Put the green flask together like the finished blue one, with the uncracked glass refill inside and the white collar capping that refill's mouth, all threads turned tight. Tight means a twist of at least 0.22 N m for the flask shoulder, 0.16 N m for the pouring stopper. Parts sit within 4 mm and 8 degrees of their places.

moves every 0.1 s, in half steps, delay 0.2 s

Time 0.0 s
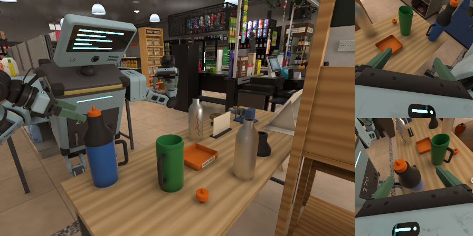C519 R415545401563553557564507423110e330575371 L478544512491560420401503514110e481581589

hold
R500494500 L500494500
R499478502e493474500 L499480502e509488487
R499460502498500499500e486450503 L499462502498500499500e513476477
R497448501e488440504 L499450502e512462482
R497446501e492442504 L499446502e513454487
R500448500e492444504 L499450502e509454489
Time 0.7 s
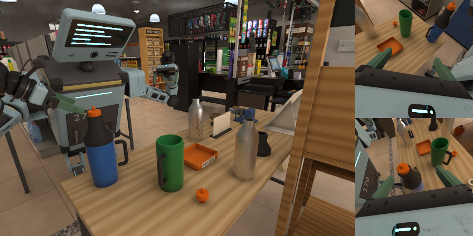C519 R415539402563553557564506423110e329569371 L478538512491559420401504514110e483578586

R500458500e490450508 L500460500e501462491
R500468500e488456511 L501466498e497470491
R502480497e483462515 L502478497e492480487
R503498495502500501500e486480510 L502494497502500501500e493494488
L501504498e499502494
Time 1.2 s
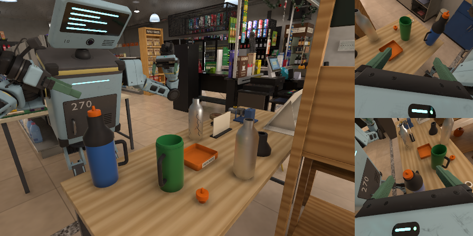C519 R414526402563553557564506423110e327554373 L478526512491559420401504514110e484566583

R502506501 Le503502499
hold
hold
L500498500
B502503498
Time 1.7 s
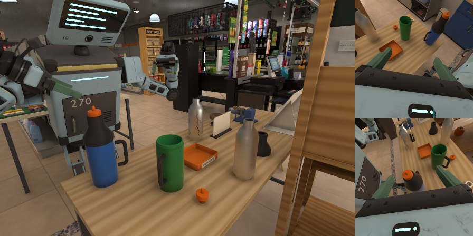C519 R415527401562553557564507423110e325552374 L478526512491560420401503514110e484566582

R500498500 B505509495
B508516492
B511523490
B514527487
B516530485
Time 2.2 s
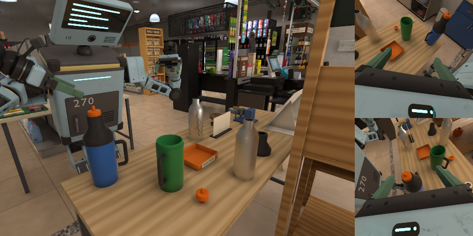C519 R418527402564553556562507422110e327552376 L483526511490560420401504515110e489566581

B517532484
B518533483
B518533483
B516531485
B514528487
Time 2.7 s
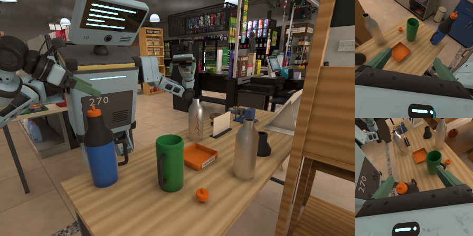C519 R431527404567553552558507419110e339552383 L503526509485560421402503521110e512566579

B512523488
B509518491
B506512494
hold
hold
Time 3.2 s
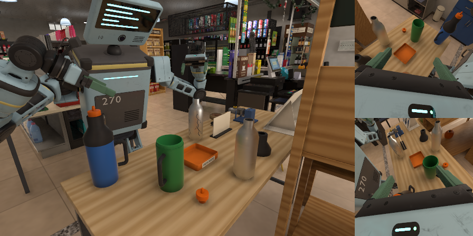C519 R442527404569553549554507416110e348552388 L518526506481560422403503526110e531566575

hold
hold
hold
L514510478e493494517
L522520452e492490523
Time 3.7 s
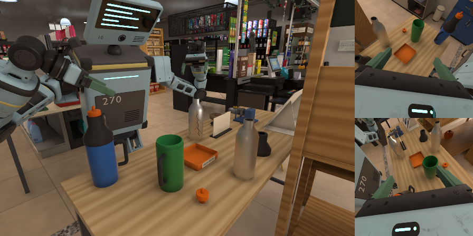C519 R441527404569553549554507416110e349552389 L517526506481560422403503526110e532566575

L532528430
L541532414
L546530406500498500500
L549526405501494498496
L548522410507482497500
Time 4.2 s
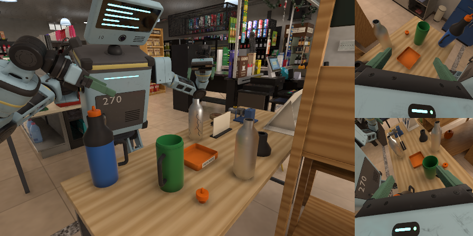C519 R441527404569553549554507416110e349552389 L525532489480560422404503527110e532562578

L547516416509470497492
L539510430508470498500
L533508447507474500500
L530508455506478499500e492340497
L532508449507476500491e491346467
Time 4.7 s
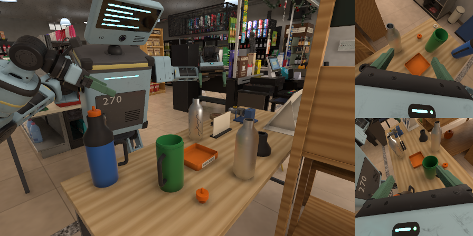C519 R441527404569553549554507416110e349552389 L537537467496566425400502508098e540534580

L535508437509474501500
L538510429511472502492
L541514424511468502500
L542518422512466503491
L542524422512466503500
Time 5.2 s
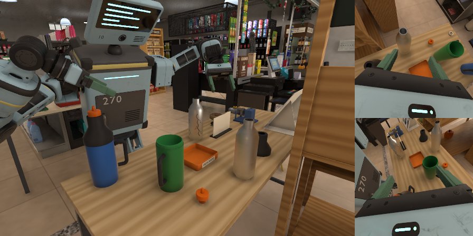C519 R441527404569553549554507416110e349552389 L547541451512573433401501483081e537493568

L543530425511464505500e496474380
L541542431512464508500e512514392
L539550442512466508500e518536408
L529546460508474506500e517540435
L517530478503484502500e513530463
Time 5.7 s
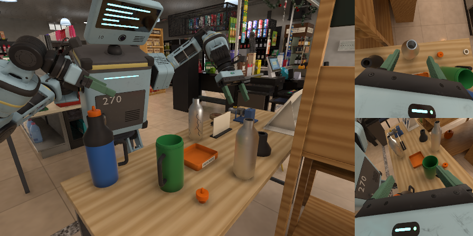C519 R441527404569553549554507416110e349552389 L559550432527582450412500453072e536481535

L506514492500492500500
L501504498
hold
hold
L507518493e509518494
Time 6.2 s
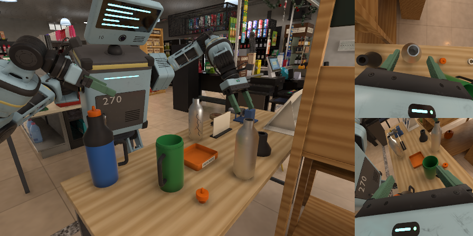C519 R441527405569553549554507416110e349552389 L562556427531584455418500443072e539487525

L512534486e516536487
L516542484e513534480
L514540483499500502486e511530481
L510532485e508526484
L507528490e504518486
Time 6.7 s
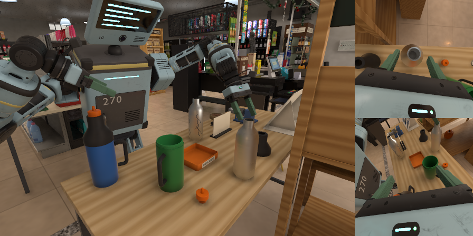C519 R442527404569553549554507416110e349552389 L565563424531584455418500443072e541493523

L506516492e503512492
L503508495e506514499
hold
hold
hold
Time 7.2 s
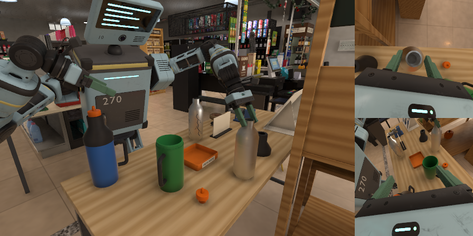C519 R441527404569553549554507416110e349552389 L566568422530584455417499444058e543498520

L500500500500500500460
L501500498500500500460
L501500498500500500460
L500500500500500500460
hold
hold
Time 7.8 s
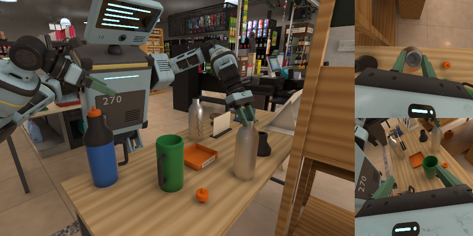C519 R441527404569553549554507416110e349552389 L566568422531584455417500444040e543498519

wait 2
L500476500502502501500
L497448501502508501500
L488420504498520499500
L474410514498530499500
L459412525498536499500e504488555
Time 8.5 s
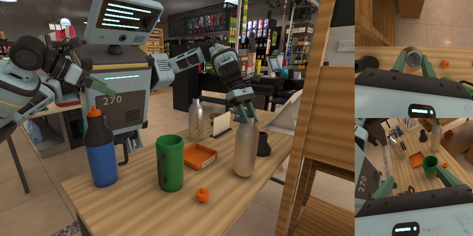C519 R442527404569553549554507416110e349552389 L566563422529584455416500446040e542496521

L449422536500536500500e505494561
L443428542500536500500
L438428543497538501500
L436434546499536502500
L434434548500536500500
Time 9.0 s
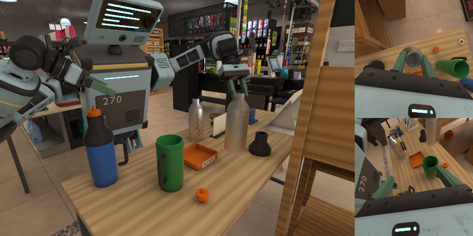C519 R442527404569553549554507416110e349552389 L555540430514584448403500475040e543493535

L434434548500536500500
L434436548500536500500e498504535
L432436548500536500500
L434442545499536502500
L446452534499528502500
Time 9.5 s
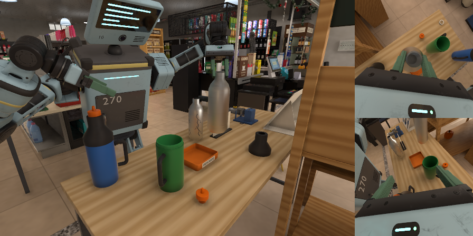C519 R441527404569553549554507416110e349552389 L537523443495584446400500510040e542492548

L465470520500518500500
L483486508
L496496502500502500500
hold
L500498500
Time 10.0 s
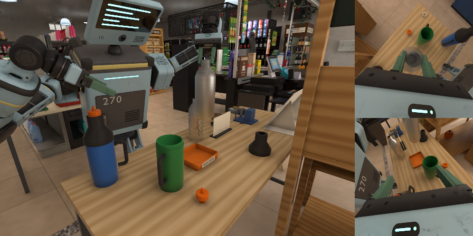C519 R441527404569553549554507416110e349552389 L525512451483584449405500531040e541491551

hold
hold
hold
L498498499
hold
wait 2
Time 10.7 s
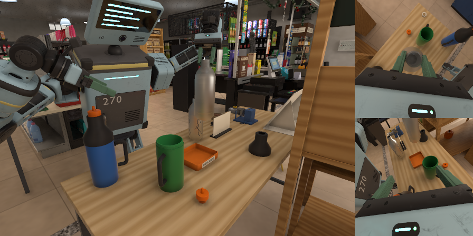C519 R442527404569553549554507416110e349552389 L525512450483584449405500531040e541490551

B500497496
B501490485
B503483472
B504478464
B504477464
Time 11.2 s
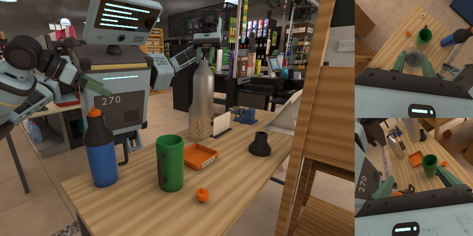C519 R437527402570554547551507414110e346552389 L521512446481584449406499534040e540490548

B503482472
B501491486
hold
hold
hold
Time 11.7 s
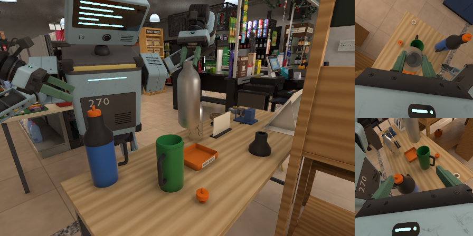C519 R418527393575553540542507410110e325552389 L506512428477584452410500543040e536490526

hold
hold
hold
hold
hold
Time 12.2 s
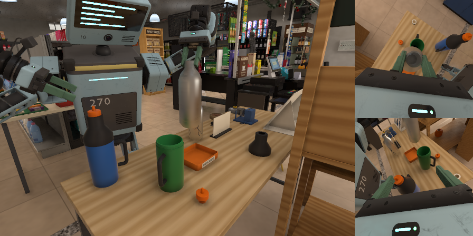C519 R419527393575553540543507410110e326552389 L507512429477584451410500543040e536490527

hold
L481498482
L461498464
L447500450
L441502444
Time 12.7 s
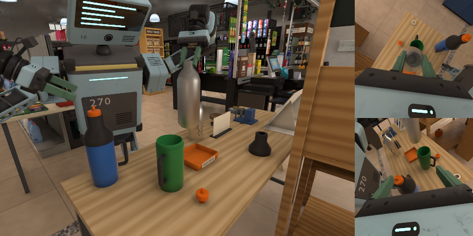C519 R419527394575553540543507410110e325552389 L505512426476584451410500543040e536489525

L440504443498500499500e478474440
L443506445
L456508458
L471512471
L486516488
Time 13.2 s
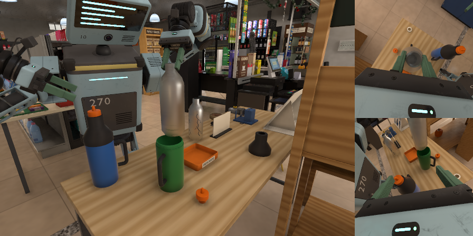C519 R419527394575553540543507410110e325552390 L489514411477584451410500543040e530482510

L498520499
L502528501
L502538501
L500556500
L500572500e515526496
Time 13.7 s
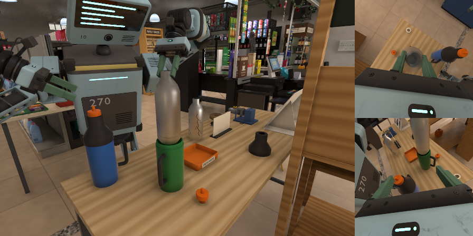C519 R419527394575553540543507410110e325552390 L486520409477584451410500543040e528481506

L502588501
L502596501
L500598500
L500596500e511528483
L500584500e509528482
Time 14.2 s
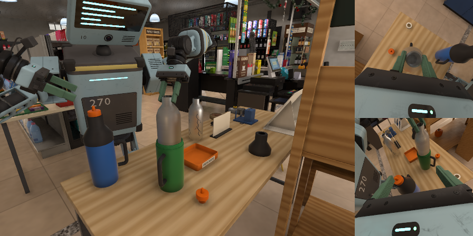C519 R419527394575553540543507410110e326552389 L486543409477584450410500543040e532488505

L502570501e507522486
L501550503e503514488
L499534502e501508491
L499526502e499508490
L500518500e501504496
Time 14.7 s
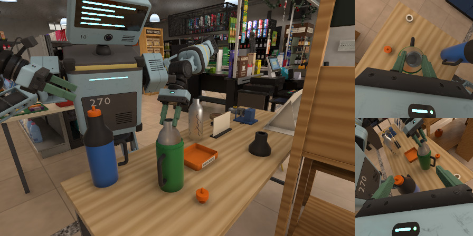C519 R419527394575553540543507410110e325552390 L486563409476584451410500543040e534494501

L502508501e499502497
Le499502497
hold
hold
L501510498501500498522
hold
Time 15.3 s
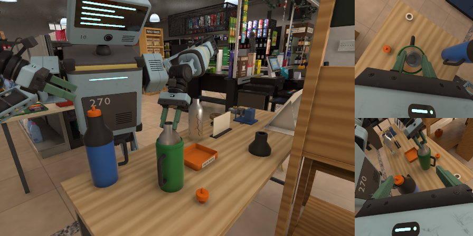C519 R419527394575553540543507410110e325552390 L486565409476583450410500543040e534495500

hold
hold
L499498502
hold
hold
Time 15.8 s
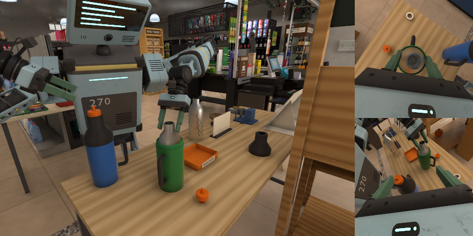C519 R419527394575553540543507410110e325552389 L486566409477584451410500543062e534495499

hold
hold
hold
L502500501
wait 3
R519506493497506505500 L507478512500498500500
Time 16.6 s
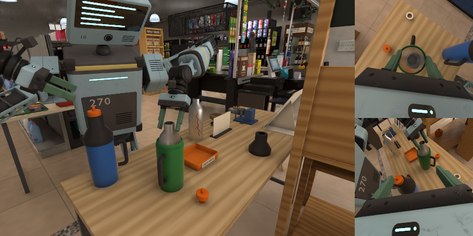C519 R419527394575553540543507410110e325552389 L487566409477584451410500543062e534495500

R539514485494516508496 L515456527500494500503
R565524478493524510500 L530442542500482500500e510486564
R583536469492532512494 L544444549499470502504
R589544461492536512500 L559458552499464502500
R587550457495536511494 L570474554500462500505
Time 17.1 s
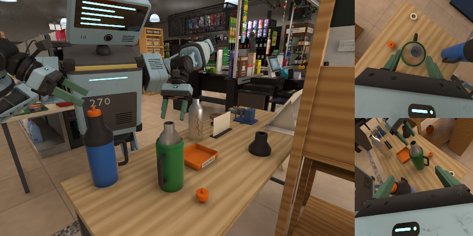C519 R430531390576560527530506405100e330551388 L491556416482584448406500534069e535492508

R580558455495536511500 L575488553498462499500
R576566452496538509494 L578498552498462499506
R568574449496538509500 L580506553500462500500e513548567
R561578449498538511494 L581508552500462500505e512552565
R552584448499538509500 L581512552498462499500e507554562
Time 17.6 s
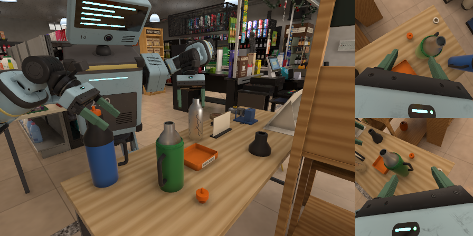C519 R452547378573568499495503400088e346551385 L511552430501583444400500498080e538496530

R544590448500538507500 L581514552498460499505
R536594447500538507500 L581516552498460499500
R528594447500538507500 L581516552499462497500
R521598447500534507500 L580518553501462498500
R514600450500528507500 L576516551500464500500
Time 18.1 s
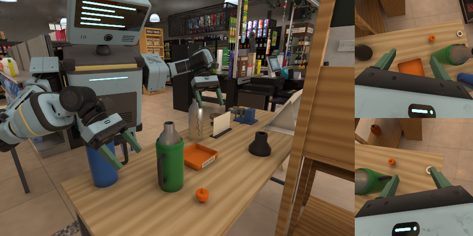C519 R465571363562574475461501408082e358557388 L533555444521581446407500462090e540512547

R509602451499518504500 L560512540498472499500
R503602452 L540506527499480497500
R495604453 L520502513
R490598457
R492576468
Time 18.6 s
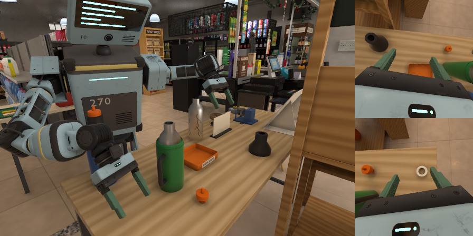C519 R469598350554576465446499416082e365565392 L549558455535581453420500440090e539527556

R494550479 L500500500
R495526489
R497510498
hold
hold
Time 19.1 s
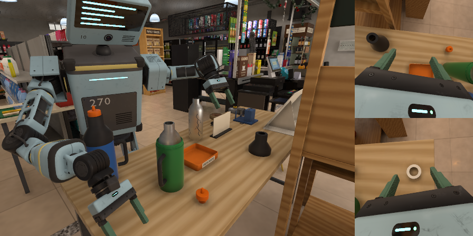C519 R467613343554576465446500416082e367570395 L550558455536581453420500440090e539527556

R508516496
R517532492
R522538493
R520536492500500500484
R516530491
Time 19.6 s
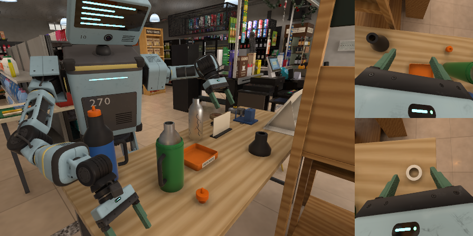C519 R470617342554576465446500416082e370570397 L549558455536581453420500440090e539527556

R512522493
R508514496
R504510498
hold
R500502500
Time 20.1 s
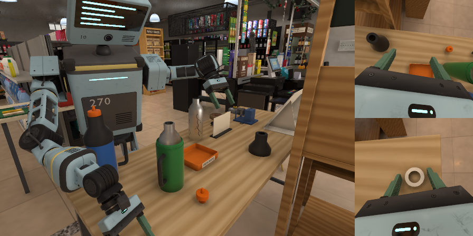C519 R473624341554576465446500416066e377570399 L549558455536581453420500440090e539527556

R498500499500500500460
R499500497500500500460
R501500498500500500460
R500500500500500500490
R500500500500500500490
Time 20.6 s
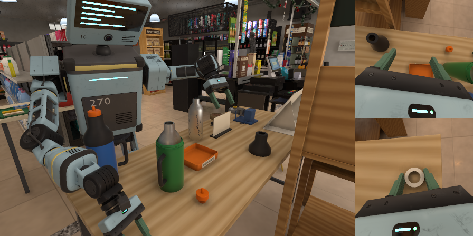C519 R473624340554576465446500416048e378570399 L549558455536581453420500440090e539527556

R498502499500500500490
R500500500
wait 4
R500476500500498500500
R501448503500492500500
R497424515502484501500
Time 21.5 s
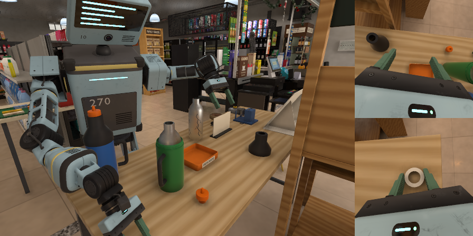C519 R473624340554576465446500416048e378570399 L549558455536581453420500440090e539527556

R493414532502478501500
R494410549501474498500
R495418564503472499500
R499422574502472501500
R501426578502472501500
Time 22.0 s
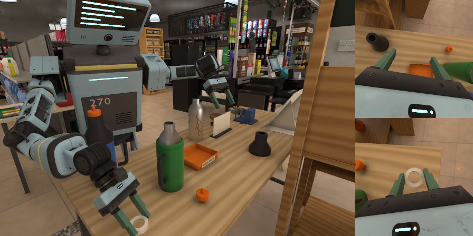C519 R472604347559576474460500409048e369565394 L549558455535581453420500440090e539527556

R502428580502472501500
R502428580500472500500
R502430583500470500500
R502432583503472499500
R504432584503472499500
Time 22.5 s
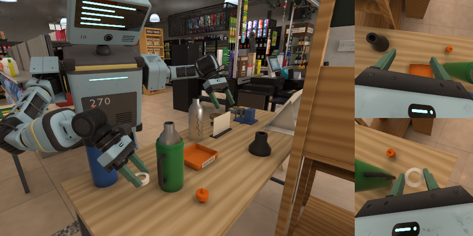C519 R472584368563577490485499401048e363560390 L549558455535581453420500440090e539527556

R505434585502474501500
R507434584502484501500
R506434581
R508434582500498500500
R508438578
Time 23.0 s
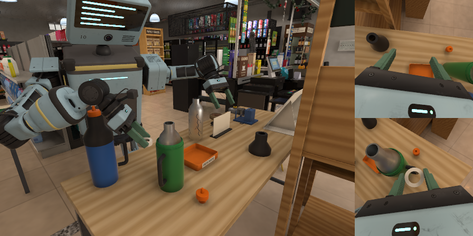C519 R473565391564577505507500400048e366554388 L549558455536581453420500440090e539527556

R509454559
R509470537
R505486518
R501496506
hold
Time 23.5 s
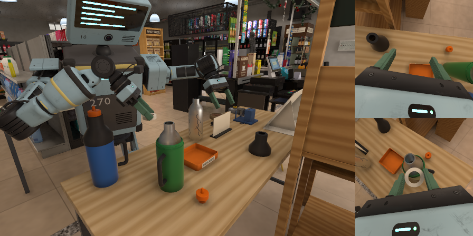C519 R474551409564577505508500400048e374547388 L550558455536581453420500440090e539527556

hold
R522500503
R545502504
R560504507
R565506507
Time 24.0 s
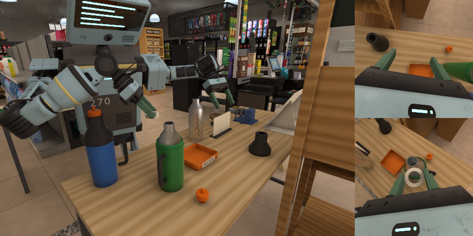C519 R478550410564577506508501400048e376546389 L549558455536581453420500440090e539527556

R552510506
R531514504
R513520502
R504526501
R500524500
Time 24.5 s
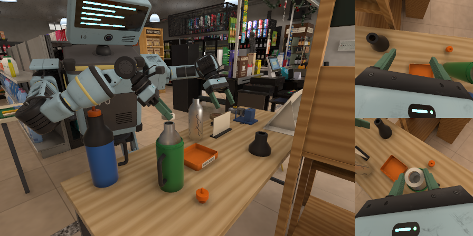C519 R491553412564577506508500400048e387544393 L550558455536581453420500440090e539527556

R498520499
R498514499
R500512500
R502510501
R500508500
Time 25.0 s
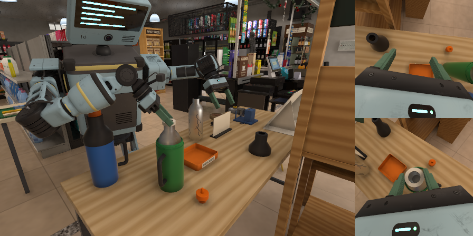C519 R491559411564577505508500400048e386548393 L549558455536581453420500440090e539527556

R500504500
hold
R500504500500500500500
hold
R500504500500500500522
hold
R500500500
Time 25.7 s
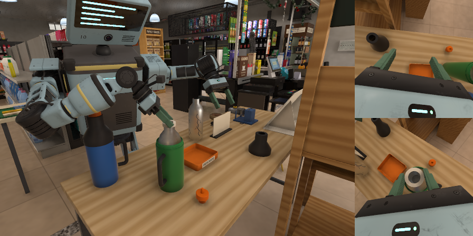C519 R491560411564576505508500400048e386549393 L549558455536581453420500440090e539527556

hold
hold
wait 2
L502500501
L506502502501496503500
L514502504501494503500
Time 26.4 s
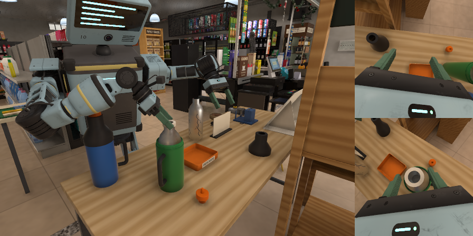C519 R491560411564576505508500400070e386549393 L549558455536581453420500440090e539527556

L520504506501492503500
L525506509499490504500
L531510511500488507500
L534512513500486507500
L539514517501484510500
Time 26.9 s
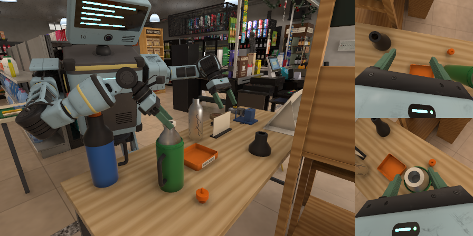C519 R491560411564576505508500400070e386549393 L554559456536582455424498435090e538528556

L544516517501480510500e499514502
Re501504498 L547518519501480510500e501520498
L548522522501480513500e498522496
L548524522500478514500e499516497
L547532524502476516500e501516496
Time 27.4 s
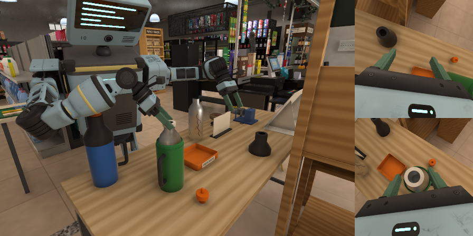C519 R491561411564577505508500400070e386550393 L565563461535586462436492424090e538532557

L545538523503476517500e502524489
L544534520502478516500e502522489
L542536521502478516500e502518489
L537542520503478517500e504522483
L535538516503478517500e506520477
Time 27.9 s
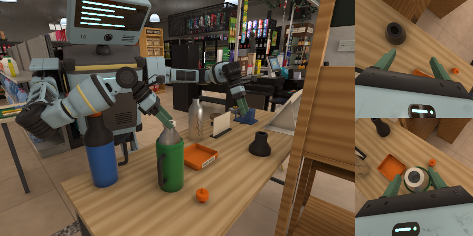C519 R491560411564576505508500400070e386549393 L578571466529591469456484412090e538537555

L532542514505478518500e506516477
L528540512505480518500e506514473
L526538508505482518500e506516470
L524536507504482515500e507508471
L521534504506482513500e508506470
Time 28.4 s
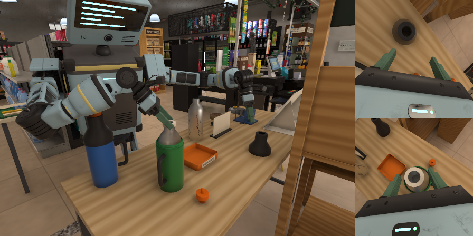C519 R491560412564576505508500400070e386549393 L588583471518596478478482404090e540542549

L519526503507484512500e508504467
L516522501507484512500e508500467
L516516501508484510500e508496467
L516512501508486510500e506496466
L518506502507488507500e507490468
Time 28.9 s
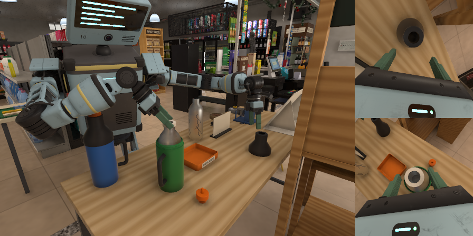C519 R491560411564576505508500400070e386549393 L594591471508599486496486401090e542544540

L518504502506488506500e506488470
L515500503507488504500e506486473
L515494503507490504500e503488473
L514494504506490502500e506488477
L514490504506490502500e503484481
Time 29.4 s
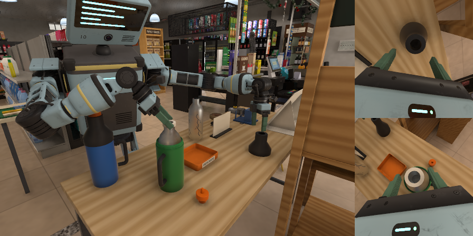C519 R491560411564576505508500400070e386549393 L598593472502600493509493401090e544541531

L514488504506492502500e502484479
L512488503504494501500
L509490504503494499500
L508492506503494499500
L508492503502496501500
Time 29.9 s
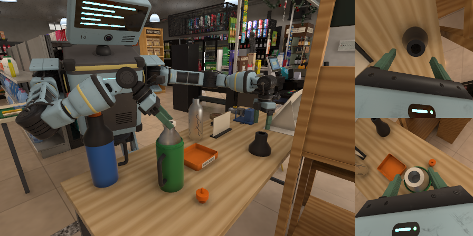C519 R491560411564576505508500400070e386549393 L602590473500600498517498402090e544538525

L504494501502498501500e500488493
hold
hold
hold
hold
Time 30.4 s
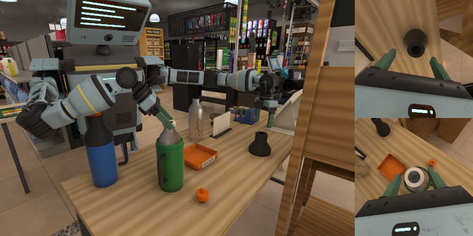C519 R491560411564576505508500400070e386549393 L604588474500600500520500402090e545536523

L501528496
L500556493
L501568491
L501564491498498499486
L499554494
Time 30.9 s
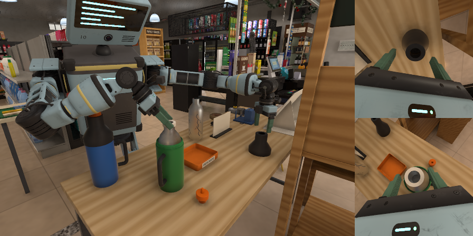C519 R491560411564576505508500400070e386549393 L604596473500600500520500402090e544538522

L500540500
L500526500
L498516499
L500508500
hold
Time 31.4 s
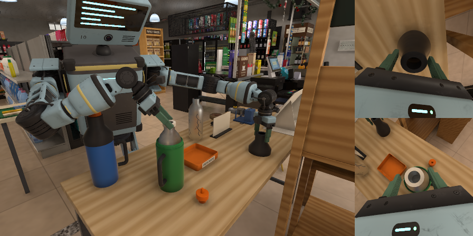C519 R491560411564576505508500400070e386549393 L604608472500600500521500402076e543543519

hold
L500498500500500500460
L500498500500500500460
L500500500501500498460
L500500500501500498460
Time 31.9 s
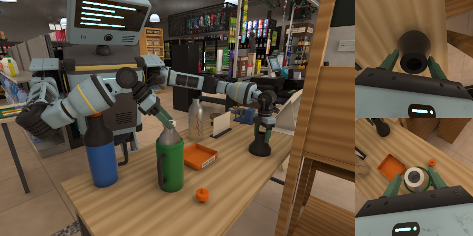C519 R491560411564576505508500400070e386549393 L604609472500600500521500402068e543544519

L500500500500500500490
L500500500500500500490
L500500500500500500490
hold
hold
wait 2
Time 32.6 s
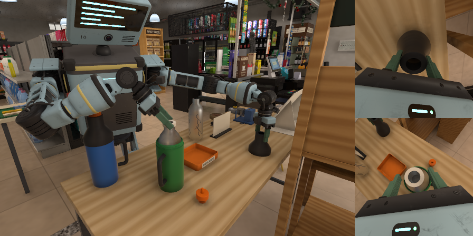C519 R491560411564576505508500400070e386549393 L604609472500600500521500402059e543544519

R486482500 L500476500
R469466496500496500497 L495448497500502500500
R448462480500484500500 L479422488500506500500
R436476462502474501494 L458412479500510500500
R442506447502470501500 L440416472502514501500
R456538439500468500494 L428426467501518503500
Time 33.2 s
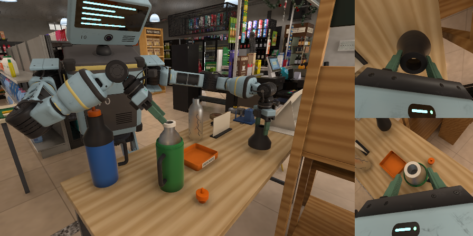C519 R483554409564576510516500401061e381547391 L601596470501600500518500402059e544540523

R471562442500468500500 L424436463499520502500
R484574448500468500494 L418440464499520502500
R494580455500466500500 L415442465502520501500
R501584460500466500500 L414444464502520501500
R507586464500468500500 L412448463499520502500
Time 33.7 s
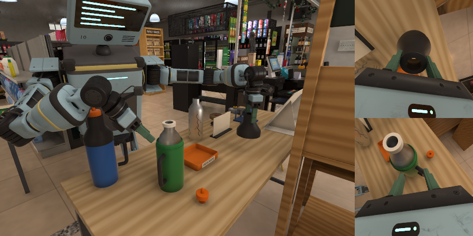C519 R474568393558576529545500411049e370553389 L580577461501600500501500400059e545534529

R511584469499470502500 L409448463499520502500
R511564481499478502500 L409450463501520503500
R508542488498488499500 L409450463501520503500e501484469
R504520493498496499500 L408450465499520502500e501470467
R501506498 L406450464500520500500e499460466
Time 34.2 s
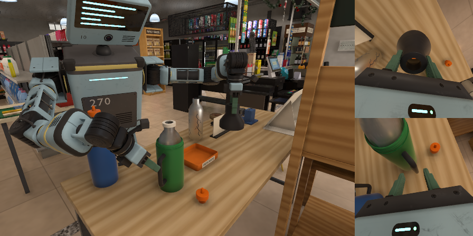C519 R476588385548576543567501425049e379557393 L555563452501600500482500402059e545532526

L408452465500520500500e497452457
L408452465501520503500e495450461
L407452467501520503500e490440457
L407452467499520502500e485436454
L405454465500520500500e482446447
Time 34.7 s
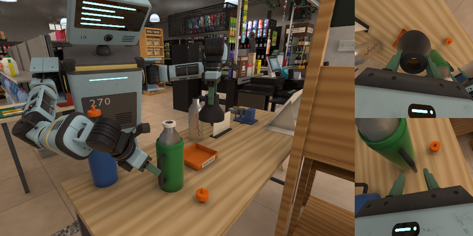C519 R476590385548577543567500426049e380557394 L530549443500600500464500407059e544521516

L411456467500520500500e480450448
L431466473499514502500e480458458
L455478482499506502500
L479492491
L495498497
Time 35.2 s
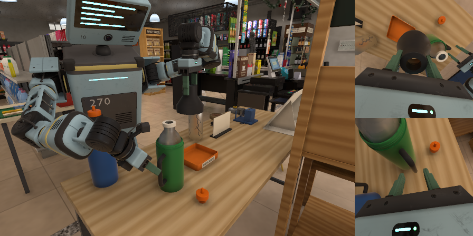C519 R476590385548577543567500426049e380557394 L507538435500600500450500414059e539506503

hold
hold
R507512507
R516528516
R521534519
R521532519500500500483
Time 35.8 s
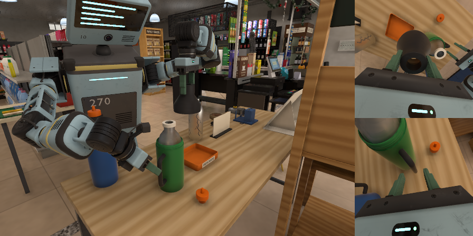C519 R477591385548577543567500426049e381557394 L505538434500600500449500414059e538505501

R518526517
R512520511
R507512507
R504508505
hold
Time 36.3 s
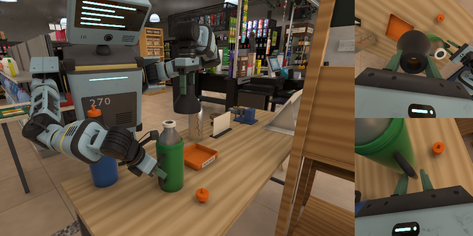C519 R482599390548577543567500426032e385560397 L506538434500600500449500414059e538505501

hold
R500500500500500500468
hold
hold
hold
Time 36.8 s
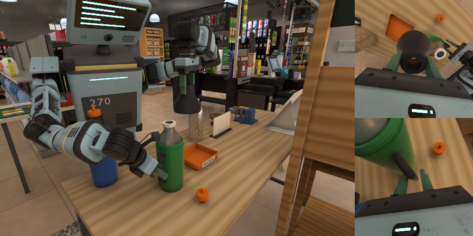C519 R483600391548577543567500426030e385561398 L506538434500600500449500414059e538505501

hold
hold
L487500484500492500504
L473500468500482500500
L463500454500476500500
L458500448500472500500
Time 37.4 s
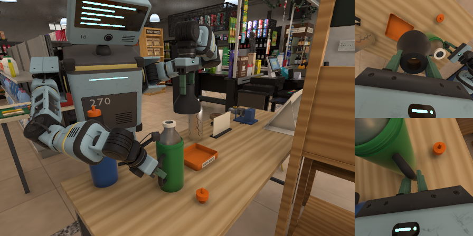C519 R483600391548577543567500426015e385561398 L505538433500600500452500413059e538505499

L456502447500470500500
L456504447498470499500
L456508447498470499500
L458510451500472500500
L470514463500478500500
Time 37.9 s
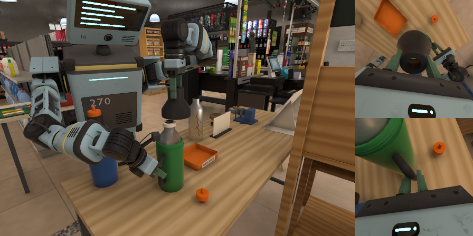C519 R483600391548576543567500426015e385561398 L493538419500600500476500403059e530502484

L482518476500484500500
L492532490e497506493
L498546499
L502544501
L500536500
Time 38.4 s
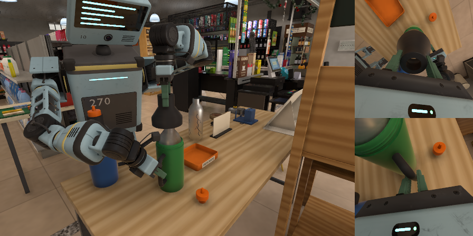C519 R483600391548576543567500426015e385561398 L486544410500600500495500400059e525502476

L500524500
L500514500
hold
hold
hold
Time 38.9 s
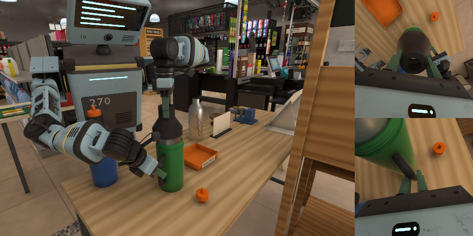C519 R483600391548577543567500426015e385561398 L486552410500600500494500400059e526506476

L506510502
L509520504
L508522503
L503520499
L500516500
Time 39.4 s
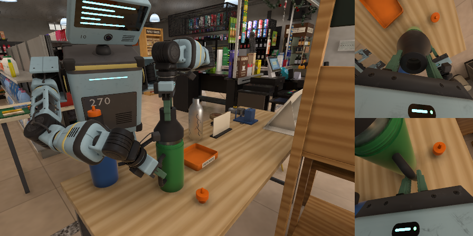C519 R483600391548577543567500426015e385561398 L487555411500600500494500400059e527507477

L502512501
L502508501
L500510500
L500512500
L500510500
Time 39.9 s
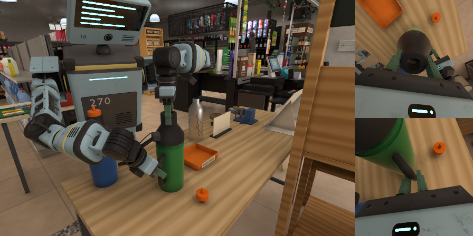C519 R483600391548577543567500426015e385561398 L488559411500600500494500400059e528509477

L500506500
hold
hold
L500502500500546500500
L500502500500592500500
L500502500500606500500
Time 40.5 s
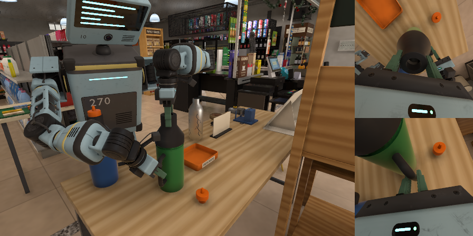C519 R483600391548577543567500426015e385561398 L488560411500600500489500401059e528510477

L499502502500608500500e501508498
L501502503500610500500
L501502503500610500500
L502502501502610501500
L502502501502608501500
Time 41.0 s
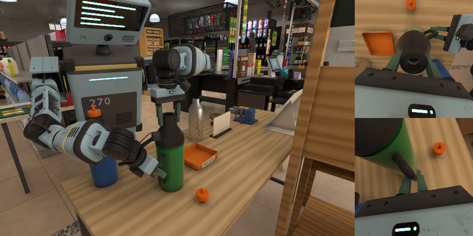C519 R483600391548577543567500426015e385561398 L487561411500600500409500457059e528513476

L501502503502608501500e502504501
L502502504500610500500
L502502504502610501500
L503502502502608501500
L503502502503608499500
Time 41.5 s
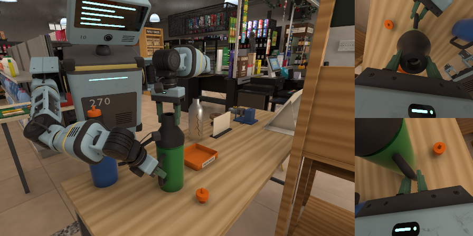C519 R483599391547577543567500426015e385561398 L487561411500600500418500557059e529515476

L503502502503610499500
L502502501502610501500e500504500
L502504501502608501500
L502504501500608500500
L502504501501608498500
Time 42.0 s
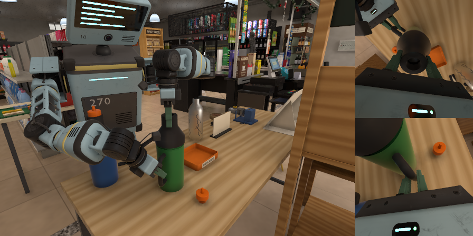C519 R483599391547577543567501426015e385561398 L487561411500600500508500600059e529518475

L503504499503608499500
L504502501503604499500
L504504501501580498500
L502504501501552498510e500496500
L503504499501524498500
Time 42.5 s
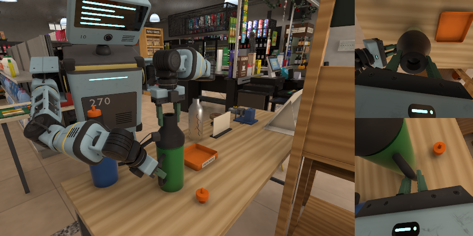C519 R483600391548576544567501426015e385561398 L487561411500600500588500548059e529520475

L503502499501508498500
hold
L498500499500492500500
L498500499500452500500
L500498500500412500500
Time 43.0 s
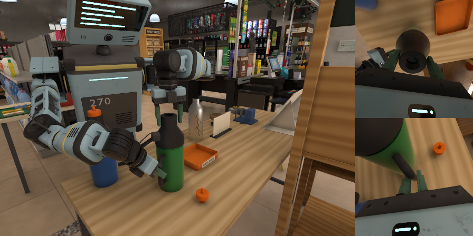C519 R483600391548576544568500426015e385561398 L488561411500600500595500533069e529520475

L500498500500394500500
L500500500501392498500
L500500500501392498500e499490502
L500500500500392500500
L500500500498390499500
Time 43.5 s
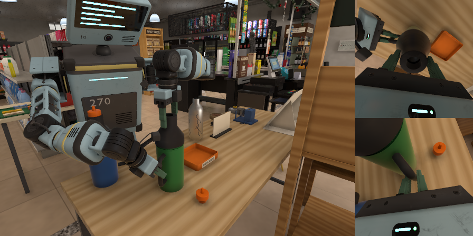C519 R483600391548576544568500426015e385561398 L488561411501600501537499593069e529519475

L500502500500390500500
L500500500500392500500e501490503
L500500500500392500500
L500498500498392499500
L500500500498390499500
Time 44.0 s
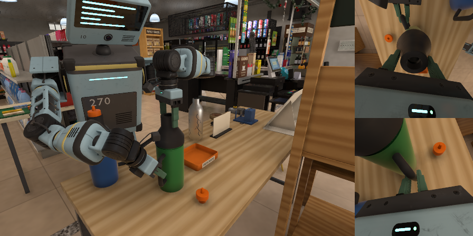C519 R483600391548576543568500426015e385561398 L488561411500600501438500579069e528517475

L500500500500390500500
L500500500500392500500e499486502
L500500500500392500500
L500500500500392500500
L501500498500392500500
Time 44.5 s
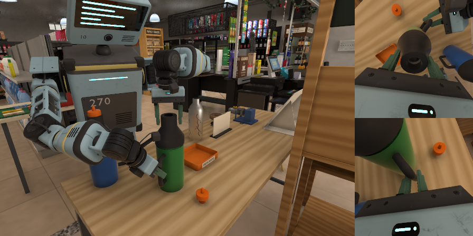C519 R483600391548576544568500426015e385561398 L488561411500600500401500486069e529514476

L500500500500392500500
L500500500500392500500e497486501
L500500500500396500500
L500500500500420500500
L500500500500448500500
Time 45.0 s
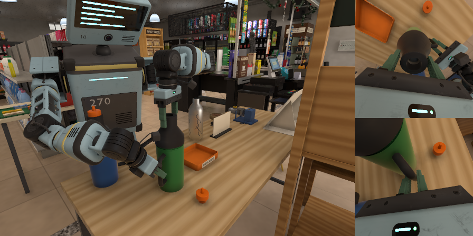C519 R483600391548576543568500426015e385561398 L488561411500600500462500408069e528512477

L500500500500476500500
L500500500500494500500
hold
L500500500500500500493
hold
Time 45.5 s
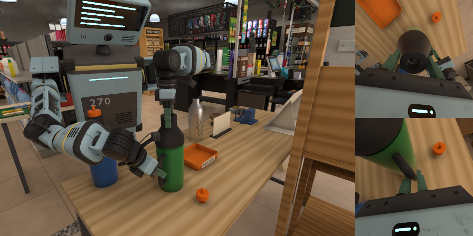C519 R483600391548576543568500426015e385561398 L488561411500600500494500400069e528511477

L500500500500500500493
hold
L502500501500500500493
hold
L500500500501508498500
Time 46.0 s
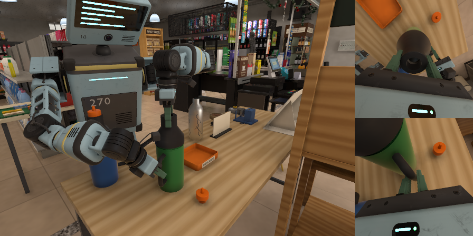C519 R483600391548576543567500426015e385561398 L488561411500600500495500400058e528511477

L500500500501546498504
L500500500500588500500
L502500501500606500500
L502500501500608500500e499504497
L502500501500608500500
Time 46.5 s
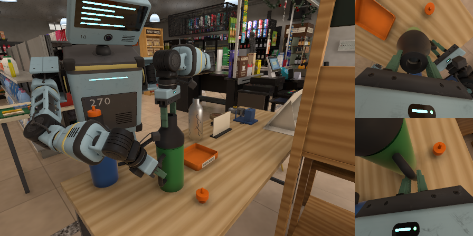C519 R483600391548576543567500426015e385561398 L488561411500600500451500413058e528512477

L500502500501608498500
L500502500501610498500
L502502501501610498500
L502500501500608500500
L502502501500608500500e500502500
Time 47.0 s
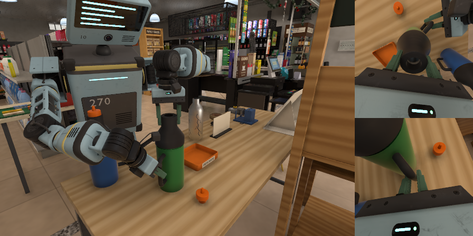C519 R483600391548576543567500426015e385561398 L487561411500600500400500498058e529514476

L502502501501608498500
L502502501501608498500
L502502501500608500500
L502502501500610500500
L502502501500610500500
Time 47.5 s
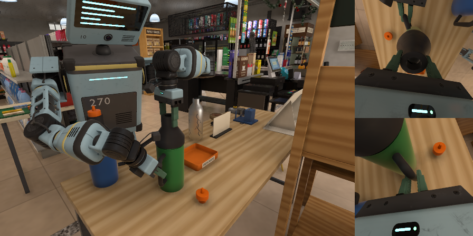C519 R483600391548576543567500426015e385561398 L487561411500600500447500585058e529516476

L502502501502608501500
L503502499502608501500e500502500
L502502501501608498500
L502502501501608498500
L502502501501604498500
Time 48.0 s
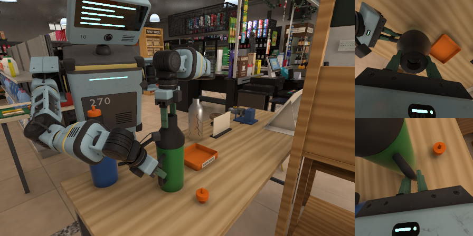C519 R483600391548576543567500426015e385561398 L487562411500600500547500588058e529519475

L503502499501580498500
L503502499501552498500
L503502499501526498500
hold
hold
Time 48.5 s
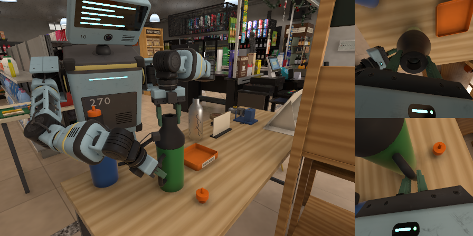C519 R483600391548576543567500426015e385561398 L487562411500600500594500533058e529520475

L502502501501498498511
hold
hold
hold
L498498499500492500500
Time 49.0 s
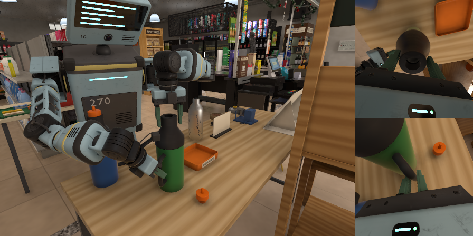C519 R483600391548576543567500426015e385561398 L488562411500600500595500532069e529521475

L498498499500454500500
L500500500500414500500e500490500
L500500500500396500500
L500500500500392500500
L501498498500392500500
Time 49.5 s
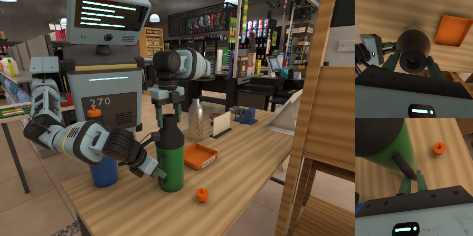C519 R483600391548576543567500426015e385561398 L488562411500600500571499570069e529519475

L500500500500390500500
L500500500500390500500
L500500500501392498500e499488502
L500500500501392498500
L498500499498392499500
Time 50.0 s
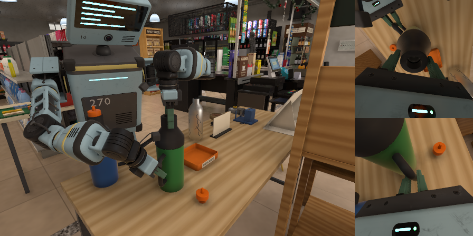C519 R483600391548576543567500426015e385561398 L488562411500600500475500597069e529518475

L500502500498392499500
L500500500500390500500e501490503
L500500500500390500500
L500500500500392500500
L500500500500392500500
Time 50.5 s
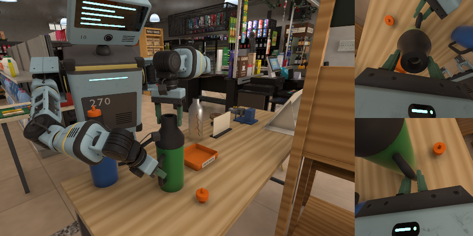C519 R483600391548576543567500426015e385561398 L488562411500600500404500527069e529516476

L500500500500392500500
L500500500500392500500e499484504
L500500500500392500500
L500498500501392498500
L500500500501396498500
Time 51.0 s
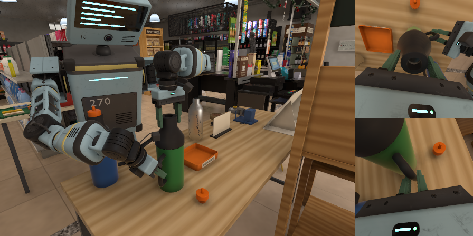C519 R483600391548576543567500426015e385561398 L488562411500600500428500431069e529513476

L498500499500420500500
L500500500500448500500
L500500500500474500500
L500500500
hold
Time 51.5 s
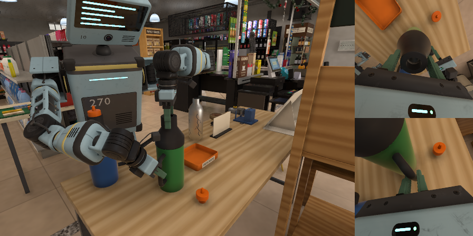C519 R483600391548576543567500426015e385561398 L488562411500600500494500400069e528511477

L500500500500502500493
hold
L500500500500500500493
L500500500500500500493
L500500500500500500493
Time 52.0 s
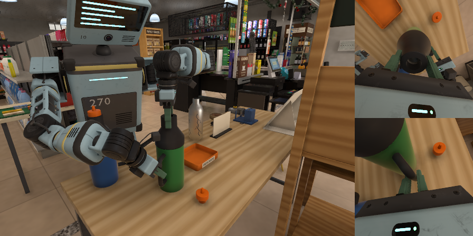C519 R483600391548576543567500426015e385561398 L488562411500600500494500400058e528511477

hold
L500500500500508500500
L500500500500546500500
L500502500500588500500
L500502500500606500500
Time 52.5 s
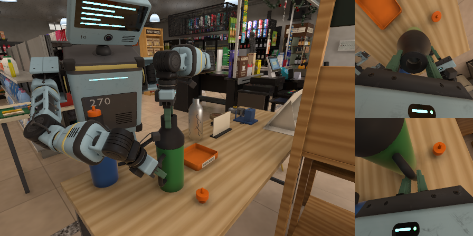C519 R483600391548576543567500426015e385561398 L488562411500600500487500401058e528511477

L502502501500608500500e502504501
L502502501500608500500
L502502501500608500500
L502502501500608500500
L502502501500608500500
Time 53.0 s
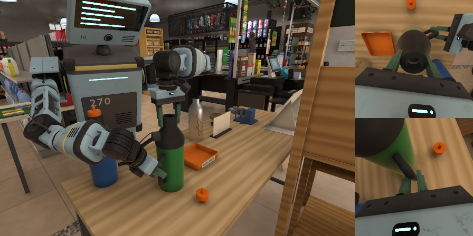C519 R483600391548576543567500426015e385561398 L488562411500600500409500458058e528513476

L502502501500608500500
L502502501502608501500e500504500
L502502501502610501500
L502502501500610500500
L502502501500608500500
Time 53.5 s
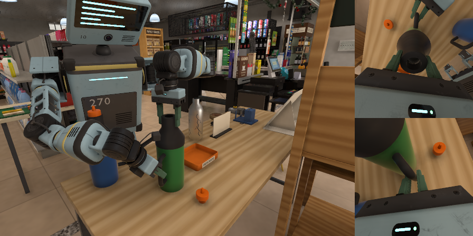C519 R483599391548577543567500426015e385561398 L488562411500600500418500557058e529516476

L502502501502608501500
L502502501502608501500
L502502501500608500500e502502501
L502502501501608498500
L502502501503610499500
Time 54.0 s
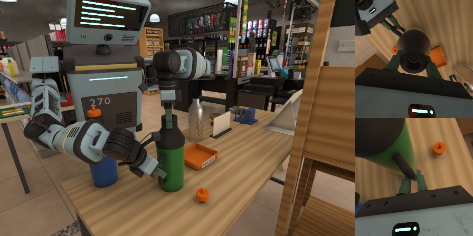C519 R483600391548576543567500426015e385561398 L487562411500600500507500600058e529519475

L502502501503610499500
L502502501503604499500
L502502501502582501500
L499502502502554501500
L497502501500530500500
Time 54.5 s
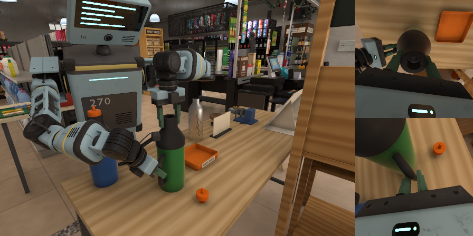C519 R482600391548577543567500426016e385561398 L488562411501600499587500549058e529520475

L496502499500512500504
hold
hold
hold
hold
L497502501502502501521
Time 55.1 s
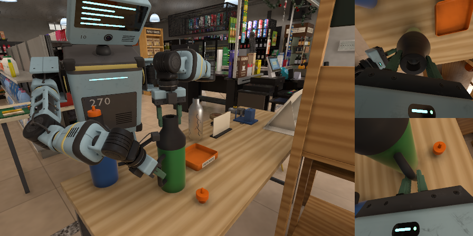C519 R482600391548577543567500426015e385561397 L488562411501600499594500533059e529521475

hold
L498500499500502500500
hold
L501498498
hold
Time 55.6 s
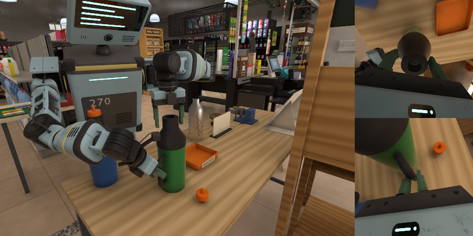C519 R482600391547577543568500426015e385561398 L487563411500600500595500532080e529521475

L500500500
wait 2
L500500500500454500500e501492503
L500500500500406500500
L502500501500392500500
L502498501500400500500
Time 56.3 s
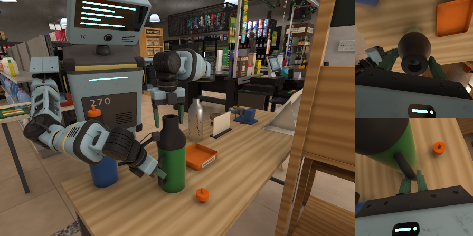C519 R482600391547577543567500426015e385561398 L488562411500600500589500545080e529520475

L500474500502436501500
L500448500502472504500
L504432498502482511500
L513428494505476518500
L534442485507470519500e498476503
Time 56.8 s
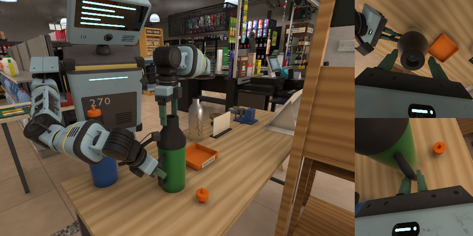C519 R483600391547577543567500426015e385561398 L488557411499600501537500593080e528517475

L552464477505468518500
L561492473503466517500
L562516472502466516500
L557538473500464514500
L549552473497464515500
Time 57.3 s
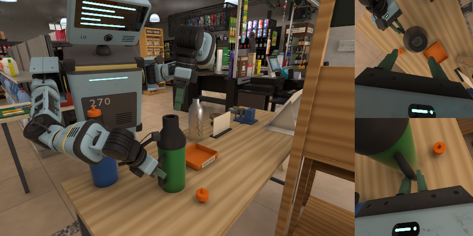C519 R483600391547577543567500426015e385561397 L498544406482598502510499600080e528513476

L542562477497466515500
L535568480497466515500
L529572481496464514500
L524574482495464511497
L520576484495466511500
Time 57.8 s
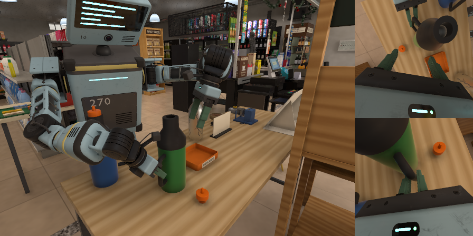C519 R483600391547577543567500426015e385561397 L511558399467594493476499597080e531523479

L517578485492466512500
L516578487492464512500
L513578487492464512500
L512578486491464511500e510536528
L511578488490464508500
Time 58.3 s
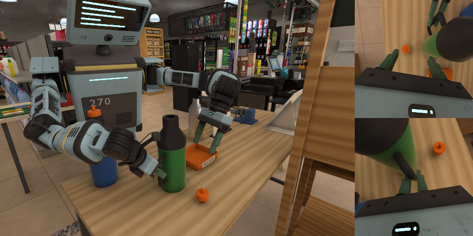C519 R483600391547577543567500426015e385561397 L516580394462589476445499584077e535536485

L508580488490464508500
L505576489490466508500
L503560492492474504500
L502540494495484504500
L499520497496492502500
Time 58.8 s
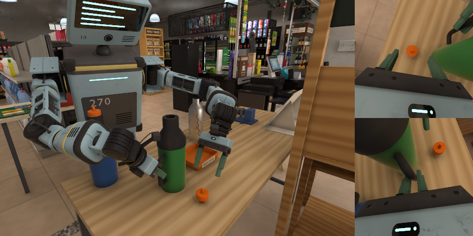C519 R483600391547577543567500426015e385561397 L519601391465583455420499561077e537546492

hold
hold
hold
L493520493
L486540486
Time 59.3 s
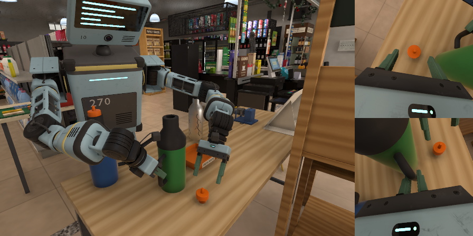C519 R483600391547577543567500426015e385561397 L519607390468581450416500554077e536549494

L482548483
L485542483500500500486
L487536487
L493528488
L496520492
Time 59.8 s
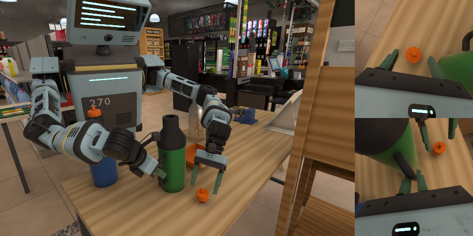C519 R483600391547577543567500426015e385561397 L515616387467581451416499554076e533554489

L496510495
L498504499
hold
hold
L501500498501500498460
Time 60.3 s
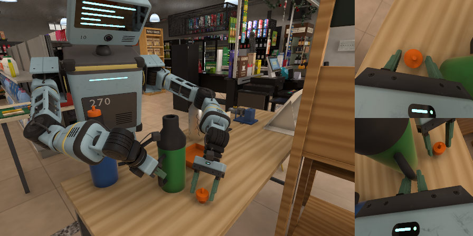C519 R483600391547577543567500426015e385561397 L514621385468581451416499554063e531557487

L501500498501500498460
L500500500500500500460
L500500500500500500460
L500500500500500500490
L500500500500500500490
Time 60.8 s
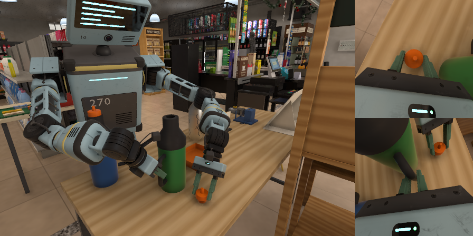C519 R483600391547577543567500426015e385561397 L514621385468581451416500554045e531556486

L500500500500500500490
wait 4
L502474501
L502446504
L508422520500496500500
L513412538500490500500
L518408553500484500500
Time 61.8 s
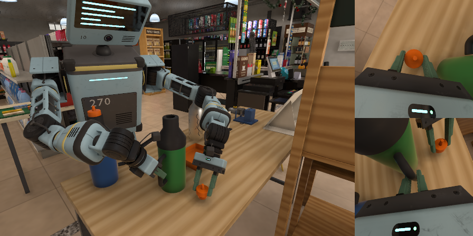C519 R483600391547577543567500426015e385561397 L514615385468581451416500554045e532554488

L518412560500480500500
L513416564500480500500e529450572
L507414565499478502500e523450573
L500416565502478501500
L493418565502480501500
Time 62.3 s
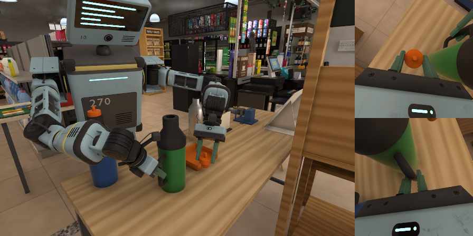C519 R483600391547577543567500426015e385561398 L518591399477581446409501540045e542540505

L483416561500480500500
L474416557500478500500
L462416549502478501500
L449416540502478501500
L437422530502478501500
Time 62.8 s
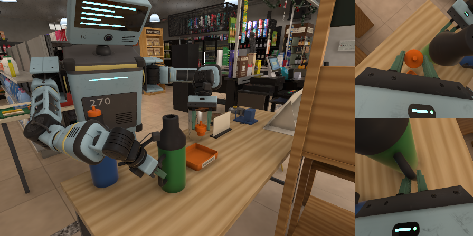C519 R483600391547577543567500426015e385561398 L515568417488581442402500521045e545530522

L426426520500480500500e497460462
L416434507500480500500
L414442495502480501500
L433458489502484501500
L457476486500492500500
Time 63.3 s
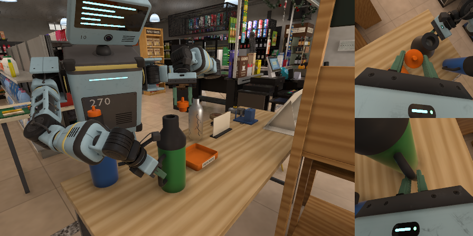C519 R483600391547577543567500426015e385561397 L498547425500581441400500500045e544521516

L479490491
hold
hold
hold
L502502479500498500500
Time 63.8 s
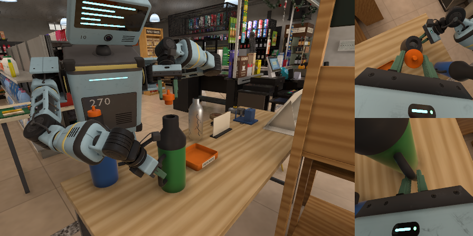C519 R483600391547577543567500426015e385561397 L487541423505581442400500492045e541516503

L505502460
L506508444
L507512442e489502466
L507516457
L504518476
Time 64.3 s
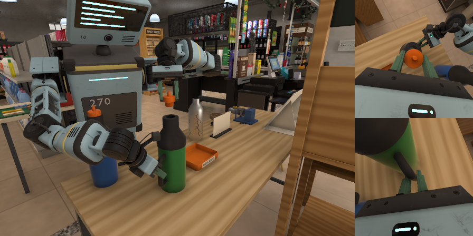C519 R483600391547577543567500426015e385561398 L488541415505581442400500492045e540516498

L499524490
L499522497
L500520500
L502518501
L502516501
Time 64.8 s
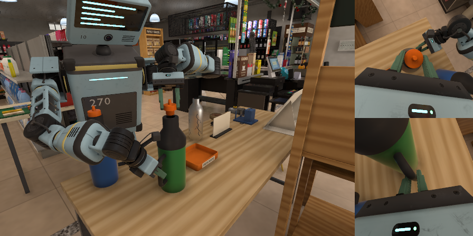C519 R483600391547577543567500426015e385561398 L489547408505581442400500492045e539519494

L500514500
L500512500
L500510500
hold
hold
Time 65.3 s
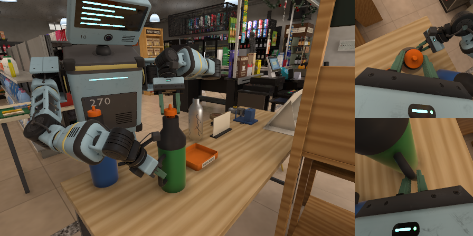C519 R483600391547577543567500426015e385561398 L489551408505581442400500492045e539521495

L500504500500500500520
hold
hold
hold
L499500502507500500500
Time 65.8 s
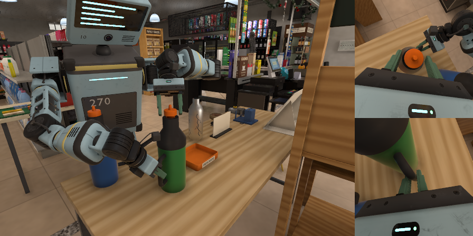C519 R483600391547577543567500426015e385561398 L489552408504581442400500492065e539521495

L499500502521500502500
L499500502529500503500
L499500502532500502500
L499498504532500502500
L499500504534500503500
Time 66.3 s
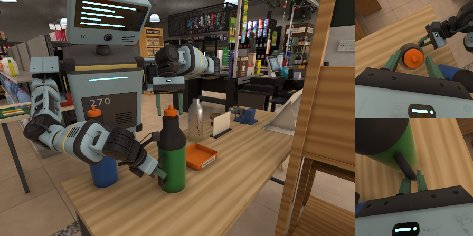C519 R483600391547577543567500426015e385561398 L489552409504590456400500492065e538519491

L499500504534500503500e477480463
L499498502532500502500
L499498502532500502500
L498498503531500504500
L499500504524478504500
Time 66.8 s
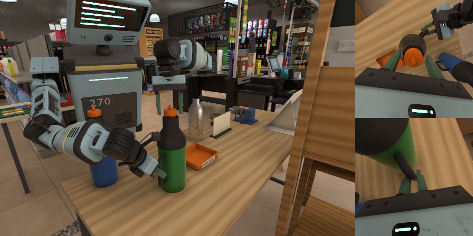C519 R483600391547577543567500426015e385561397 L489551409502599486400500492065e532514480

L499500502511440502500
L500500500503414499500
L500500500501408498500
L500500500500406500500
L500500500500406500500e499486504
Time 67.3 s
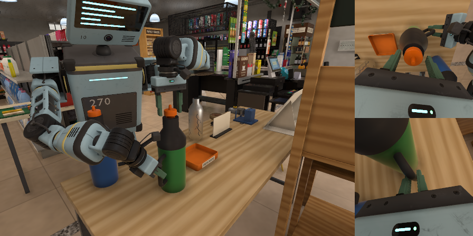C519 R483600391547577543567500426015e385561397 L489551410500600500416501446065e527513475

L500500500500406500500
L500500500500406500500
L500502500500428500500
L500500500500466500500
L500498500
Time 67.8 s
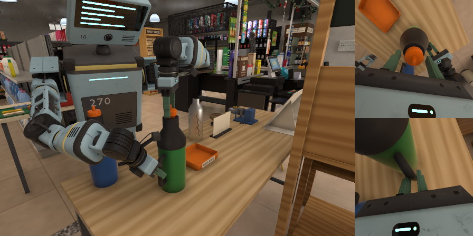C519 R483600391547577543567500426015e385561398 L488552410500600500487500401065e527510476

hold
L500500500500502500492
hold
L500500500500500500492
hold
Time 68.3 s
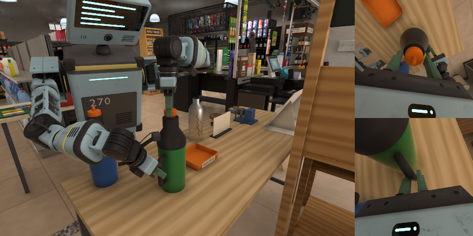C519 R483600391547577543567500426015e385561398 L489551410500600500495500400057e527510476

L500500500500500500492
hold
L500500500500500500492
hold
hold
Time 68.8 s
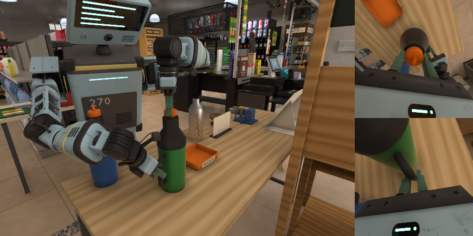C519 R483600391548577543567500426015e385561398 L489551410500600500496500400045e527510476

hold
L500502500500546500500
L500502500500594500500
L500504500500608500500
L500504500500608500500
L500504500499608502500e501506498
L499504497499610502500
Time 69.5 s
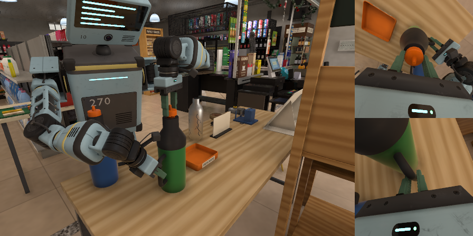C519 R483600391548577543567500426015e385561398 L489551410500600501444501417045e527512475

L498504499499610502500
L498504499499610502500
L498504499499608502500
L498504499499608502500
L497504498499610502500e501488506
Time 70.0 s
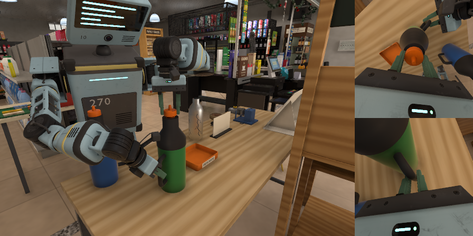C519 R483600391548577543567500426015e385561397 L489552410501600500400501507045e527514474

L497504498501610503500
L497504498501610503500
L498504499501610503500e502504501
L497504501501610503500
L497504501501610503500
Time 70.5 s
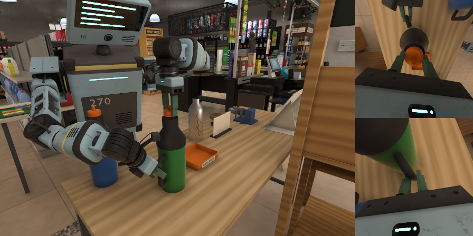C519 R482600391548576543567500426015e385561398 L489552410501600500456501590045e527514475

L497504501502610501500
L497504501502608501500e500498500
L497504501502608501500e501488506
L497504501500604500500
L497504501500582500500
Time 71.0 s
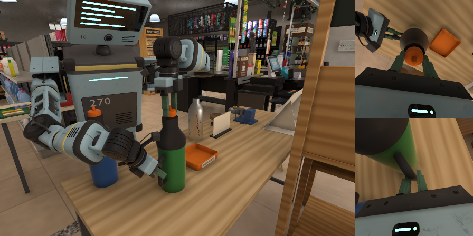C519 R483600391548576543568500426015e385561397 L489552410500600499555500583045e528514475

L497504501502552501511
L499504502502526501500
hold
hold
hold
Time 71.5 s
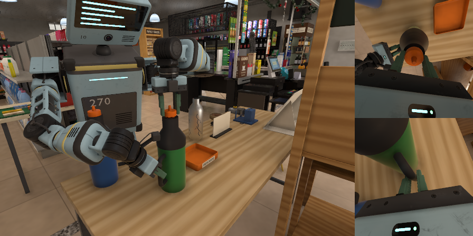C519 R483600391548577543568500426015e385561398 L489552410500600500594500533045e528515475

hold
L500500500500492500500
L500498500500454500500
L500498500500412500500e499488502
L500498500500394500500
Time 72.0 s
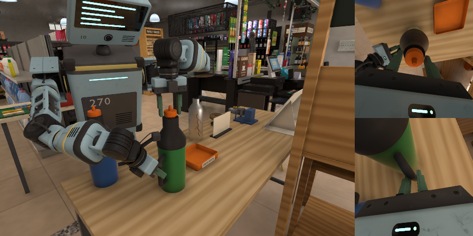C519 R483600391547577543567500426015e385561398 L489552410500600500594500535056e528515475

L500498500500390500500
L500500500500392500500
L500500500500392500500e499484504
L500500500500390500500
L500500500500390500500
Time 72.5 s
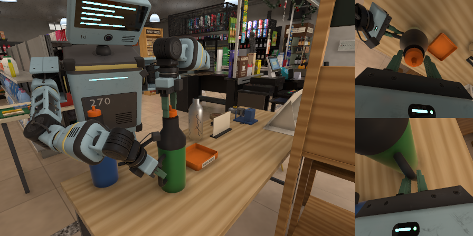C519 R483600391547577543567500426015e385561398 L489552410500600500526500597056e528513475

L500502500500392500500
L500500500500392500500
L500500500500392500500
L500500500500392500500e496480502
L500500500500392500500
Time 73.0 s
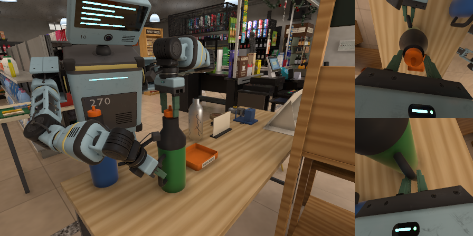C519 R483600391547577543567500426015e385561398 L489552410500600500430500571056e527509476

L500498500501390498500
L500500500502390501500
L498500499500392500500
L500500500500392500500
L500500500500392500500e496484502
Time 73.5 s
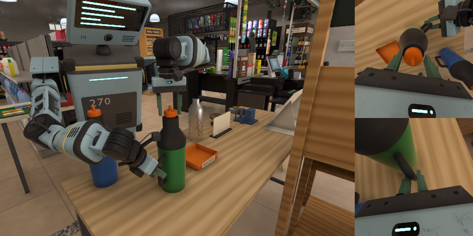C519 R483600391548577543567500426015e385561398 L488552410500600500403500475056e527506477

L500500500500392500500
L500498500501396498500
L500500500500420500500
L500500500500450500500
L500500500500474500500
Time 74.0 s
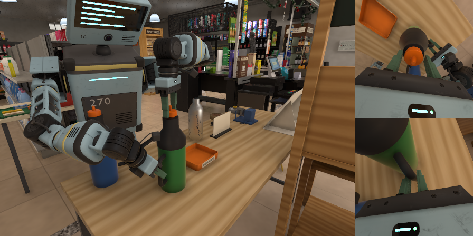C519 R483600391547577543567500426015e385561398 L489552410500600500472500404056e526502477

hold
hold
L500500500500502500492
hold
L500500500500500500492
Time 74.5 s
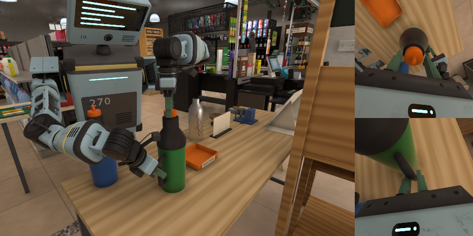C519 R483600391547577543567500426015e385561398 L488552410500600500496500400056e526501478

hold
L500500500500500500492
hold
L500500500500508500500
L500500500500546500500e500500500
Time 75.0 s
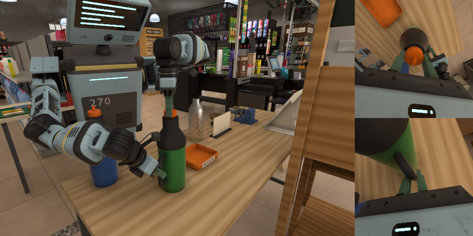C519 R483600391548577543567500426015e385561398 L489552410500600500495500400045e526501478

L500502500500588500500
L500502500500604500500
L500502500500608500500
L501502498500610500500
L501502498500610500500
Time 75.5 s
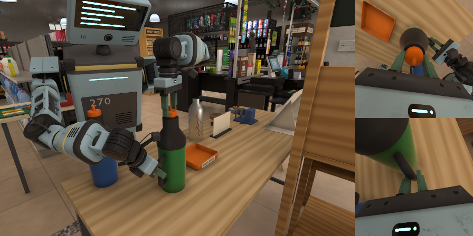C519 R483600391548577543567500426015e385561398 L489552410500600500444500417045e526503477

L498502499500608500500e501508498
L498502499499608502500
L498502499499610502500
L498502499499610502500
L498502499499610502500
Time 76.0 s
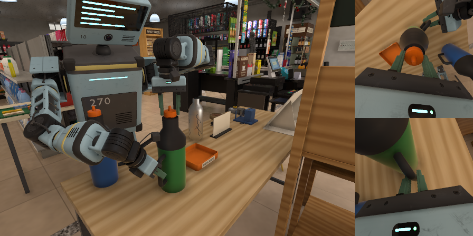C519 R482600390548576543567500426015e385561398 L489552410500600501400500507045e527507476

L498502499499608502500
L497502498499608502500e501508498
L497502498499610502500
L496502499499610502500
L497502501499608502500
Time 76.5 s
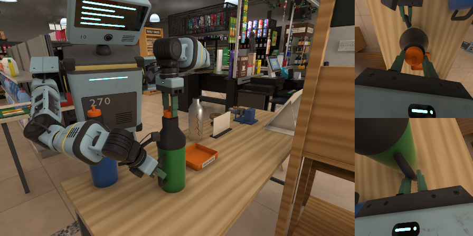C519 R482600391548576543567500426015e385561398 L489552410501600500455500589045e527510476

L497502501501610503500
L498502499501610503500e499504497
L497502501501610503500
L497502501499604502500
L497502501499580502500
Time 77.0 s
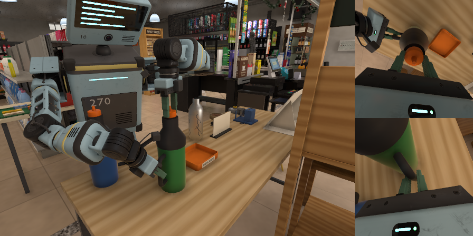C519 R483600391548577543568500426015e385561398 L489552410501600500555500583045e528513475

L497502501502552501500
L497502501502526501500
hold
hold
L497502501499500502511
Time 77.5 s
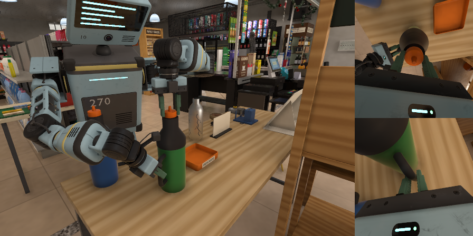C519 R483600391548577543568500426015e385561398 L489553410500600500594500533045e528515475

hold
hold
hold
L500500500500492500500
L500500500500452500500
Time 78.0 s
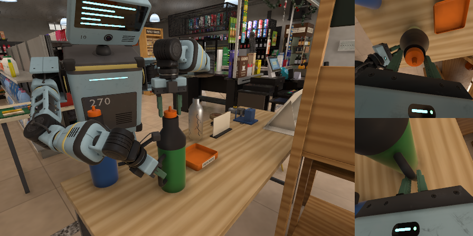C519 R483600391547577543567500426015e385561398 L488553410500600499595500533056e528515475

L500500500500412500500
L500500500502394501500e499488502
L500500500502392501500
L502498501501392498500
L502500501501392498500
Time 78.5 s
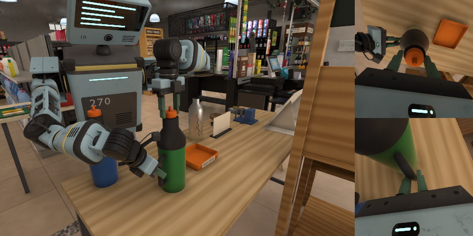C519 R483600391548577543567500426015e385561398 L488553410500600500563501578056e528514475

L500500500500392500500
L498500499500390500500e498482503
L500500500500390500500
L500500500500392500500
L500500500500392500500
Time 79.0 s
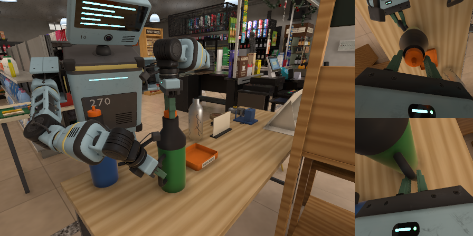C519 R483600391547577543567500426015e385561398 L489553410500600500464500593056e527511475

L500498500500392500500
L499500502501392498500
L500500500501392498500e498486503
L500500500500390500500
L500500500500390500500
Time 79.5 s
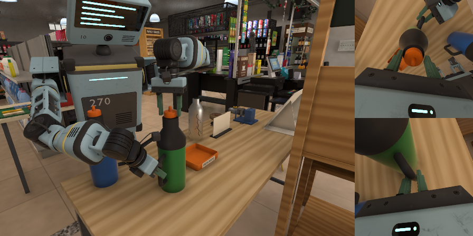C519 R483600391547577543567500426015e385561398 L489553410500600500401500516056e527508476

L500500500500392500500e498486503
L498500499500392500500
L500500500500392500500
L500498500501396498500
L500500500500420500500e494482501
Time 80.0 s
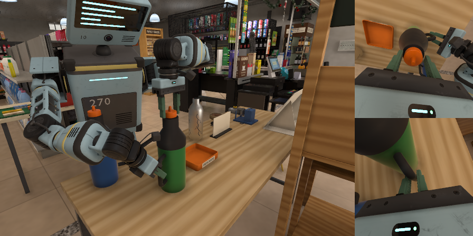C519 R483600391548577543567500426015e385561397 L488553410500600500436500423056e526504477

L500500500500448500500
L500498500500474500500
hold
hold
L500500500500502500492
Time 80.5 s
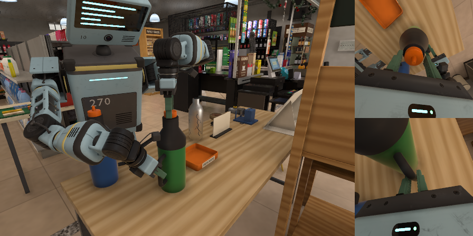C519 R483600391548577543567500426015e385561397 L488553410500600500496500400056e526501478

hold
hold
L500500500500500500492
hold
hold
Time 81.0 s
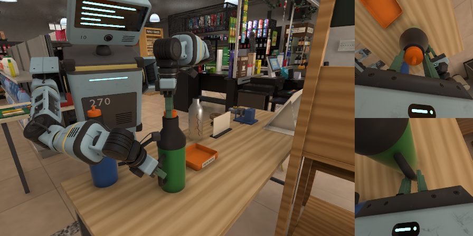C519 R483600391548577543567500426015e385561397 L488553410500600500495500400048e526501478

L500502500500508500500
L500502500500546500492
L500502500500586500500
L500502500500606500500
L501502498500610500500
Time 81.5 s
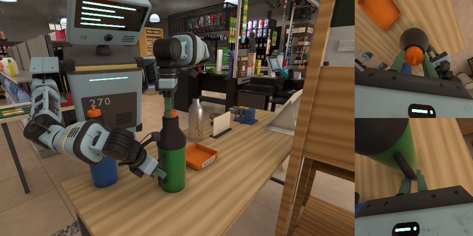C519 R483600391548577543567500426015e385561397 L488553410500600500480500402045e526502477

L501502498500608500500
L500502500499608502500e504512501
L500502500499610502500
L498502499499610502500
L498502499499608502500
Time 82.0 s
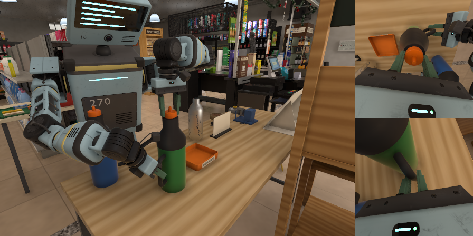C519 R483600390548576543567500426015e385561397 L489553410500600501406501466045e527506476

L498502499499608502500e501508498
L498502499499610502500
L497502498499610502500
L497502498499610502500
L497502498499608502500
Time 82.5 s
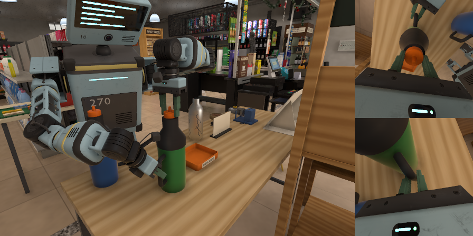C519 R482600391548576543567500426015e385561398 L489553410501600500423501564045e527509476

L498504499499608502500
L497504501501610503500e501508498
L497504501501610503500
L496502499499608502500
L497502501500610500500
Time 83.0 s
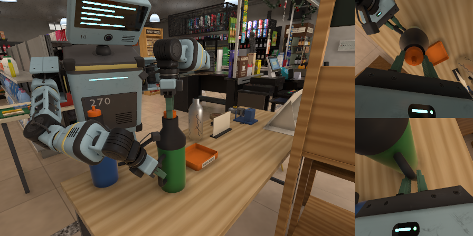C519 R482600391548577543568500426015e385561398 L489553410501600500517500599045e528512475

L497502501502606501500
L497502501502582501500
L497502501499554502500e500500500
L496502499499528502500
hold
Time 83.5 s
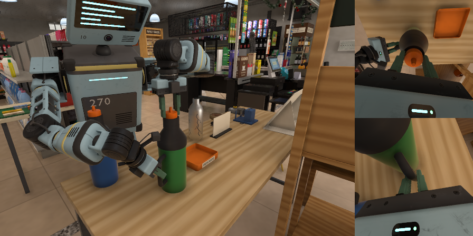C519 R482600391548577543567500426016e385561397 L489553410501600500589499545045e528515475

L496502499501506503500
hold
hold
L496502499499504502522
hold
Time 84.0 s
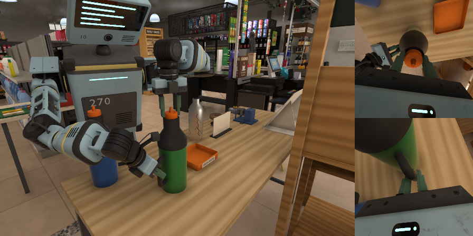C519 R482600390548577543567500426015e385561397 L489553410501600500594500535045e528515475

hold
hold
R500500500500500500524
hold
hold
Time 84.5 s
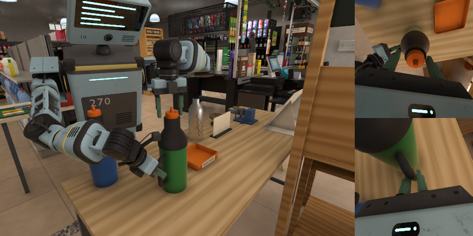C519 R483600391547577543567500426015e385561398 L488553410500600499594500533067e528515475

hold
hold
hold
R488482489 L500478500500498500500
R474464478 L500454500494496501500
R452458468 L499444497483492503500
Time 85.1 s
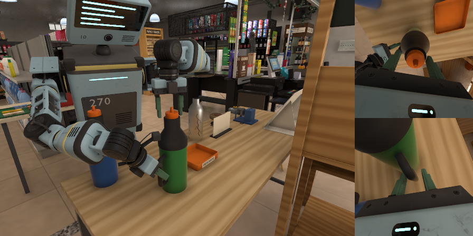C519 R483600391547577543567500426039e385561398 L488553410500600499594500533067e528515475

R432470464 L505446496475488505500
R421496467 L513452499471484504500
R416526475e422532491 L519460503469484503500
R412546480 L523466506467484502500
R417548483 L526466508468484501500
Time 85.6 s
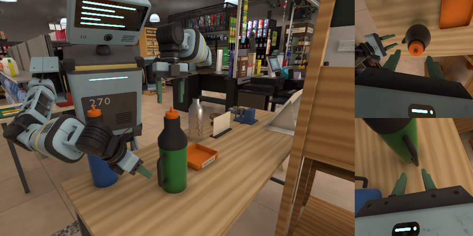C519 R468592382548577543567499426039e372559392 L490540409498598482591510541067e531511481

R438534488 L528466509470484502500
R460522492 L528468509471486500500
R481510497 L529468510469486499500e518496553
R494504498 L529468510469484499500
L522474510477488499500
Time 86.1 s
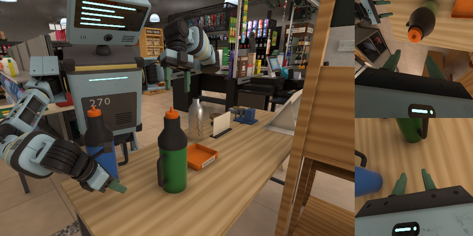C519 R449603378548577543567499426039e355567392 L497530411501589454584524549067e538511495

L516486506487492498500
L507492500494496498500
L502498501498500499500
L500500500
hold
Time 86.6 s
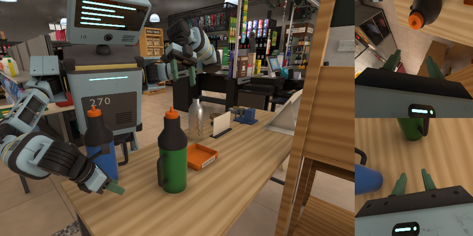C519 R448603378547577543567500426039e354567392 L502525413507579439580533551067e541511504

hold
hold
hold
hold
hold
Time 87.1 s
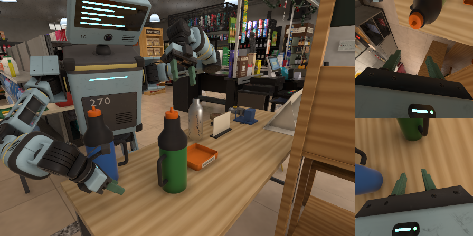C519 R448603378547577543567500426039e355567392 L502525413507579439580533551067e541511504

hold
hold
hold
hold
hold
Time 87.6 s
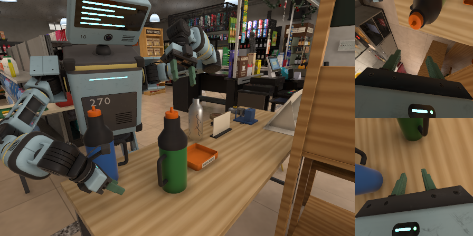C519 R448603378547577543567500426039e355567392 L502525413507579439580533551067e541511504

done
